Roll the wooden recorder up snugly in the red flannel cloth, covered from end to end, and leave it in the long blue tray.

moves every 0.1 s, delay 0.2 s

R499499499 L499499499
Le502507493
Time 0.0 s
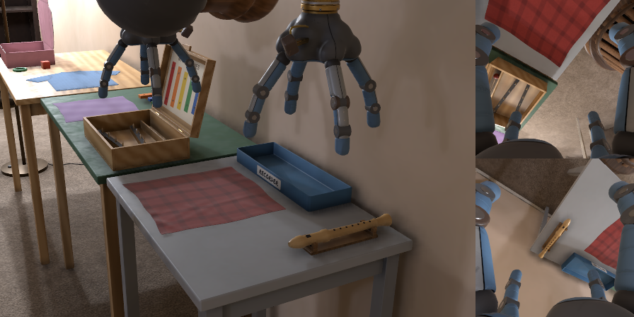C521 R534571476500600500473500596195t500390679i609500679m500609679r391500679e481509386 L451583580500600500527500404195t500610679i610500679m500390679r390500679e348517597

Le501516482
Le502521474
Le503521472
Le504520471
Le505519471
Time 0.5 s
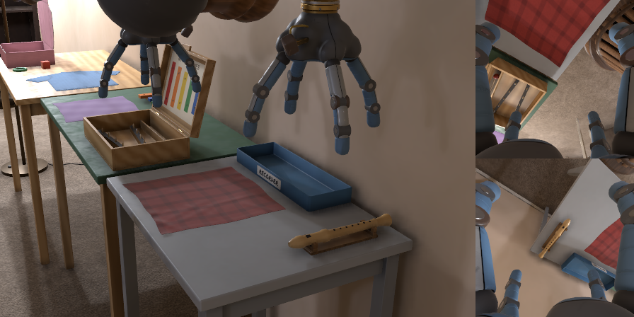C521 R534571476500600500473500596195t500390679i609500679m500609679r391500679e481509386 L451583580500600499527499404195t500610679i610500679m500390679r390500679e347525587

Le506518471
Le507517472
Le508516472
Le509515471
Le510514471
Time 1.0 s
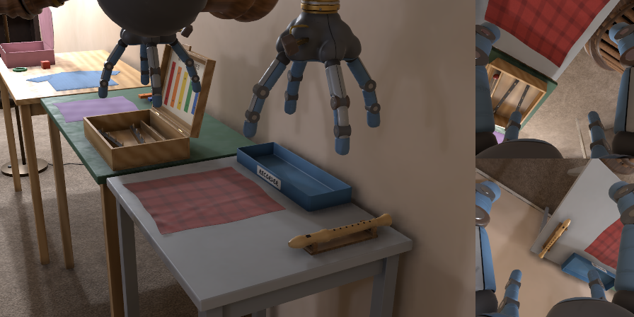C521 R534571476500600500473500596195t500390679i609500679m500609679r391500679e481509386 L451583580500600499527499404195t500610679i610500679m500390679r390500679e348532575

Le511513472
Le511512473
Le512511473
Le512510474
Le513508475
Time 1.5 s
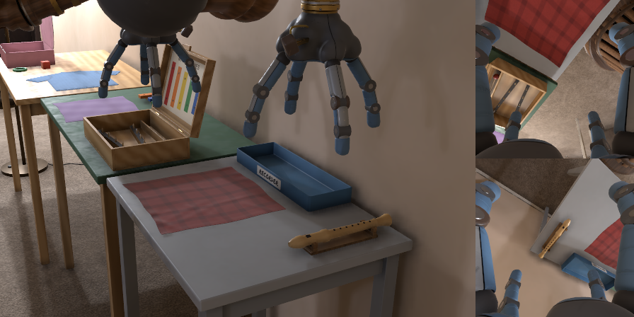C521 R534571476500600500473500596195t500390679i609500679m500609679r391500679e481509386 L451583580500600499527499404195t500610679i610500679m500390679r390500679e352539559

Le513507476
Le513506477
Le512506479
Le512505481
Le512504482
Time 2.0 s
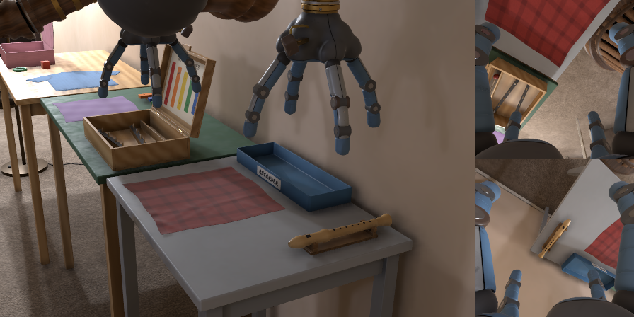C521 R534571476500600500473500596195t500390679i609500679m500609679r391500679e481509386 L451583580500600499527499404195t500610679i610500679m500390679r390500679e357543547

Le511503483
Le511503485
Le510503487
Le510502488
Le509501489
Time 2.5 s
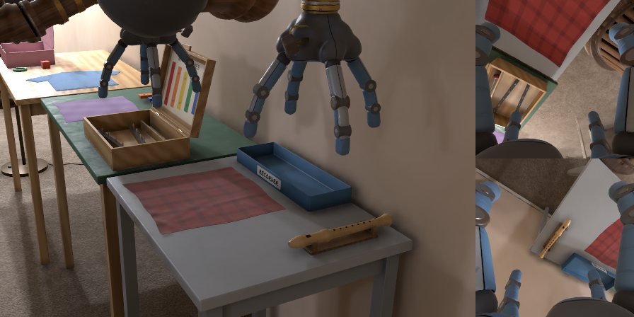C521 R534571476500600500473500596195t500390679i609500679m500609679r391500679e481509386 L451583580500600500527500404195t500610679i610500679m500390679r390500679e361545537

hold
Le508501492
hold
Le507501494
hold
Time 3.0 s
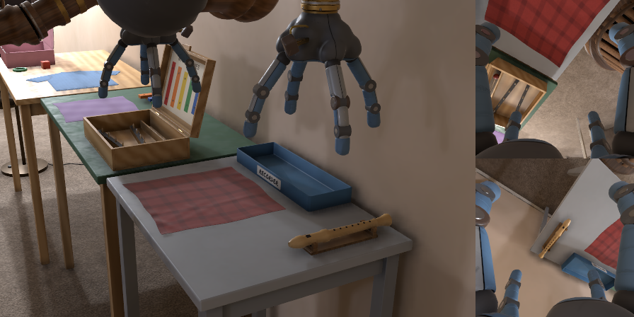C521 R534571476500600500473500596195t500390679i609500679m500609679r391500679e481509386 L451583580500600500527500404195t500610679i610500679m500390679r390500679e363546534

hold
hold
R505501510500493500500t500504500i496500500m500496500r504500500 L496498506500505500500t500495500i495500500m500505500r505500500
R511503519500486500500t500510500i490500500m500490500r510500500 L494496511500510500500t500490500i490500500m500510500r510500500
R510503517500487500500t500511500i489500500m500489500r511500500 L495497511500509500500t500489500i488500500m500512500r512500500
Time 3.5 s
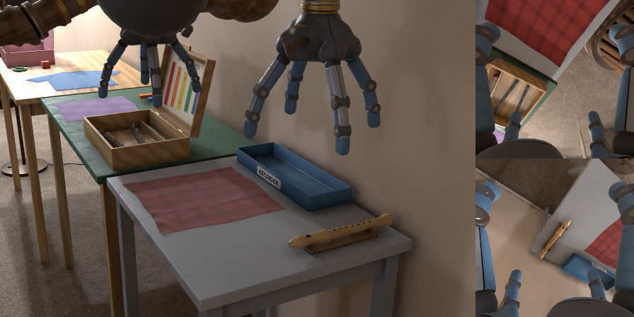C521 R534571476500600500472500596195t500391679i609500679m500609679r391500679e481509386 L451583580500600500526500403195t500610679i610500679m500390679r390500679e364546533

R505501511500492500500t500509500i489500500m500489500r511500500 L497499507500506500500t500491500i489500500m500511500r511500500
R503500507501494499500t500507500i489500500m500489500r511500500 L497498504500504500500t500494500i489500500m500511500r511500500
R503500506501495499500t500505500i489500500m500489500r511500500 L496498503501504500500t500495500i489500500m500511500r511500500e498500506
R503500505500495499500t500506500i489500500m500489500r511500500 L495499502500504500500t500494500i489500500m500511500r511500500e494499511
R503500506500495500500t500506500i489500500m500489500r511500500 L496499503500504500500t500493500i489500500m500511500r511500500e494498514
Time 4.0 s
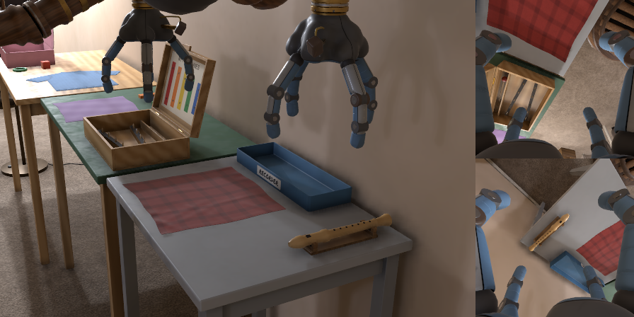C521 R539573484500600500454500589166t500406679i592500679m500592679r408500679e487504393 L449582585500600500513500401166t500595679i592500679m500408679r408500679e366546532

R505501509501493500500t500508500i489500500m500489500r511500500 L497497507500504500500t500492500i489500500m500511500r511500500e496498515
R509503516501488500500t500508500i489500500m500489500r511500500 L497496510500508499500t500492500i488500500m500511500r512500500e496498517
R513504522500484500500t500509500i489500500m500489500r511500500 L494496514500512499500t500491500i488500500m500512500r512500500e494497518
R514504525500482499500t500509500i489500500m500489500r511500500 L492495516500513500500t500491500i488500500m500512500r512500500e495497517
R515503526500481499500t500509500i488500500m500488500r512500500 L492495516500513500500t500491500i488500500m500512500r512500500e496497516
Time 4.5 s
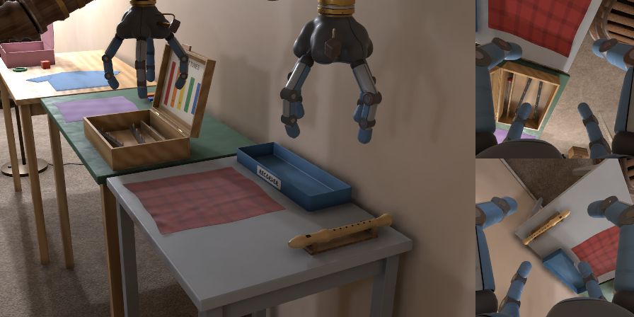C521 R543574490499600500440500580139t500417679i575500679m500575679r425500679e490501398 L448581589500600500501500400138t500583679i574500679m500425679r426500679e361545541

R514503525501481499500t500509500i488500500m500488500r512500500 L493495514500513499500t500491500i488500500m500512500r512500500
R514503524501481499500t500509500i488500500m500488500r512500500 L492495514501513499500t500490500i488500500m500512500r512500500
R514504523501481499500t500511500i487500500m500487500r513500500 L492495514501513500500t500489500i488500500m500512500r512500500
R514503524501482499500t500512500i487500500m500487500r513500500 L492495514500513500500t500488500i487500500m500513500r513500500
R513503522501483499500t500512500i487500500m500487500r513500500 L493496513500512500500t500488500i487500500m500513500r513500500e492494521
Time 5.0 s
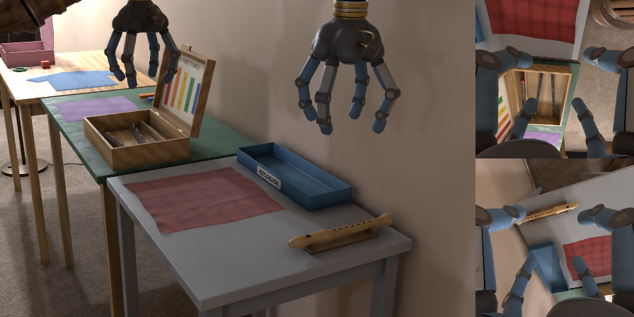C521 R552577506499600500413500550103t500433679i556500679m500556679r444500679e497491419 L444578599500600500473500404101t500566679i555500679m500445679r445500679e357542551

R511503518500486499500t500513500i487500500m500487500r513500500 L493496512500511500500t500487500i489500500m500511500r511500500e488491525
R506501510500492499500t500513499i494500499m500494499r506500499 Lt500487500i494500500m500506500r506500500e492493518
Rt500513499i494500499m500494499r506500499 Lt500487500i496500500m500504500r504500500
Rt500513500i496500500m500496500r504500500 L499499497t500496499i494500498m500507498r506500498
Rt500503499i493500498m500493498r507500498 Lt500489495i481500492m500519492r519500492
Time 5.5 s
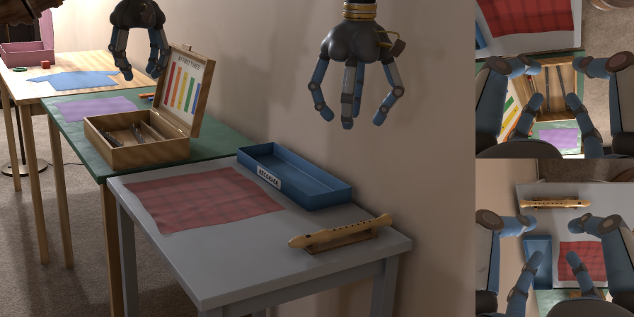C521 R557579515500600500405500531067t500454679i541500679m500541679r459500679e497486431 L442577604500600499459499409067t500546679i541500679m500459679r459500679e352539560

Rt500511496i478500492m500478492r522500492 Lt500498500i499500500m500501500r501500500
Rt500503500i500500501m500500501r500500501 Lt500492498i493500497m500507497r507500497
R498499499t500508498i493500497m500493497r507500497 L498500499t500503502i510500504m500490504r490500504
R498499498t500496502i511500504m500511504r489500504 Lt500501501
Rt500498501r493500502 Lt500502502
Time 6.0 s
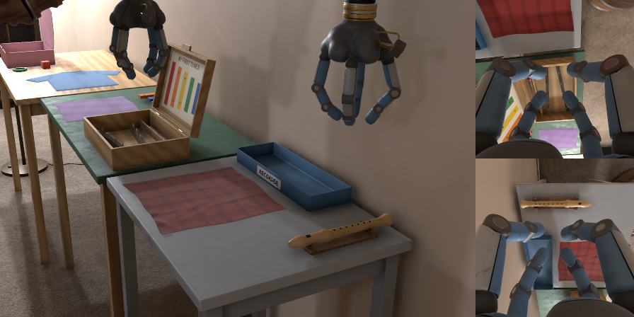C521 R557579514500600500405500532045t500464677i529500676m500529676r471500676e497486430 L442577604500600500459500409049t500538677i531500676m500469676r469500676e352539560

Rt500497502
hold
L498499498
R499501499 L498501498
R499505499e500504505 L499505499e502506501
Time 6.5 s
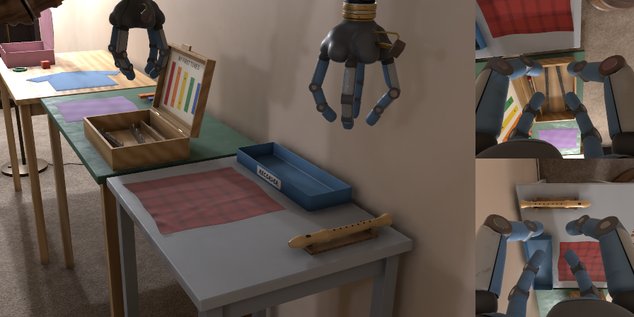C521 R557579514500600500405500532055t500463679i537500679m500537679r463500679e497487430 L441577604500600500459500409059t500540679i539500679m500461679r461500679e352539560

R498511499e501510504 L499511499e503513502
R499516498e500517503 L499516499e502519502
R500521498e499520505 L499521499e501521501
R499526498e498522507 L499526498e501521499
R498523498e498521506 L499523498e501520500
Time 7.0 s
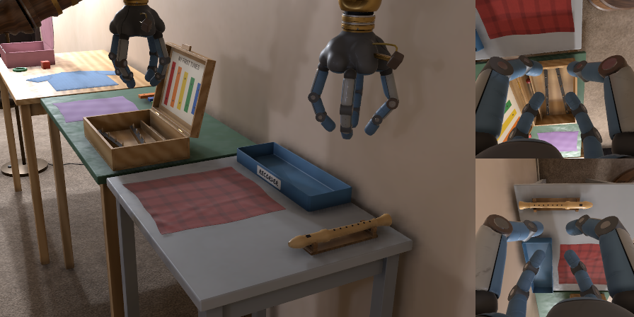C521 R557586514500600500405500532055t500463679i537500679m500537679r463500679e497493430 L441585604500600500459500409059t500540679i539500679m500461679r461500679e352546559

R498519498e499519504 L499519499e502520501
R499518499e500518504 L499518498e502520501
R499518499e500518505 L499518498e502520501
R499518499e499519505 L499518499e502520501
R499519498e499519505 L499519499e502520501
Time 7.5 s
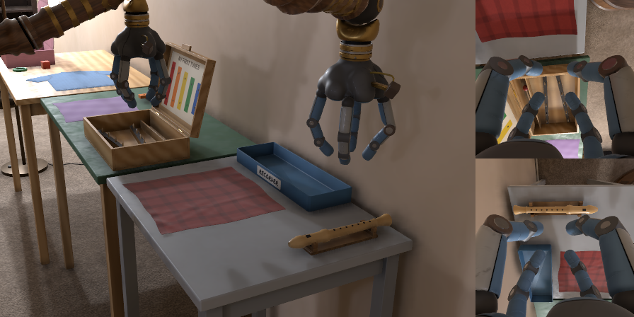C521 R557598514500600500405500532055t500463679i537500679m500537679r463500679e497503431 L441596603500600500459500409059t500540679i539500679m500461679r461500679e352555559

R499519498e500519504 L499519498e502520501
R500518499e500519504 L499518498e502520502
R499518499e500519504 L499518499e502521502
R499519498e500520504 L499520499e502521501
R499519498e499520504 L499520498e502521501
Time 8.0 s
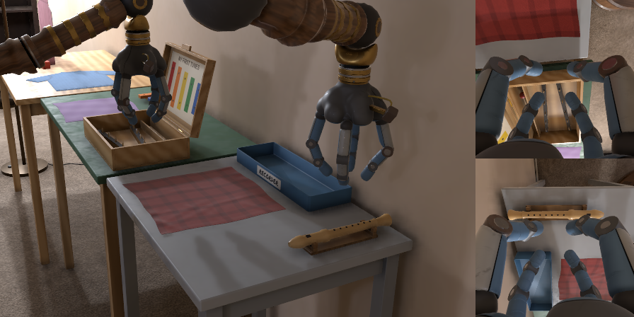C521 R557609514500600500405500532055t500463679i537500679m500537679r463500679e497516431 L441607604500600500459500409059t500540679i539500679m500461679r461500679e352569559

R499520499e499520505 L499519498e502520501
R499519499e499519505 L499519499e502520501
R499517499e500518504 L499518499e502520502
R499513499e501517502 L499514499e503520503
R499508498e501512502 L499507499e503514503
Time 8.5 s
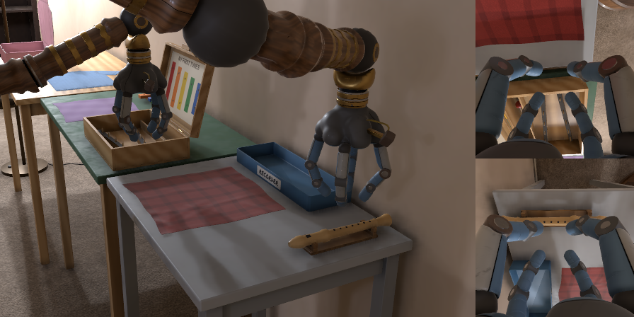C521 R557619514500600500405500532055t500463679i537500679m500537679r463500679e497525431 L441618604500600500459500409059t500540679i539500679m500461679r461500679e352578559

L499502499
hold
L499500498
hold
hold
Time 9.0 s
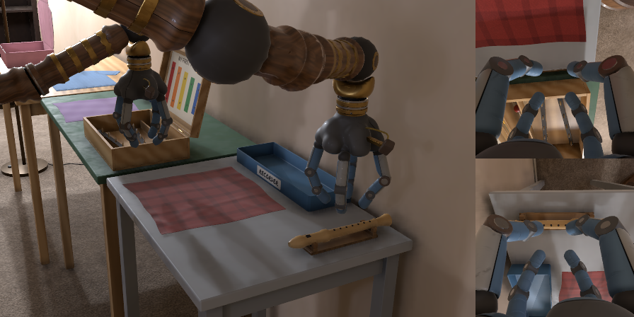C521 R557622514500600500405500532055t500463679i537500679m500537679r463500679e497530430 L441621604500600500459500409059t500540679i539500679m500461679r461500679e352583560

R499512499
R500524499500499500500
R499531499
R499530500
R499525499
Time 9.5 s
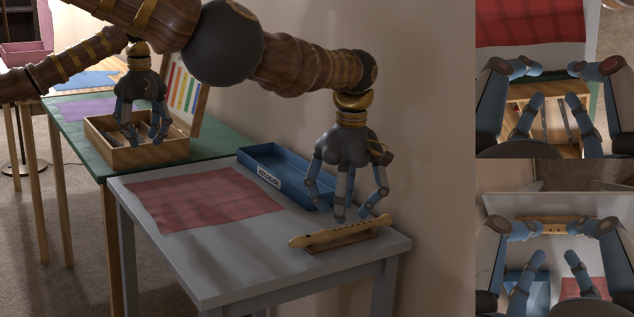C521 R557631514500600500405500531055t500463679i537500679m500537679r463500679e495532435 L441621603500600500459500409059t500540679i539500679m500461679r461500679e352583560

R499518498
R499509498
hold
hold
Rt500503500i497500500m500497500r502500500
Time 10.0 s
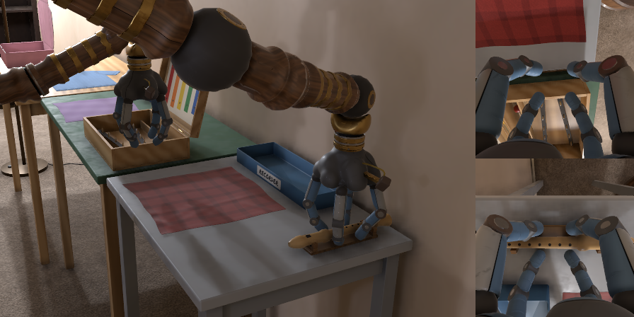C521 R557640514500600500405500531055t500463679i537500679m500537679r463500679e492535439 L441621603500600500459500409059t500540679i539500679m500461679r461500679e352583560

Rt500508500i492500500m500492500r508500500
Rt500512500i488500500m500488500r511500500
Rt500511500i488500500m500488500r512500500
Rt500503499i495500498m500495498r504500498
Rt500504497i492500496m500492496r508500496
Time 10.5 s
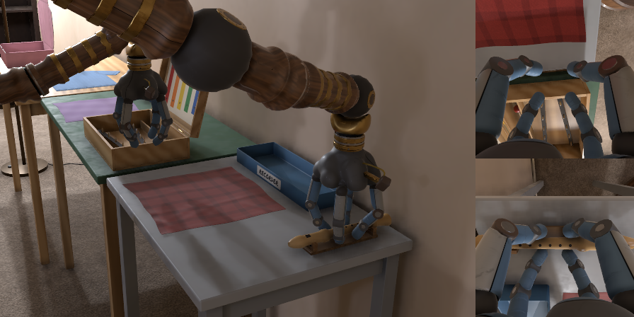C521 R557640514500600500405500531034t500474679i527500679m500527679r472500679e492535439 L441621603500600500459500409059t500540679i539500679m500461679r461500679e352583560

Rt500505496i492501495m501492495
R499499499t500505498i493501497m501494497
Rr505498498
Ri495502498r505497498
hold
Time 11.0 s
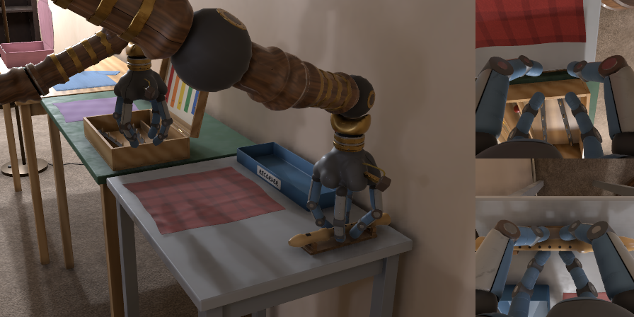C521 R557640514500600500405500531030t500475678i524499678m499525678r475501677e492535439 L441621603500600500459500409059t500540679i539500679m500461679r461500679e352583560

Rm502495498
hold
R499498498
Ri495503498m503495498r505496498
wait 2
R499484499501501500500 L499499499501507500500e492494515
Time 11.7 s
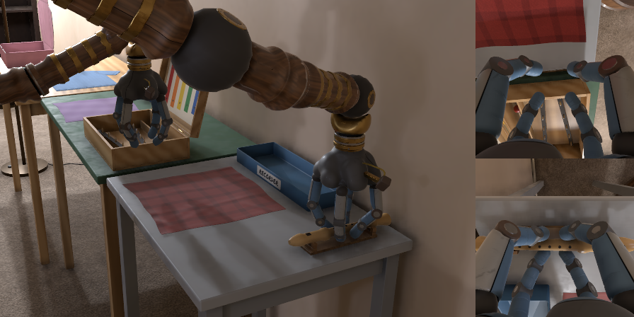C521 R557640514500600500405500531030t500475678i525499678m499525678r475501678e492535439 L441621603500600500459500409059t500540679i539500679m500461679r461500679e352583560

R498470499501503500500 L499500500502513500500e483487530
R493463503500509500500 L499500500502515500500e481482535
R484465508500515501500 L498500499501515500500e484480535
R475474514500518501500m504495498r505495498 L498500500500515500500e485479535
R468487519500519501500e498503503 L499500500500515500500e487477535
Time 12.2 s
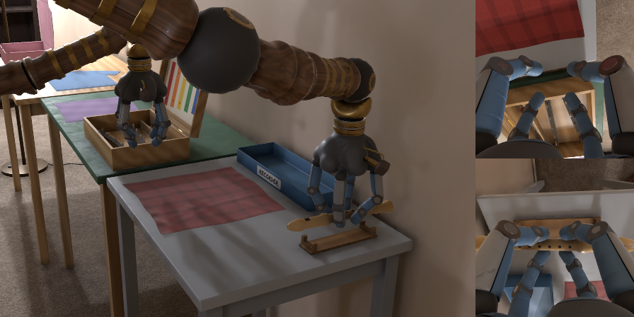C521 R555628515501600500408500540030t500475678i525499678m499525678r475501678e495533431 L441621604499600502443501418059t500540679i539500679m500461679r461500679e344576573

R464496521500519501500e494506508 L500499500501515500500e489476534
R464500521500519500500e492508511 L499499500501515500500e491475532
R464502521500518500500 L499499500501515500500
R463502522500518501500 L499500499501515499500
R463501521500519501500 L499500499501515499500e497489513
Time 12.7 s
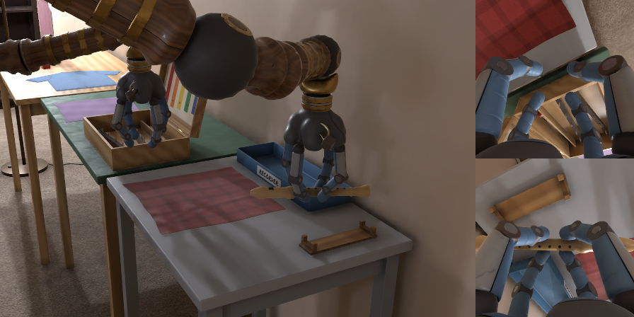C521 R540623525501600500426500567030t500475678i525499678m499525678r475500678e493536432 L441621604499600504424502435059t500540679i539500679m500461679r461500679e339566588

R463501521500519500500 L499499499501515500500
R463501521500518500500 L499499500501515500500
R464501522501518500500 L499500500501515500500
R464502521500518500500t500505498i495504498m504495498 L498500500501515501500
R463501521500518500500e488505519 L499500499501515500500
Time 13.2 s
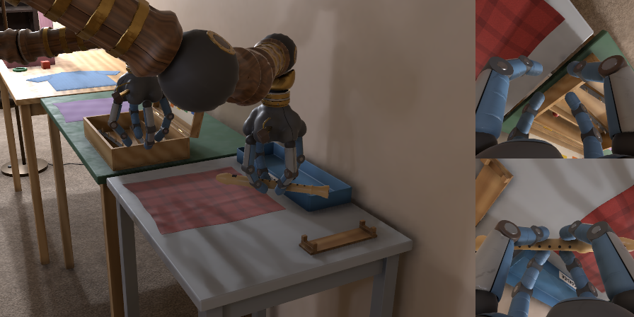C521 R518625539500600500457500590030t500475678i525499678m499525678r475500678e486543440 L441622605501600506407503462059t500540679i539500679m500461679r461500679e336558596

R464501522501518500500e488504519 L499499500501514500500
R464501521501519501500e486506520 L499499499501514500500e500496505
R464501521500519501500e485506521 L499500499501515500500
R464501521500518500500e484505522 L499500499501515500500
R463502521500518500500e483504522 L499499500501515500500
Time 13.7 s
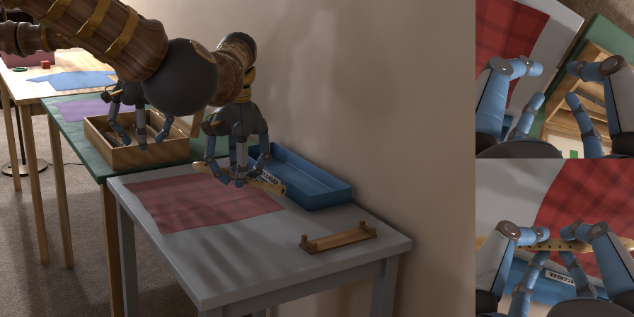C521 R501626550500600500487500599030t500475678i525499678m499525678r475500678e480546447 L441622605502600508401503487059t500540679i539500679m500461679r461500679e335554600

R463502521501518500500e483503522 L499500500501515500500
R465502521501518500500e482503522 L499500500501515500500e501492507
R467504519501517500500m505495497r505495497e482502522 L499500500502514501500e500500501
R475511514500511500500 L499500499502514500500e499505495
R485515508501505500500 L499499499501514500500
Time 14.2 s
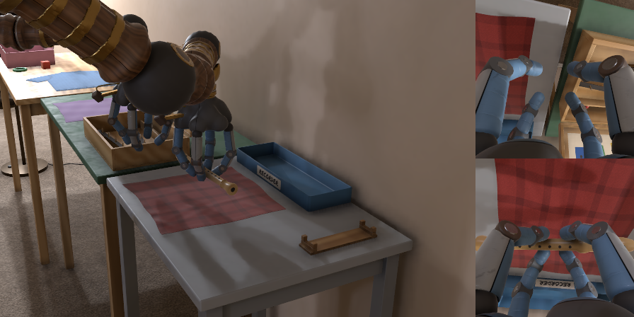C521 R479627564500600500526500597030t500475678i525499678m499525678r475500678e469549460 L440623606504600509402502519059t500540679i539500679m500461679r461500679e334549604

R493510502 L499499500501509500500
L500499499
L500499498500500500500
hold
R500501498
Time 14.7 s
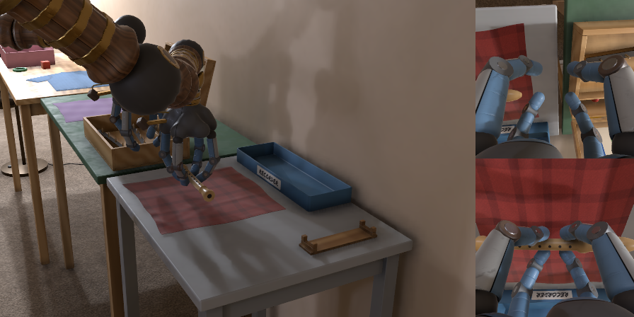C521 R474633567500600501533500594030t500475678i525499678m500525677r475500677e466551463 L441623606505599510406502534059t500540679i539500679m500461679r461500679e333548604

R501510495500501500500
R503520492
R502522493500501499500
R501518496t500504498i496504498m504496499r504496499
R500510499500500500500t500501499i499501499m501499499r501499499
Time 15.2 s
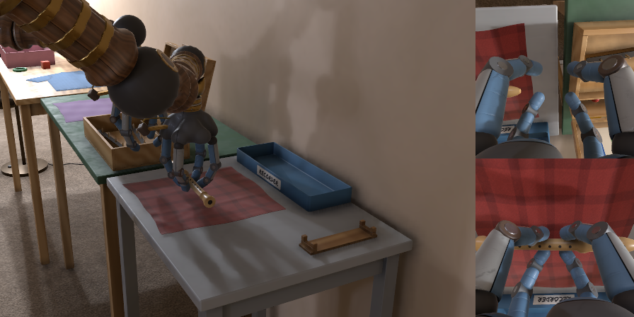C521 R475639565500600500534500594030t500475678i525499678m500525677r475500677e465553462 L440623606505599510406502534059t500540679i539500679m500461679r461500679e333548604

R499502499t500499500i501500500m500501500r499500500
Rt500498500i501500500m500501500
Rt500498500i502500500m501502500r498499500
Rt500498500i503501500m501503500r498499500
Rt500494500i507501500m501507500r493499500
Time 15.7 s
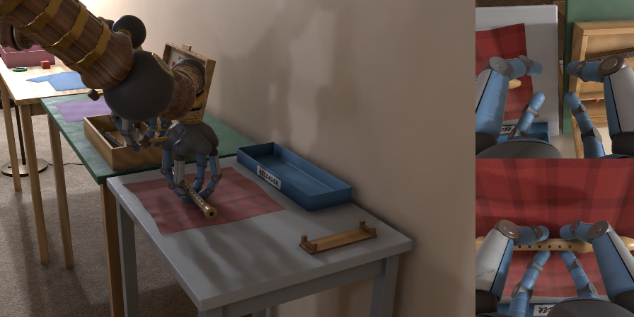C521 R475643565500600500534500594033t500474678i526499678m499526678r474501678e464553462 L440623606505599510406502534059t500540679i539500679m500461679r461500679e333548604

Rt500494501r493499501
Ri505500501m500505501
Rt500498500i503500501
Rm500502501
Rt500499500
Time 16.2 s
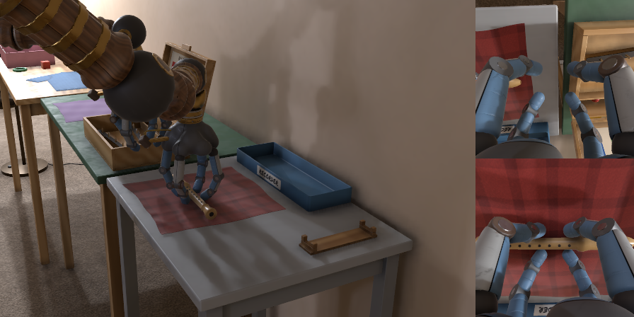C521 R475643565500600500534500594047t500466679i533500679m500533678r466500678e464553462 L441623606505599510406502534059t500540679i539500679m500461679r461500679e333548604

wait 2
R499486499 Lt500505500i506500500m500494500r494500500
R499473497t500497500i503500500m500503500r497500500
R498467487499500499500t500491500i509500500m500509500r491500501e512498489
R496471474498500499500t500490500i510500500m500510500r490500500
R495482461496500499500
R493495451495500498500r496500500 L500499497
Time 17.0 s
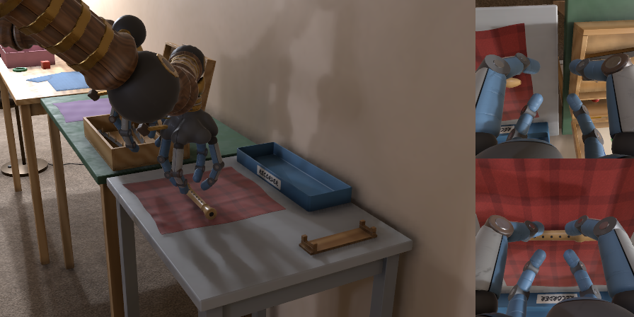C521 R475633563501600500534500594056t500462679i537500679m500537679r463500679e467553459 L440623606505599510406502534069t500544679i544500679m500456679r456500679e333548604

R492501448494499498500e500517465 L501503487500500502500
R492503449494499498500e499514468 L504507474500500504500
R494511458495500498500e496513474 L507511463501500505500
R496519469496500499500 L507514459501499506500
R497523482 L506520465501499505500
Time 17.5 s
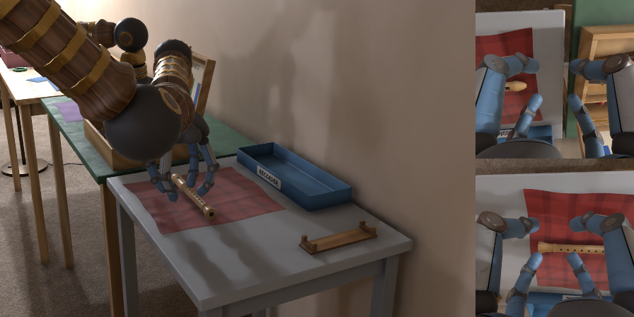C521 R471629539505600493533505594070t500455679i544500679m500545679r455500679e468562439 L441625601503600510406499534070t500545679i545500679m500455679r455500679e336550604

R498522493 L504525476501500503500
R498514498 L501525487
L500521495
L499512499
L499503499
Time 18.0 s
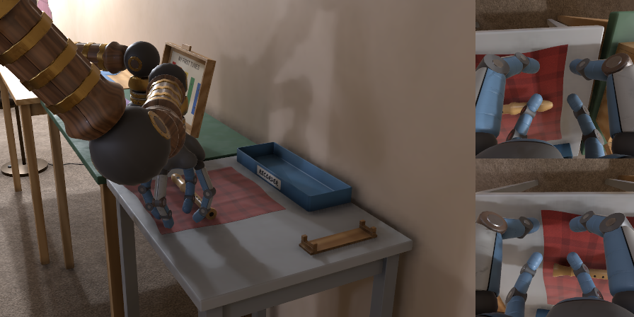C521 R470640530505599489533508594070t500455679i545500679m500545679r455500679e465567433 L444636585495599511406492533070t500545679i545500679m500455679r455500679e346558600

R500499499
hold
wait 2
L500498499
R500499499
hold
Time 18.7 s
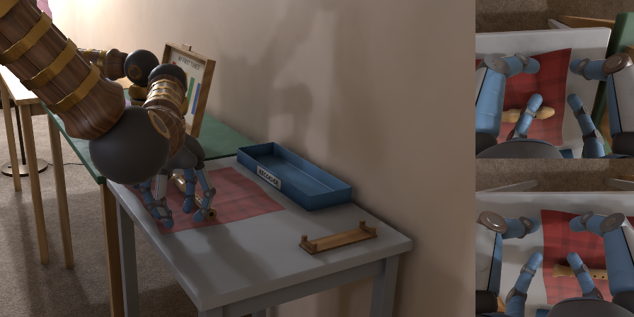C521 R470640530505599489533508594070t500455679i545500679m500545679r455500679e465566433 L444640585495599511406492533070t500545679i545500679m500455679r455500679e346559599

hold
hold
R499503499 L499502499
R498509499 L500507499
R498511498 L500509499
R498508498 L500506499
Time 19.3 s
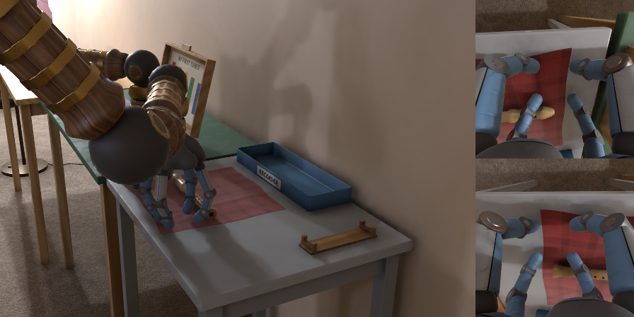C521 R470641530505599489533508594070t500455679i545500679m500545679r455500679e465566433 L444640585495599511406492533070t500545679i545500679m500455679r455500679e346559599

L499502499500500500500
R499504498i501501501
R500504499t500506500i496501501m501496501r505500500 L500502499t500494500i496500500m501505500r506500500
R500504500t500511500i491501501m501490501r511500500 L502502499t500488500i490500501m501511501r511500500
R500504500t500512500i490501501m501489501r512500500 L502502499t500488500i489499501m501511501r512500500
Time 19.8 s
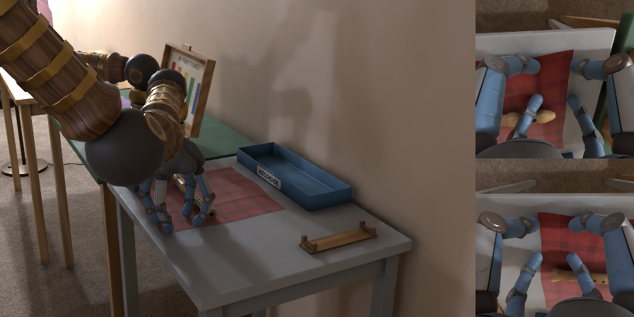C521 R470642531505599490533507594069t500455679i543499678m499544678r455500679e464567433 L444642585496599510406492533069t500544679i544500678m499455679r455500679e346560598

R500504500t500512500i489501500m501488500r512500500 L502502499t500487500i489499500m500512500r513500500
R500504500t500512500i488501500m501487500r512500500 L502503499t500488500i487500500m500513500r513500500
R500504500t500511500i488500500m500487500r512500500 L501503500t500494500i487500500m500514500r512500500
R500504500t500505500i493500500m500498500r506500500 L501502500t500495500i492500500m500508500r506500500
R500504500t500503500i494499500m499503500r505500500 L501503501i493501499m500500499r504500499
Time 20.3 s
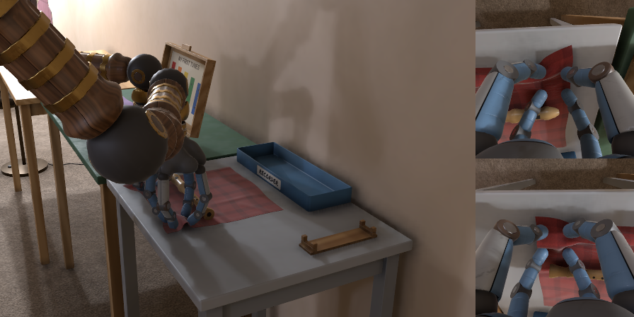C521 R471642533505599491533507594034t500476679i528501679m501529680r474500679e464566435 L446642584496599510406493534033t500524679i528499680m500471680r475500680e348561598

R500504499t500503499i496500498m499494498r505500498 L501503500t500494498i493501497m499508496r507500497
R501503500t500508496i491500495m499487495r511500494 L501502500t500491495i488500493m499515493r514500493
R501503501t500511494i486500492m499481492r516500491 L501502500t500489494i485500492m499518492r516500492
R501502501t500509495i487500493m499484493r514500492 L502502499t500493497i490500495m499512495r510500495
R501501501i493500496m500492496r508500496 L502500498t500498499i497500498m500504498r504500498
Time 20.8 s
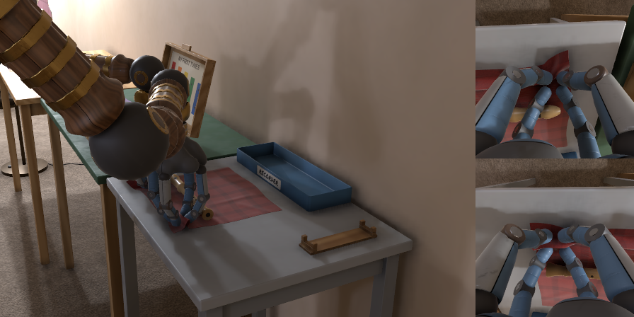C521 R471643534505599490533508594017t500483677i518500676m500520676r484500676e464566436 L447643584496599511406492533013t500516676i516500675m500482675r486500675e349561597

R500501501i497501499m501496499r506499497 L502500497i500500501m500501500r501500499
R500501502t500502499i498501500m501498500r505499498 L503501497t500501501i502500502m500499501r499500501
R500502502i499501500m501499500r503499498 L503502498t500502502i504500503m500497502r497500502
R500503502t500501500i500501501m501500501r502499499 L502503499t500503502i505500503m500496503r496500503
R500504501t500500501i502501501m501502501r500499500 L501503499i506500503m500495503r496500503
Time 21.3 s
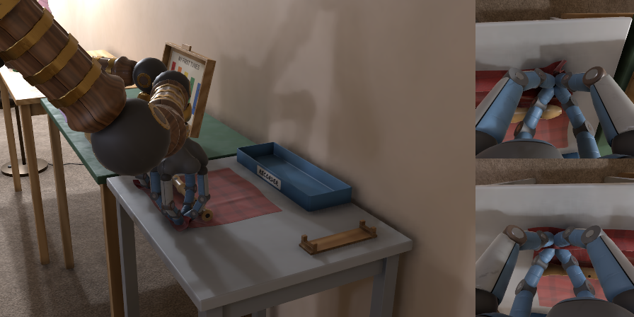C521 R472644535505599489533508594007t500486675i512499673m499513673r488501674e464565438 L449644584495599511406492533008t500514675i512500674m500487674r489500674e351562597

R500504501t500499501i504501502m501503502r499499501 L501504499t500503502r496500502
Ri505501502m501504502r498499501 L501503499i506499504m500494504
R500505501t500502499i499501500m500499500r503499499 Lt500500501i502499501m500498501r501500499
R500504502t500506497i493501497m500494497r509500495 L502504498t500496498i496499498m500504498r508500496
R500504502t500507497i492501496m500493496r510500495 L503504498t500492496i491499495m500509495r513500493
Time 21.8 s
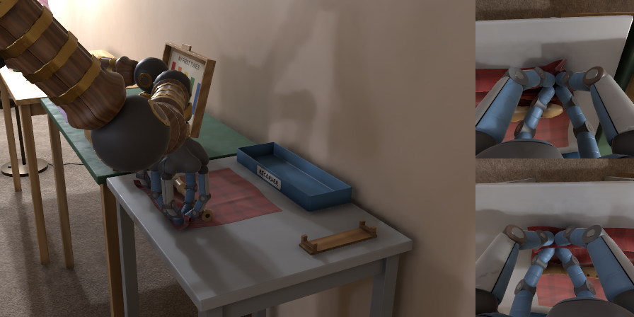C521 R472644536505599489533509594009t500485676i514499674m500514674r486500675e465564440 L449644583495599511406492533010t500516677i514501675m500486675r485500676e352562597

R500504502 L503503498
hold
R500503501 L501502499
hold
R500503501t500506497 L501503499
R500504501r509498495 L502503499
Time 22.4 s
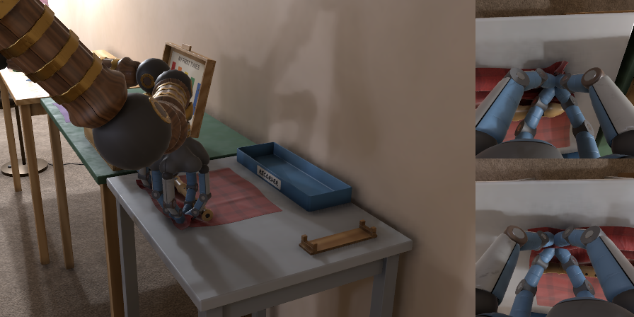C521 R472644537505599489533509594006t500487675i512499673m498513673r488502675e465564441 L451644583495599511406491533003t500512675i511502673m500488673r490500674e353563596

hold
L500503499
R500503500
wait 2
R499499499 L499498498
R497495498 L497495497
R493494497i493501497m502493497r510498495 L493494497t500495497i493499496m500507496
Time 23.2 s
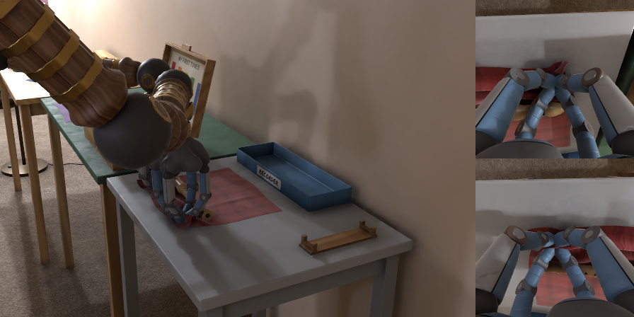C521 R472644537505599489533509594006t500487675i512499673m498513673r488502675e465564441 L451644583495599511406491533003t500511675i511502673m500488673r490500674e353563596

R490495495 L490494495m500508496r509500495
R489497493i493501496 L489496494
R489498494t500506497r510498494 L489498494
R490499494t500507497 L490498494
R490499495 L490498494
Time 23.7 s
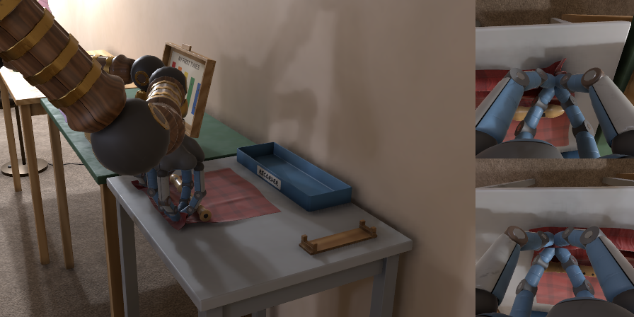C521 R469642536505599490533508594006t500487676i512499674m498512674r488502675e464566439 L448642581495599511406492533004t500512675i511501674m500488674r490500674e350562596

R490499494i492501496m502492496r511498494 L490499494
R490499494 L489499494
R489499494 L489498494
R489499494t500507496i491502495 L490498494
R490499494m501491495 L490499494
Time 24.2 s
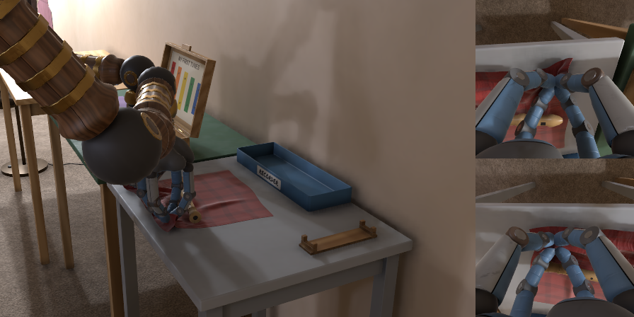C521 R464642533505599490533508594005t500488676i512498674m499513674r488502675e461568436 L442642578495599511406492533004t500512675i511501674m500488674r490500674e345561596

R491499495 L490498495
R494499496
L497500498
L499500499
hold
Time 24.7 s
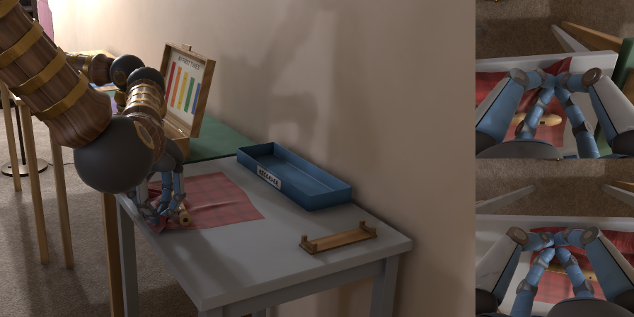C521 R459642531505599490533508594005t500488676i511498674m499512674r488502675e459570434 L437641576496599511406492533004t500512675i511501674m500488674r490500674e341560595

hold
R506492502e508493506 L506493502e508499504
R513485506 L513486506e514499506
R518482508 L517483507
R519484509 L518484507
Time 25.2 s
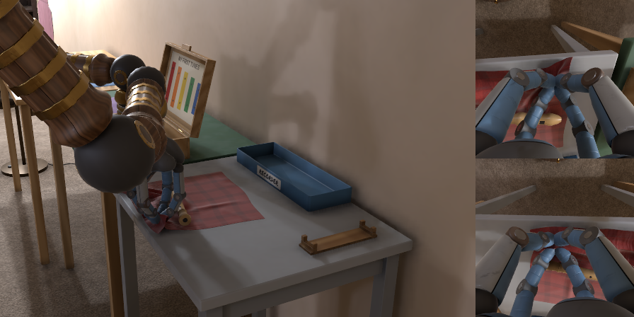C521 R460640531505599489533508594005t500488676i511498674m499512674r488502675e460569434 L438640577495599511406492533004t500512675i511501674m500488674r490500674e342560596

R520487509 L520487508500500500500
R522490509 L521490510
R523494510 L522495510
R524498511 L522499510
R524502511 L523501510
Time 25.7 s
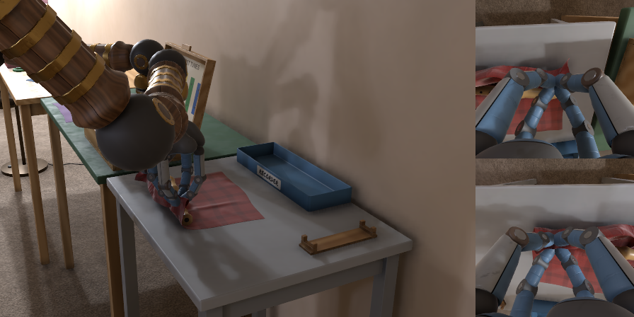C521 R471633536505599489533509594005t500488676i511498674m499512674r488502675e466563440 L449633582495599510406492533004t500512675i511501674m500488674r490500674e351561598

R523504511 L523503510e522499505
R523505510 L522505510
R523505510e507486516 L521506511
R520506509e506486515 L519506509
R517505508i492502495m501492495 L516504507t500495497i493499496
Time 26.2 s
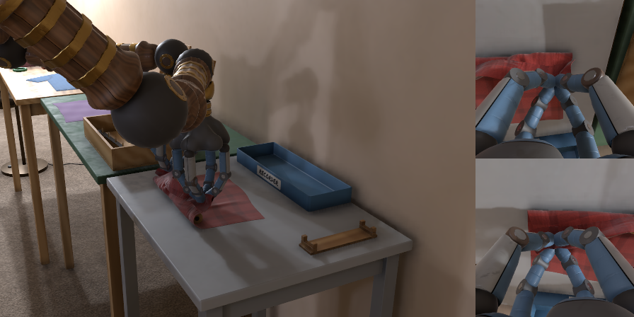C521 R485634543505599489533509594005t500488676i511498674m499512674r488502675e470557447 L462634588494599510406491533004t500512675i511501674m500488674r490500674e363562599

R512502505t500501498i498502498m501498498r504498497 L511501504t500500499i499499499m500501498r502500498
R508498503t500490501i510502502m501509502r492498501 L507499503t500511502i511499503m500490503r489500502
R506496502t500483502i518502504m501517504r483498503 L506497502t500517504i518499505m500482505r481500504
R507496502t500483503i519501505m501518505r482499504 L507495502t500516504i518499505m500483505r481500505
R507494502t500490502i512500503m500511503 L507493502t500509502r488500503
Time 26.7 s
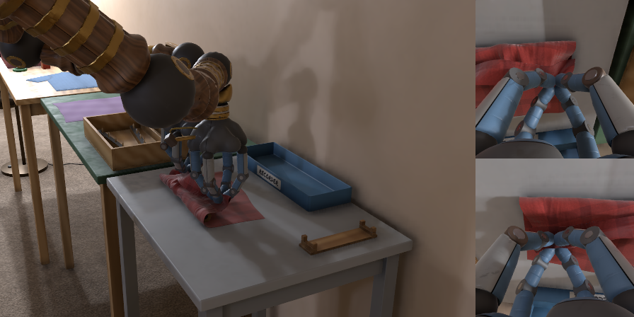C521 R493637547505599489533509594009t500485676i513499674m500514674r487501675e472552453 L470637592495599510406491533009t500515675i513501674m500486674r488500675e371561600

R505491501500499499500 L506491502501501499500
R502492499502495494500 L502492499503505495500
R499494498504490490500 L499493496506509491500
R496495496504488488500 L498494494507511489500
R496494496504488487500 L498494494507512489500
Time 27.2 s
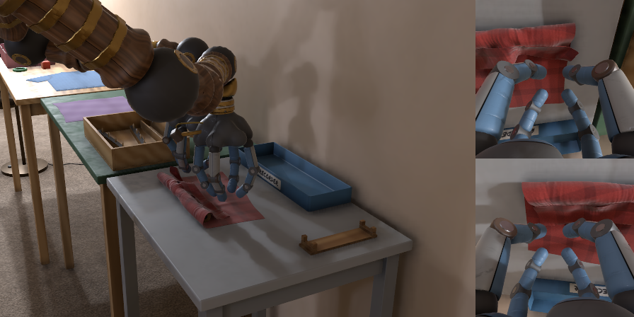C521 R497634549511599491529505596042t500469679i531500679m500530679r469500679e474552450 L474633593500599514408495538041t500531679i531500679m500470679r470500679e369560601

R496496496505488487500 L498495495507512489500
R498496496505488488500 L499495495507512489500
R498496496504488488500e504504482 L499495494507512489500
R497496496504488488500e505502483 L498495494507512489500
R497496496504488488500 L498496494507511488500
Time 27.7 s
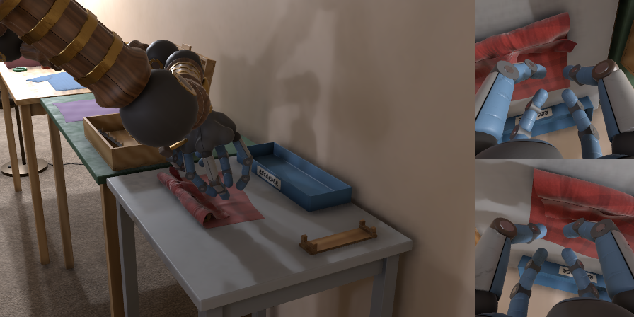C521 R496631548534594505505493600042t500469679i531500679m500530679r469500679e475556439 L474631591525594524419507558041t500531679i531500679m500469679r470500679e355557603

R497496495504488487500 L498496494507511488500
R497496496505488487500 L498496494507512489500
R497496496505488488500 L498496494507512489500
R498497495504488488500 L499496494507512489500
R498497495504488488500 L499496494507512489500
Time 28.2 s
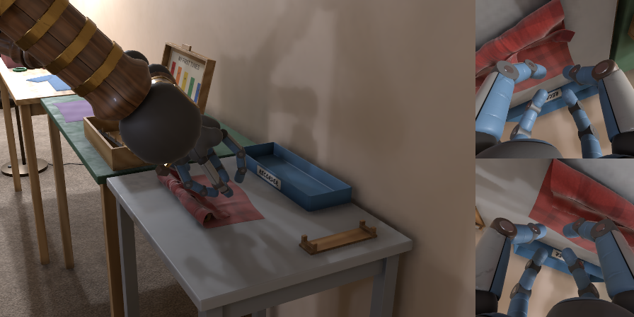C521 R495629547551583521482487598042t500469679i531500679m500530679r469500679e476558430 L474628589547584528434513574041t500531679i531500679m500469679r470500679e344553604

R498497495505488488500 L499497494507512489500
R497497495505489489500e507496484 L499497494506511489500
R498498496503493493500 L498498496503507493500
hold
hold
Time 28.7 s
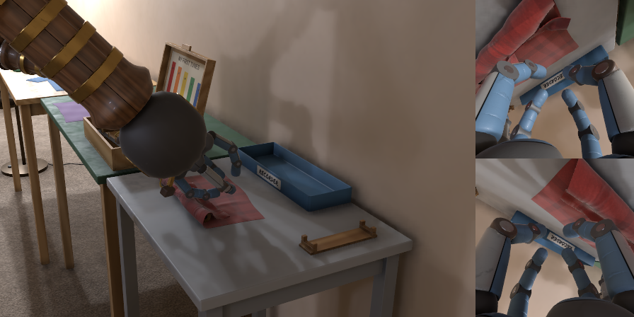C521 R495627545561568540458486590042t500469679i531500679m500530679r469500679e479558419 L475626586569568525455514588041t500531679i531500679m500469679r470500679e332550602

hold
R497504498500501500500 L499502498
R495508497 L498506497501501500500e502500501
R496511497500501500500 L498509497
R499511498 L498511499
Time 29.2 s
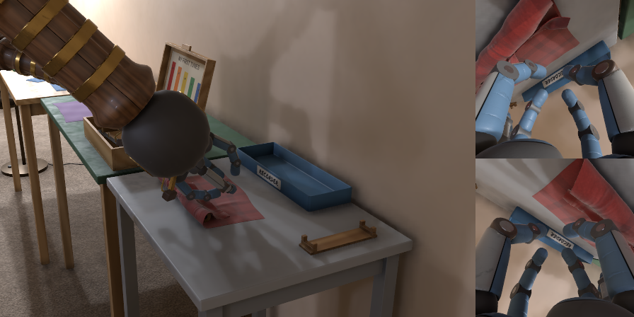C521 R494628545562567541456486589042t500469679i531500679m500530679r469500679e478558418 L474627585571567523457514589041t500531679i531500679m500469679r470500679e331550602

R500510499 L499511500
R501508500 L501508499
R505506502501500498500 L506504501500500498500
R511504505502501496500i507499503 L511502504501499497500i503500501
R514503506502501495500i510499504 L514501507502499496500i505500502
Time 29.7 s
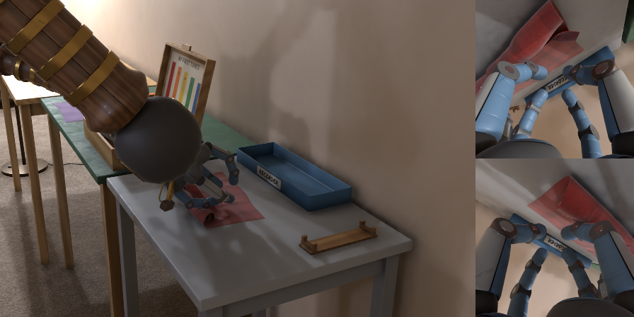C521 R494633545562567541457486589042t500469679i525501677m500530679r469500679e477560419 L474632585571567523458514590041t500531679i528500678m500469679r470500679e331552600

R514502506502500495500i512499504 L515500507503499495500i506500502
R514501506503500495500i513498504 L515500506503499495500i507501502
R514501506503501494500i514498505e500499508 L514499506503499495500
R515502506503501494500i515498505 L514499506503499495500i507500502
R514503506502501494500i514497504 L514500506502499495500
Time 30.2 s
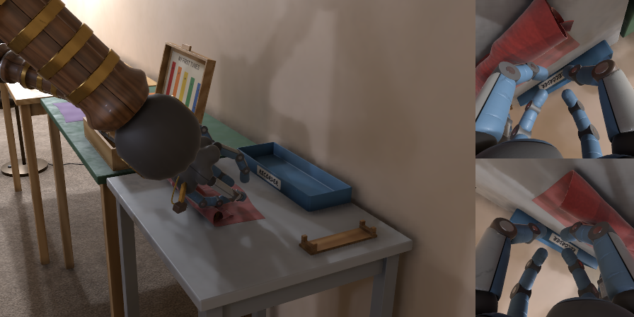C521 R502632549567561542457486589042t500469679i525501677m500530679r469500679e477559422 L482632589575561526458514589041t500531679i528500678m500469679r470500679e334558596

R509503503i514498503 L509500504
Ri513497503 L503500501501500498500i505500501
hold
Ri510498502
hold
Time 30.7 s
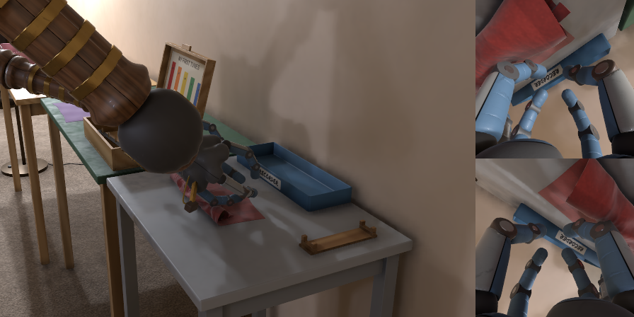C521 R507632551570558542458486589042t500469679i531500680m500530679r469500679e477558424 L487632591577557527458514590041t500531679i531500679m500469679r470500679e336560594

Ri509498501
hold
L500499500
L500489500e498498502
Ri509498501 L499479499e498493507
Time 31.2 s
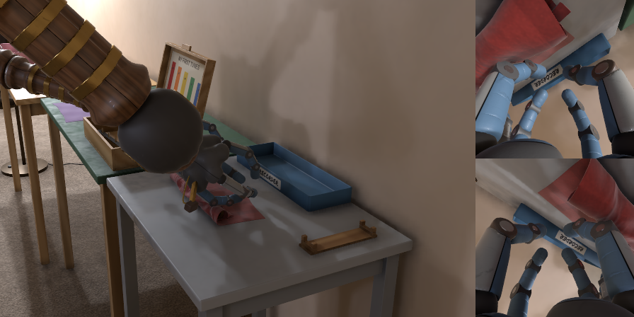C521 R507632551570558542458486590042t500469679i532500679m500530679r469500679e477558424 L487632591577557527458514589041t500531679i532500679m500469679r470500679e336560594

R500504499502500496500 L493480496499499502500i499500500
R500504498i509498501 L485488493497498506500i496500499
L482497492496497508500
Ri508498502 L483504492496498508500
L490512494497499505500
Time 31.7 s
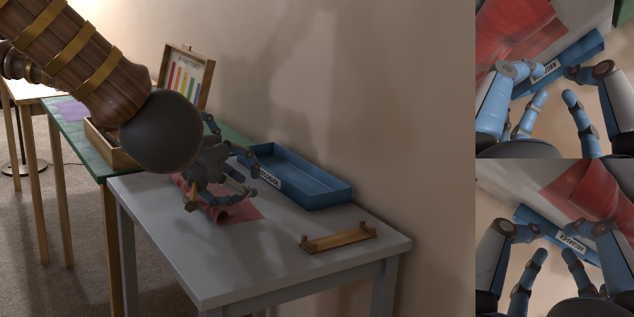C521 R507632551569558542457486589042t500469679i531500679m500530679r469500679e477558424 L484625590575561528456514589041t500531679i533500680m500469679r470500679e335555599

R500503499 L497517497
R500493499 L500516499
R500482498501499497500 L499511499
R495481497499497501500i503499501
R489487495497496505500i495501499 L498502499
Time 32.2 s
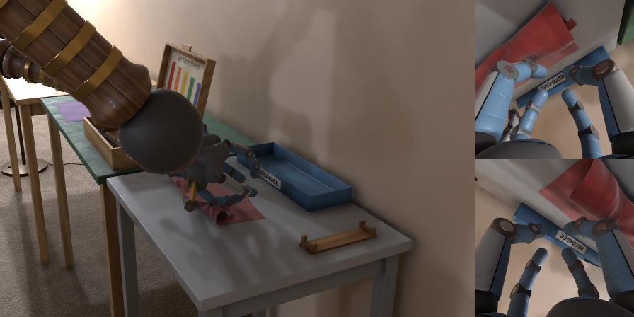C521 R507631551570558542457486589042t500469679i536499680m500530679r469500679e477558424 L479632588569567526453515587041t500531679i530500679m500469679r470500679e335555599

R486496495496495507500i493502499e509491495 Li507500503
R488504495496495507500i493502499e508492496 Li508500503
R493512497498497505500i496501499e502498499 Li509500503
R497517499 Li510501503
R499515499 Li511501503
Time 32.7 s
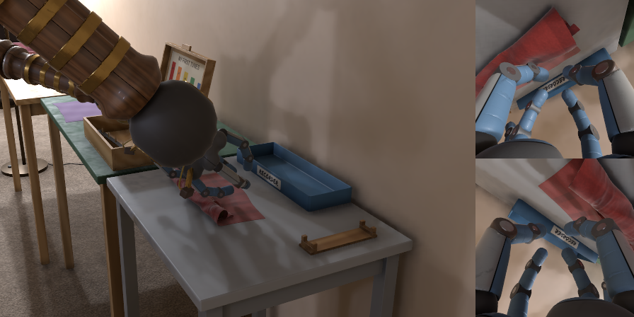C521 R501627549560566544452486586042t500469679i532500680m500530679r469500679e482554420 L479632588569567526453515587041t500531679i526499677m500469679r470500679e335555599

R500510499 L500501499i511501503
R507506502501500498500 L506501503502500498500i512501504
R514503507502501497500i505500502 L513502507503499497500
R517502509502501496500i508499503 L516502508503499496500i511501503e510510494
R517501508503501494500i509499503 L517501509503499495500
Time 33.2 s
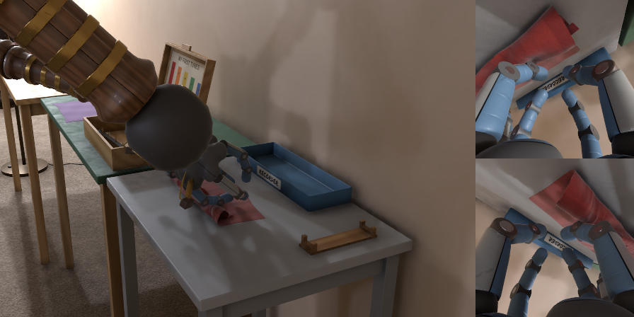C521 R502633549560567544452486586042t500469679i525501677m500530679r469500679e480556420 L480632589570567527453514587041t500531679i528500678m500469679r470500679e336555599

R516500508503501494500i510499503 L516501509503499494500i509501502
R516500508503501494500i510499503 L516501509504499494500
R517501508503501494500i510499503e499499510 L517501509504499494500
R515501508503500494500 L516501508503499494500i506500501
R510502505 L510501505i504500501
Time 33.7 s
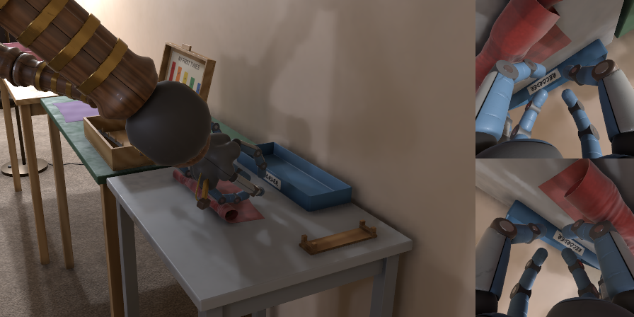C521 R511632555565561545452486587042t500469679i529500679m500530679r469500679e479556425 L489632594573561530452514587041t500531679i533500680m500469679r470500679e341560596

R503502501502500497500i507499501 Li503499500
Li503499500
Li502499500
Li502499500
Ri506499500 L500500500i502499500
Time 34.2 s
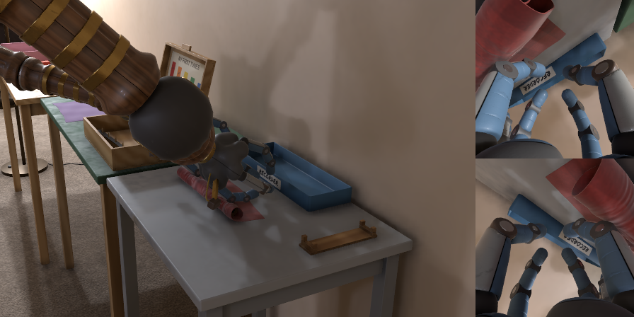C521 R516632557567557547452486587042t500469679i531500679m500530679r469500679e480555427 L494631596575558532453514587041t500531679i534501680m500469679r470500679e343562595

Ri505499500 L500490500i501499500
L499479499
L492479495499500502500i498500500
L484487490497500506500i497500500
L480497488496500508500e499483517
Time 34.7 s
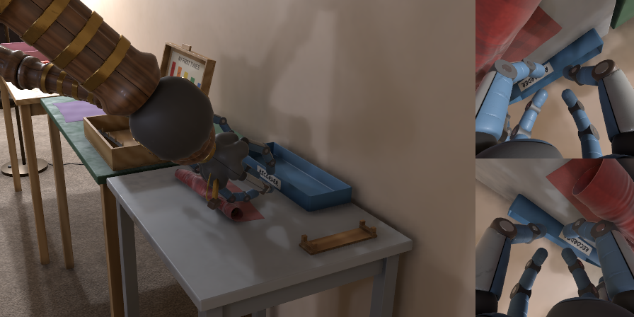C521 R516632557567558547452486587042t500469679i530500678m500530679r469500679e480555427 L494628596576557532452514587041t500531679i534499680m500469679r470500679e342561595

L482504489496500508500e501486514
Ri506499502 L489512493497500505500i499501499e502495506
R499501498 L496518497e503503498
R499490498i506499502 L499516499
R498480498501500498500 L499510499
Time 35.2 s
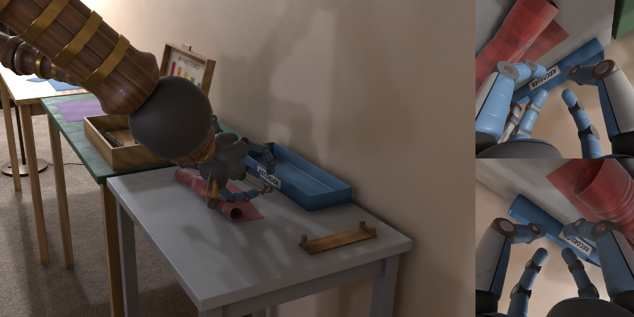C521 R516632557567557547452486587042t500469679i531500679m500530679r469500679e480555427 L485629592568567528451514586041t500531679i531500679m500469679r470500679e341555601

R492480495499499502500i500499500 L499504498
R485488492497498506500i496501499 L499502498
R483497490496497507500i495501499 Li505500502
R484504491495497507500i496501499e506494496 Li506500503
R490512494e502498501 Li507500503
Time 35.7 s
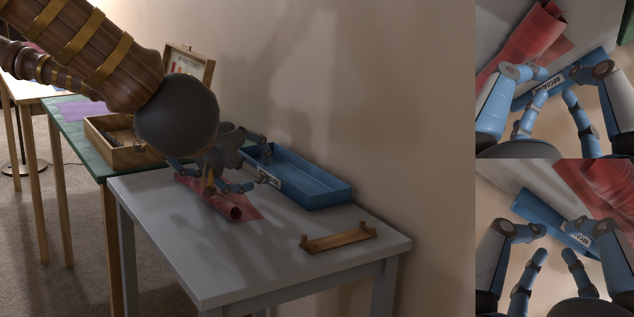C521 R512625555564561546451486586042t500469679i535499680m500530679r469500679e482553424 L485632592568568528451514586041t500531679i527500677m500469679r470500679e341556600

R496518498499500502500 Li508500503
R498516499 Li508500503
R501509500 L501500499i509500503
R507505503501500498500 L507501503502500498500i510500503
R513503506502500497500i505499502 L513501507503500496500
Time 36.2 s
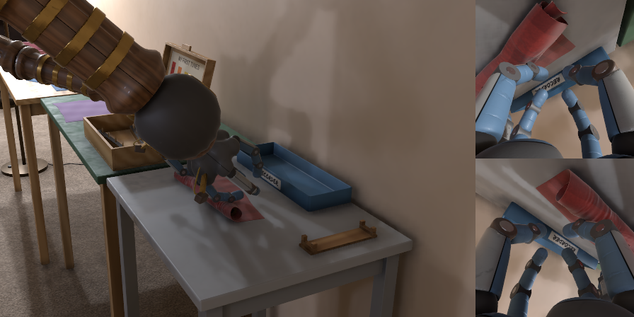C521 R508632553559567545450486586042t500469679i529500678m500530679r469500679e482553423 L485632592568568528451514586041t500531679i527500678m500469679r470500679e341556600

R516502508503501496500i507499502 L516501508503499495500i510501503
R517501509503501495500 L517501509503499494500i509501502
R516501509503501494500i509498503 L517501509503499494500i509501502
R516501508503501494500e497500511 L516500509503499494500
R516501508503500494500i510498503e498500511 L516500508504499494500
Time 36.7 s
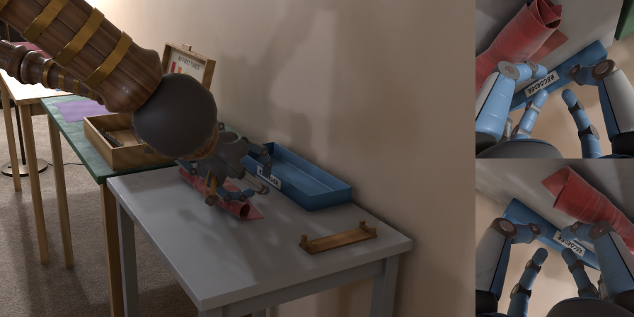C521 R515632558563563546450486586042t500469679i526501677m500530679r469500679e481554427 L493632596572562531451514586041t500531679i531500679m500469679r470500679e345560597

R515501508503500494500i510498503e496501510 L515500508504499495500
R509502504e496502507 L509501504i504499501
R503502500502500497500i509498502e497502503 L503501501i503499500
Li502499500
Li501500500
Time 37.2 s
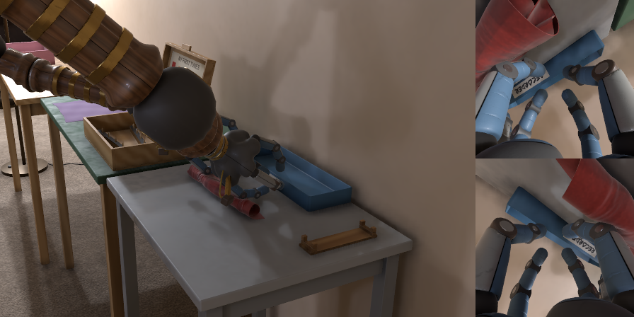C521 R522632562566558548450486586042t500469679i530500679m500530679r469500679e481553431 L500632600575558533451514586041t500531679i534501680m500469679r470500679e348563595

Ri507499501 L500499500i501500500
L500489500i501500500
L499479499i500500499
Ri507499501 L492480495499501502500i498500499e497486516
L485488490496502506500i497500500e499479523
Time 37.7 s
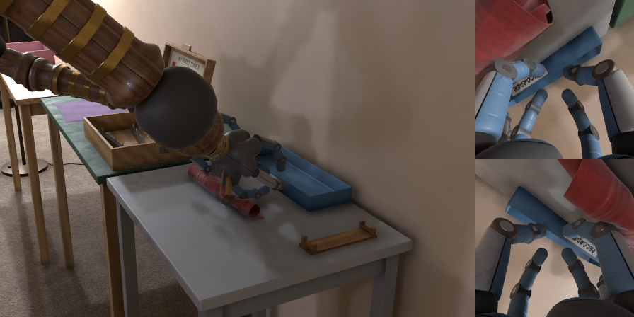C521 R522632561566558548450486586042t500469679i531500679m500530679r469500679e481552431 L500629600575557534451514586041t500531679i534500680m500469679r470500679e348563595

L482497488495502508500i497500500e499480521
L483504488496502508500e501485515
L489512492497501505500e502494507
R500501499 L496518496
R500491499 L499516499
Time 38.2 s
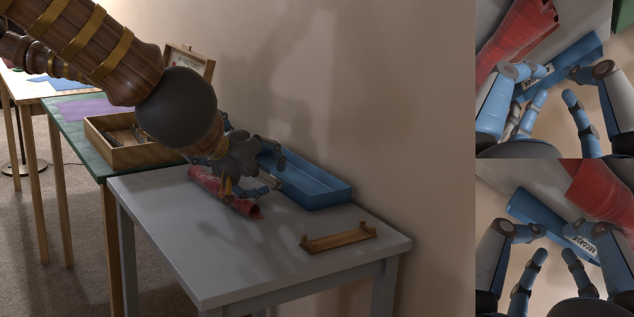C521 R522632561566558548450486586042t500469679i531500679m500530679r469500679e481552431 L492628595569567528451514586041t500531679i531500679m500469679r470500679e346555603

R499481498501500498500 L500510499
R492480494499500501500i500499500 L499505499
R484488489497500505500i495501499 Li504501501
R480497488496499508500i494501499 Li507501502
R481504489496499508500e504496496 Li508501503
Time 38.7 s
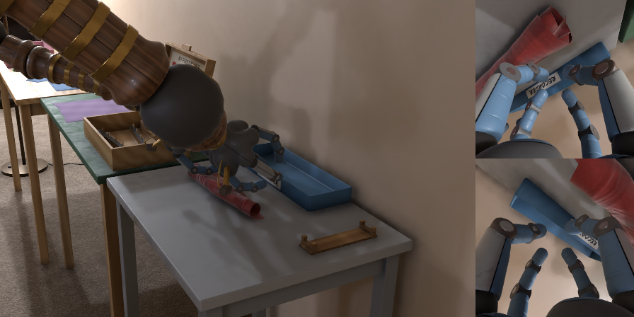C521 R520625560565559547450486586042t500469679i536499680m500530679r469500679e483551428 L492633595568568527451515586041t500531679i525499677m500469679r470500679e346556602

R489512493497500505500 Li509501503
R497518497 Li510501503
R499516499 Li511501503
R500510499 L501501500
R506506503501500498500 L507501503502500498500i512502504
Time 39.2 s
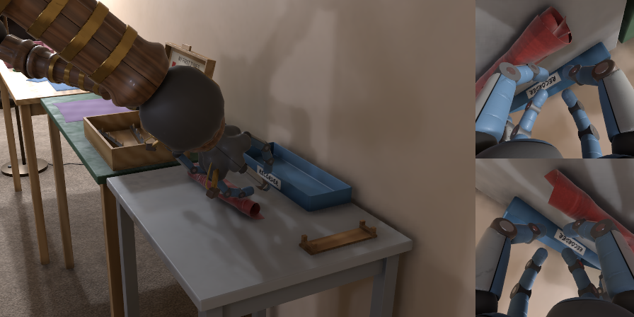C521 R514632556559567545451486586042t500469679i528500678m500530679r469500679e483552426 L491632595568568527451515586041t500531679i526499677m500469679r470500679e347556602

R513504507502500496500i506500502 L513501507503500496500i512502504
R517502508503501496500i509499503 L516502508503500495500i512502504
R518502509503501495500i512498504 L516503509503499495500i512501503
R517501508503501494500i513498505e497499512 L516502509504499494500
R516501508503501494500i515497505 L516501508504499494500i512500503
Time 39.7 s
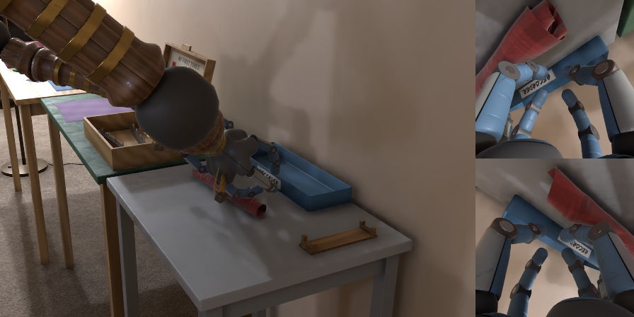C521 R520632560562564546451486586042t500469679i523501676m500530679r469500679e482552429 L497632599571564529452514587041t500531679i529501679m500469679r470500679e349558601

R517502508503501494500i516497505 L516501508503499494500
R515502507503500495500i515496504 L515501507503499494500
R510502504502500496500i515496504 L509501505
Li506499501
Ri512496503 L501502499i504498500
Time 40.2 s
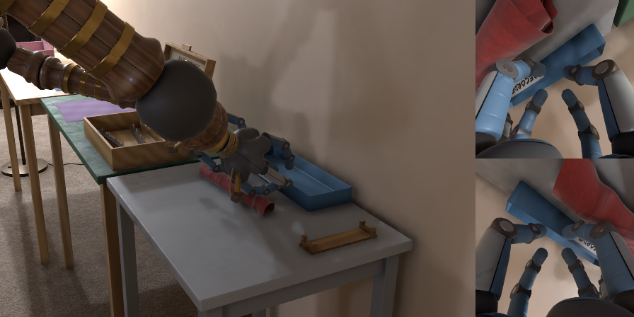C521 R528631565567558547451486586042t500469679i529502679m500530679r469500679e481551435 L506631604575558532452514586041t500531679i535501680m500469679r470500679e353562597

Li503499500
R499502497i512495502 L500500498i503499500
R499494497i511495502 L499490496i502499500
R499487497 L499481494
R500488497 L499483496501499499500i497499499e496506493
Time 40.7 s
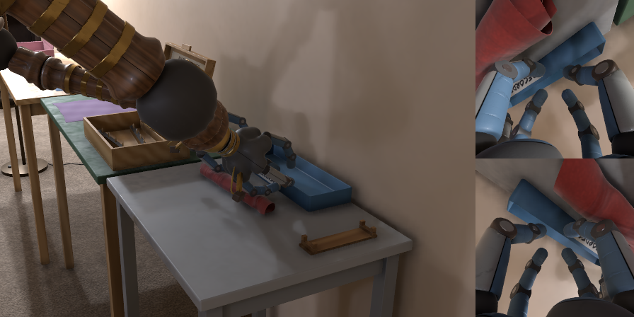C521 R528630565567558547451486586042t500469679i536499680m500530679r469500679e481551434 L506630603575557532452514586041t500531679i536500680m500469679r470500679e354563597

Ri496501499 Li495500499e495514482
Ri491503498 Le495519474
Ri490503498 L499499499e495519472
Li498500500e497518473
Ri497501499 Le498517473
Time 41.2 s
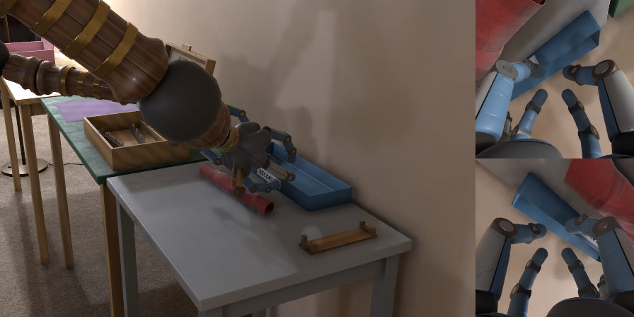C521 R529627564568556547451486586042t500469679i535499680m500530679r469500679e482551433 L506626602575557533451514586041t500531679i532500679m500469679r470500679e351567590

R499499499 Le500516472
Le501515472
Le502514472
Le503514472
Le504513473
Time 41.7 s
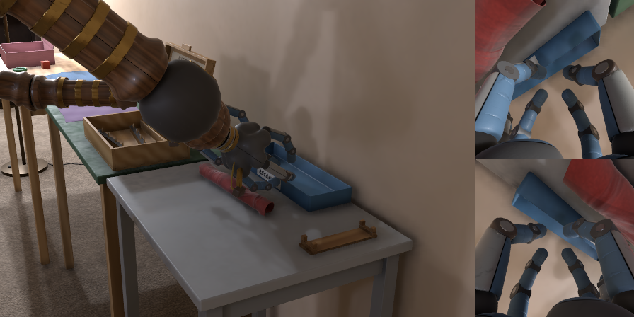C521 R529627564568556548451486586042t500469679i531500679m500530679r469500679e482551433 L506626602575557533451514586041t500531679i531500679m500469679r470500679e349576576

Le505512473
R499498498 L499499499500499500500t500502500i502500500m500498500r498500500e507512473
R494491489e505498489 L499498494496496504500t500507500i507500500m500493500r493500500e513511475
R488484477e508499476 L498496489492492508500t500512500i513500500m500487500r487500500
R484483468e506501467 L497496485490489510500t500516500i517500500m500483500r483500500
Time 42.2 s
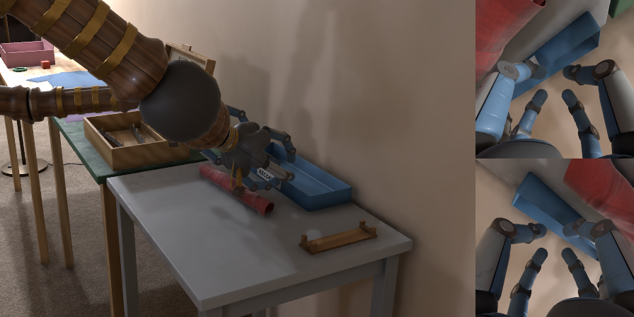C521 R528627564568556548451486586042t500469679i531500679m500530679r469500679e482551433 L506626603575557534450515585043t500532679i531500679m500469679r469500679e350582561

R482486465e503504465 L497499485489489510500t500515500i516500500m500484500r484500500
R481488464e501504465 L497501486489489510500
R481489464e500503466 L497501486490489510500
R483490468e500501469 L497500487491490509500
R485491472e500501474 L496502488492491509500
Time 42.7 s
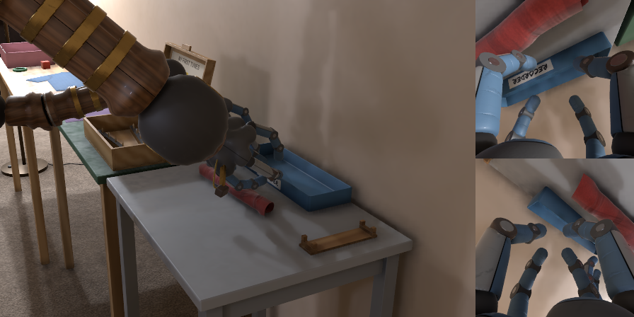C521 R518619545568556548451486586042t500469679i531500679m500530679r469500679e485552411 L504626595555577533431520569084t500552679i552500679m500448679r448500679e366589543

R485492473e499500475 L496503489492491508500e548501439
R484491470e499499473 L496502486491491509500e552494442
R483490468e499498471 L496500487491490510500e556489449
R484490469e499497473 L497500486490489511500e555486459
R486492474e499497477 L498501487490488511500e552483469
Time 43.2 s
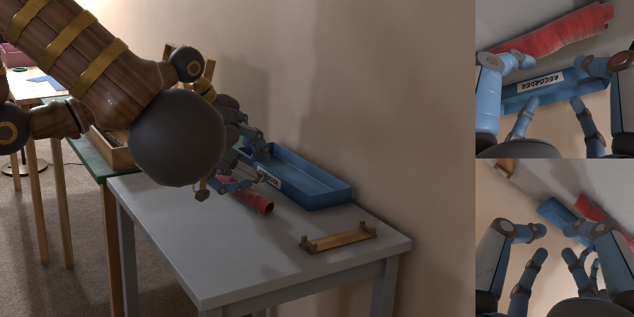C521 R510614531568556548451486586042t500469679i531500679m500530679r469500679e484552400 L502628589538588527419519555085t500552679i552500679m500448679r448500679e384589521

R489493479e499497482 L497501488490488511500e548481476
R491495485e499498487 L497502488490489510500e547479478
R495497492 L497502488490489510500
L497502487489489511500
R499500500 L496502488489489511500
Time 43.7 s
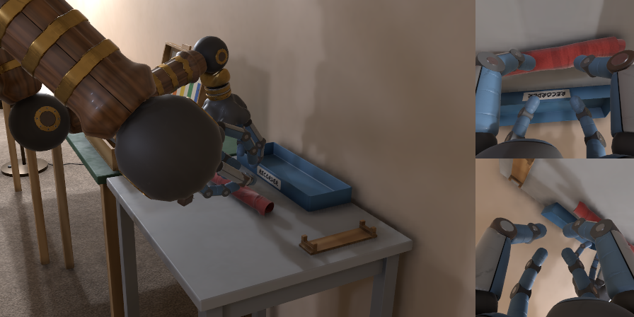C521 R504611519568556548451486586042t500469679i531500679m500530679r469500679e483551388 L500630582516598514407511534085t500552679i552500679m500448679r448500679e409581505

L497502490491491509500
L498500494495495505500
L498499498498498502500
hold
hold
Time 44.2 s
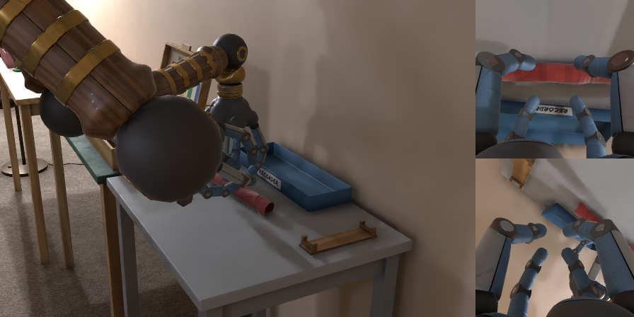C521 R504611519568556548451486586042t500469679i531500679m500530679r469500679e483551387 L498631577500600500402501519085t500552679i552500679m500448679r448500679e425573503

hold
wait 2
R499499501 L499500501
hold
hold
L499501500
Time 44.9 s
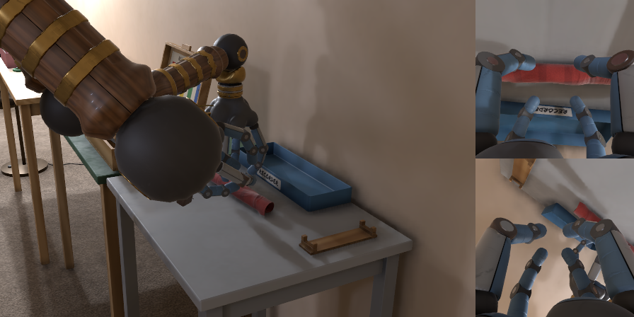C521 R504611519568556548451486586042t500469679i531500679m500530679r469500679e483551388 L498631577500600500402500519085t500552679i552500679m500448679r448500679e425572503

L499508501
L500516502
R499500500 L500520502e501500503
L500520501e500500502
L499517500e499501502
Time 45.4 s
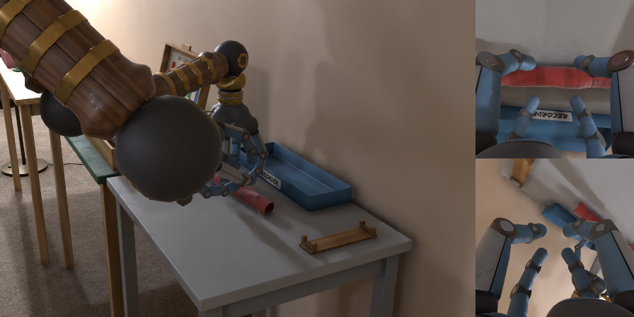C521 R504611519568556548451486586042t500469679i531500679m500530679r469500679e483551388 L498636577500600500402500519085t500552679i552500679m500448679r448500679e424573504

L498512500
L499506499
hold
hold
Lt500496500i497500500m500503500r503500500
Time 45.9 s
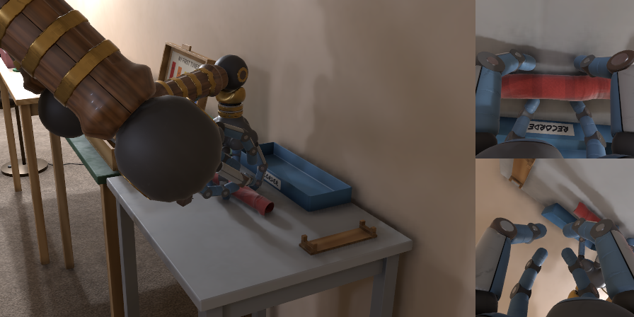C521 R504611519568556548451486586042t500469679i531500679m500530679r469500679e483551388 L498643578500600500402500519085t500552679i552500679m500448679r448500679e423574505

Lt500491500i491500500m500509500r509500500
Lt500487500i488500500m500512500r512500500
Lt500487500i487500500m500512500r512500500
Lt500487500i487500500m500513500r512500500
Lt500487500i487500500m500513500r513500500
Lt500487500i487500500m500513500r513500500
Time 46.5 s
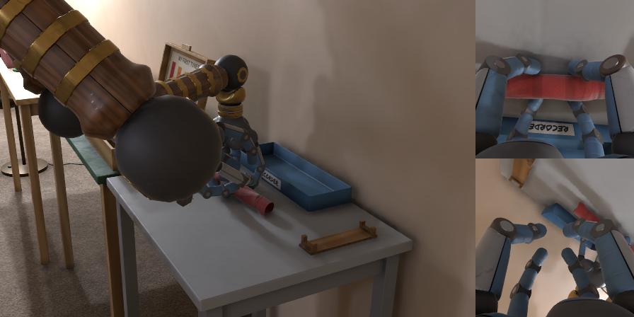C521 R504611519568556548451486586042t500469679i531500679m500530679r469500679e483551388 L498643578500600500402500519058t500538679i540500679m500460679r460500679e423574505

Lt500494499i488500499m500512499r513500499
Lt500494499i493500499m500507499r507500499
Lt500497499i496500499
Lt500494497i493499496m501507496r507501496
Lt500491496i488499494m501512494r512501494
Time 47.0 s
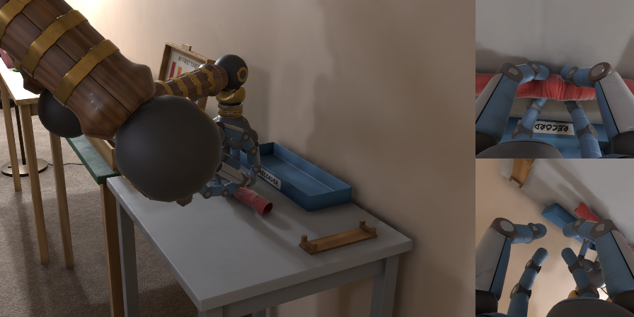C521 R504611519568556548451486586042t500469679i531500679m500530679r469500679e483551388 L498643578500600500402500519035t500526680i527501680m499472680r472499680e423574505

Lt500490496i487498494m501514494r513502494
hold
Lm502511495
hold
hold
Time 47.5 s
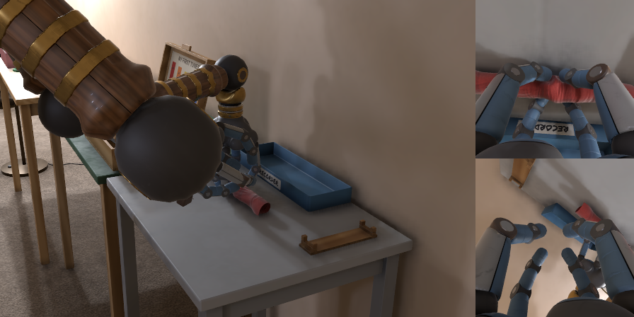C521 R504611519568556548451486586042t500469679i531500679m500530679r469500679e483551388 L498643578500600500402500519027t500522679i523504678m497475679r475497678e423574505

hold
Lt500494497
hold
hold
Lr507503497
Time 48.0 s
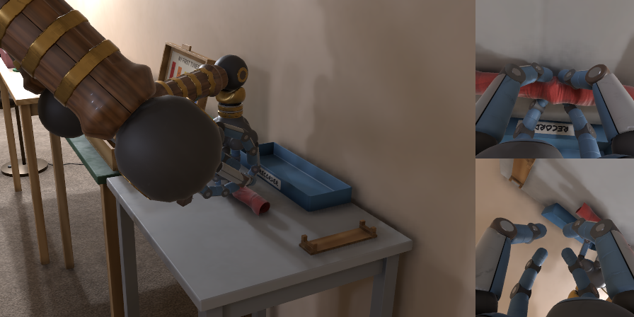C521 R504611519568556548451486586042t500469679i531500679m500530679r469500679e483551388 L498643578500600500402500519024t500521678i521503677m497477677r478497677e423574505

hold
L499498500
L499487500500501499500m503508497
L500472500
L502460501501502498500
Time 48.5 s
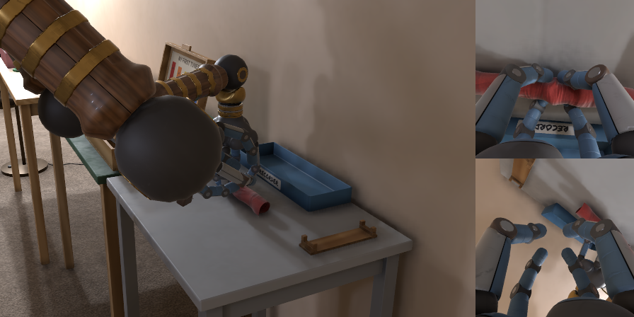C521 R504611519568556548451486586042t500469679i531500679m500530679r469500679e483551388 L499641578501600500402501519021t500519677i520503677m497478677r480498677e423574505

L507454504502503497500e515490497
L521463511502503497500i495497498r505501498e527484502
L535478519502503497500
L543492524502503497500
L546498526503503496500t500497499i495497498
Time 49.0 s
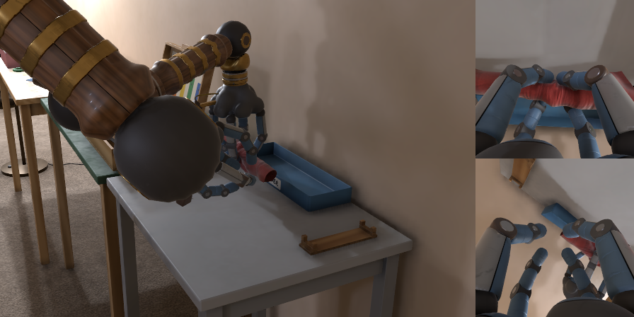C521 R504611519568556548451486586042t500469679i531500679m500530679r469500679e483551388 L506623581506600502403505524017t500518676i518503676m497480677r482499676e429570504

L546500525503503496500
L545500524503503495500i495498498m502506497e525481531
L541503522503503495500
L534508519502503496500m502505498
L523515512t500499500i497498499m502504499r503501499
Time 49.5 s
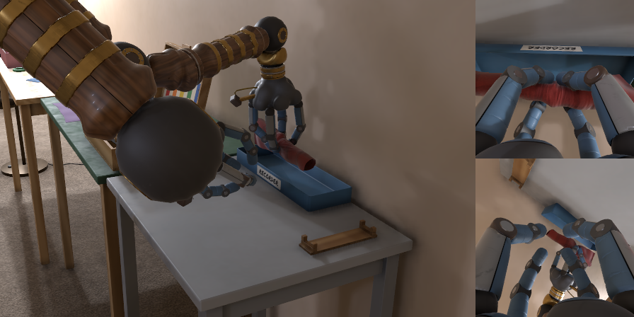C521 R504611519568556548451486586042t500469679i531500679m500530679r469500679e483551388 L531622595511599506405509529016t500517676i517502676m498481676r482499676e446559517

L511520506501500498500i498498499r502501499
L503514501501500498500m502503499r501501500
Lt500503502i504498502m502497501r496501502
hold
Lm502498501
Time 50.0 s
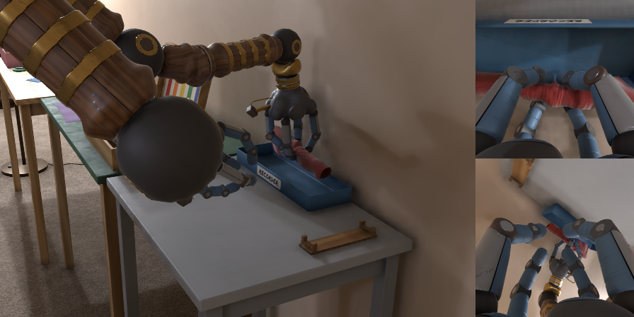C521 R504611519568556548451486586042t500469679i531500679m500530679r469500679e483551388 L540629600514599507406511532017t500517677i518502677m498480677r481499677e451554526

hold
hold
hold
hold
hold
hold
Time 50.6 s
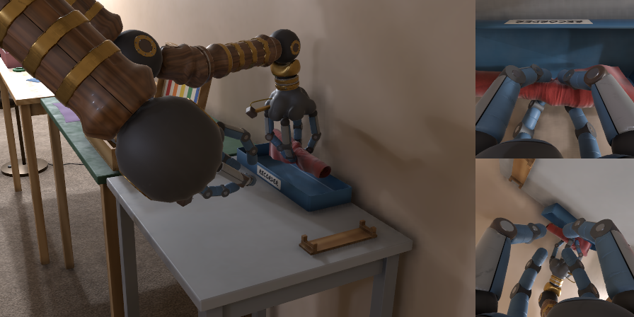C521 R504611519568556548451486586042t500469679i531500679m500530679r469500679e483551388 L540630599514599507406511532022t500520679i521501678m500478679r478499678e451554526

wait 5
L499506500
L499514500
L498517499500499501500
L496515498499498502500
L492513496498497503500
L489511495497496505500
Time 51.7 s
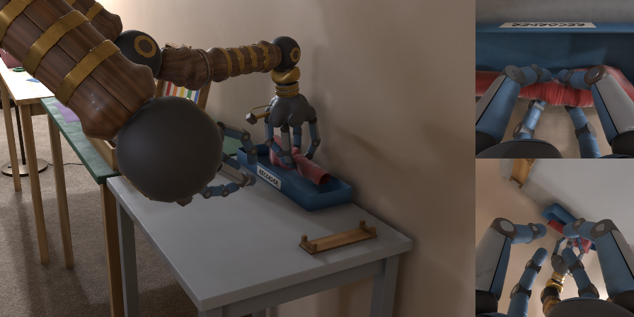C521 R504611519568556548451486586042t500469679i531500679m500530679r469500679e483551388 L540635600513599507406511531022t500520679i521501678m500478679r478499678e450555528

L490510495497496505500
L494508496498497504500
L496505497t500504500i503499500m500497500r496501500
L498500499t500511501i510499501m500491501r491501501
Lt500515501i514500501m500488501r487500501
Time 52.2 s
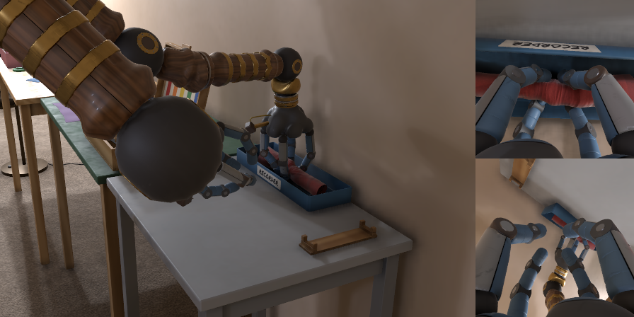C521 R504611519568556548451486586042t500469679i531500679m500530679r469500679e483551388 L536642597505600503403504524022t500520679i521501678m500478679r478499678e451553531

Lt500514501i513500501m500489500
Lt500511500i510500500
Lt500508500i508500500r497500500
Lt500506500
Lt500504501
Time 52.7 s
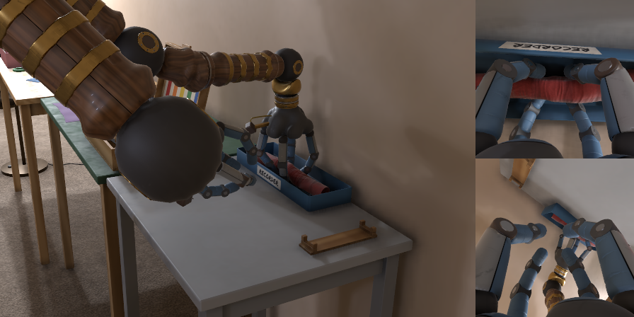C521 R504611519568556548451486586042t500469679i531500679m500530679r469500679e483551388 L536642597505600503403504524050t500535678i534500678m500465679r465500679e451553531

Lt500499500i498500500m500504499r504500499
Lt500495499i492500498m500508497r509500497
Lt500493498i489500497m500511496r511500496
Lt500494498
Lt500496499i494500498r505500498
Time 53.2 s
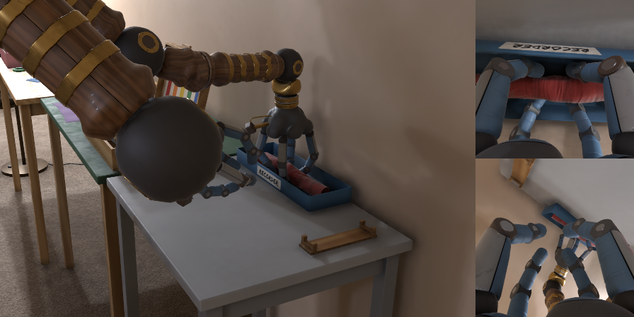C521 R504611519568556548451486586042t500469679i531500679m500530679r469500679e483551388 L535642597505600503403504524047t500536678i534500677m500469677r470500677e451553531

Li497499499m501502500
Lt500500501i499499500m501500501r500501501
Lt500501501i500499501m501499501r499501501
Lt500504501i504499501m501495501r495501501
Lt500509501i510499502m501488502r487500502
Lt500513502i514499502m501484502r482500502
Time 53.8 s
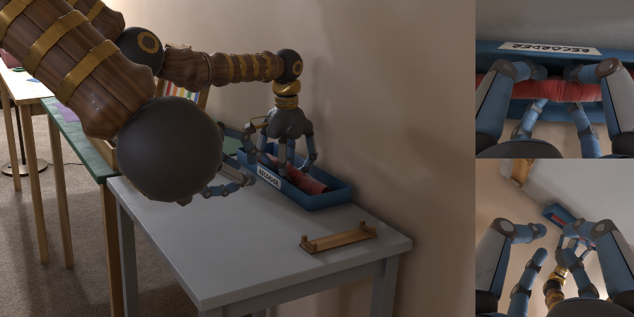C521 R504611519568556548451486586042t500469679i531500679m500530679r469500679e483551388 L535642597505600503403504524040t500532677i530501677m499472677r473500676e451554531

Lt500511502i512500502m500486502
Lt500509501i510500501
Lt500507501i508500501
hold
L498499500
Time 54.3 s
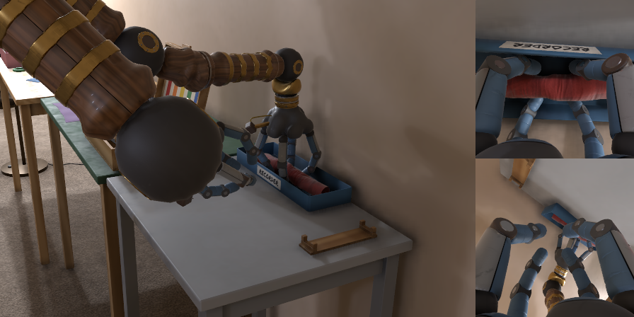C521 R504611519568556548451486586042t500469679i531500679m500530679r469500679e483551388 L536642597505600503403504524071t500546679i544500679m500455679r455500679e451553531

L498489500i504500500e504495498
L498475499m500499499
L495461498t500498500i499500500
L488457498500500500500t500497500i497500500
L476464496501501498500
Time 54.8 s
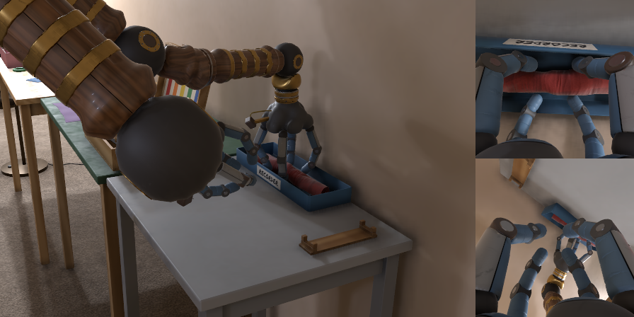C521 R504611519568556548451486586042t500469679i531500679m500530679r469500679e483551388 L535635597505600503403504525075t500549679i549500679m500454679r455500679e452553527

L463474495501502497500e479521476
L454481494502502497500i499500500e472526477
L452484493502502497500e468526481
L452485493502502497500e465526485
L453485494502502497500e464525489
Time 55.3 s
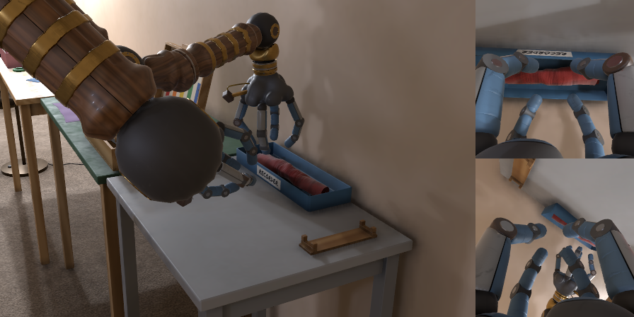C521 R504611519568556548451486586042t500469679i531500679m500530679r469500679e483551388 L521619595510599505404508527073t500546679i546500679m500454678r455500679e442562516

L456487494501502497500e466522493
L460488495501502497500e469518496
L467490496501502498500
L475492497
L486496498500500500500
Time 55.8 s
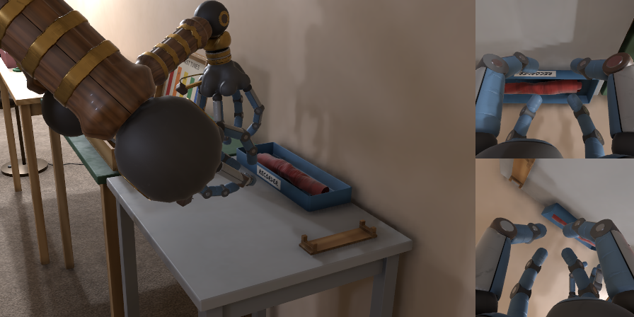C521 R504611519568556548451486586042t500469679i531500679m500530679r469500679e483551388 L497611592518598509406514531073t500546679i546500679m500454678r455500679e421576510

L495499499
hold
hold
hold
hold
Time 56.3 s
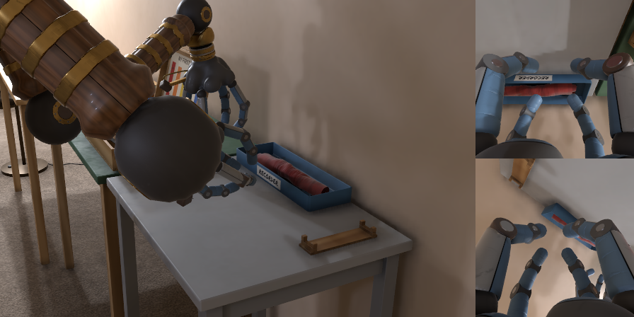C521 R504611519568556548451486586042t500469679i531500679m500530679r469500679e483551388 L491609591519598510406515532073t500546679i546500679m500454678r455500679e415579510

hold
hold
hold
hold
hold
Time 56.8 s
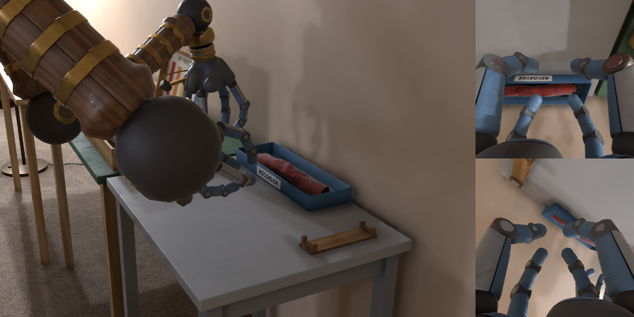C521 R504611519568556548451486586042t500469679i531500679m500530679r469500679e483551388 L491609591519598510406515532073t500546679i546500679m500454678r455500679e415579510

hold
hold
hold
hold
hold
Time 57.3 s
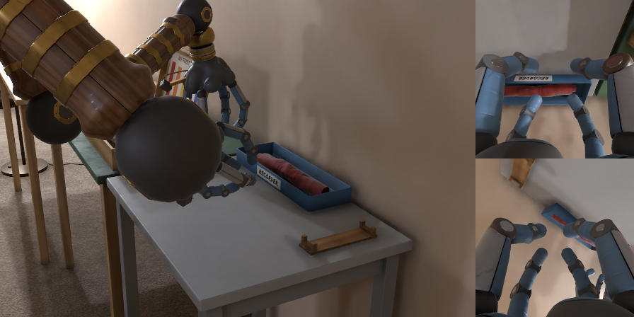C521 R504611519568556548451486586042t500469679i531500679m500530679r469500679e483551388 L491609591519598510406515532073t500546679i546500679m500454678r455500679e415579510

done
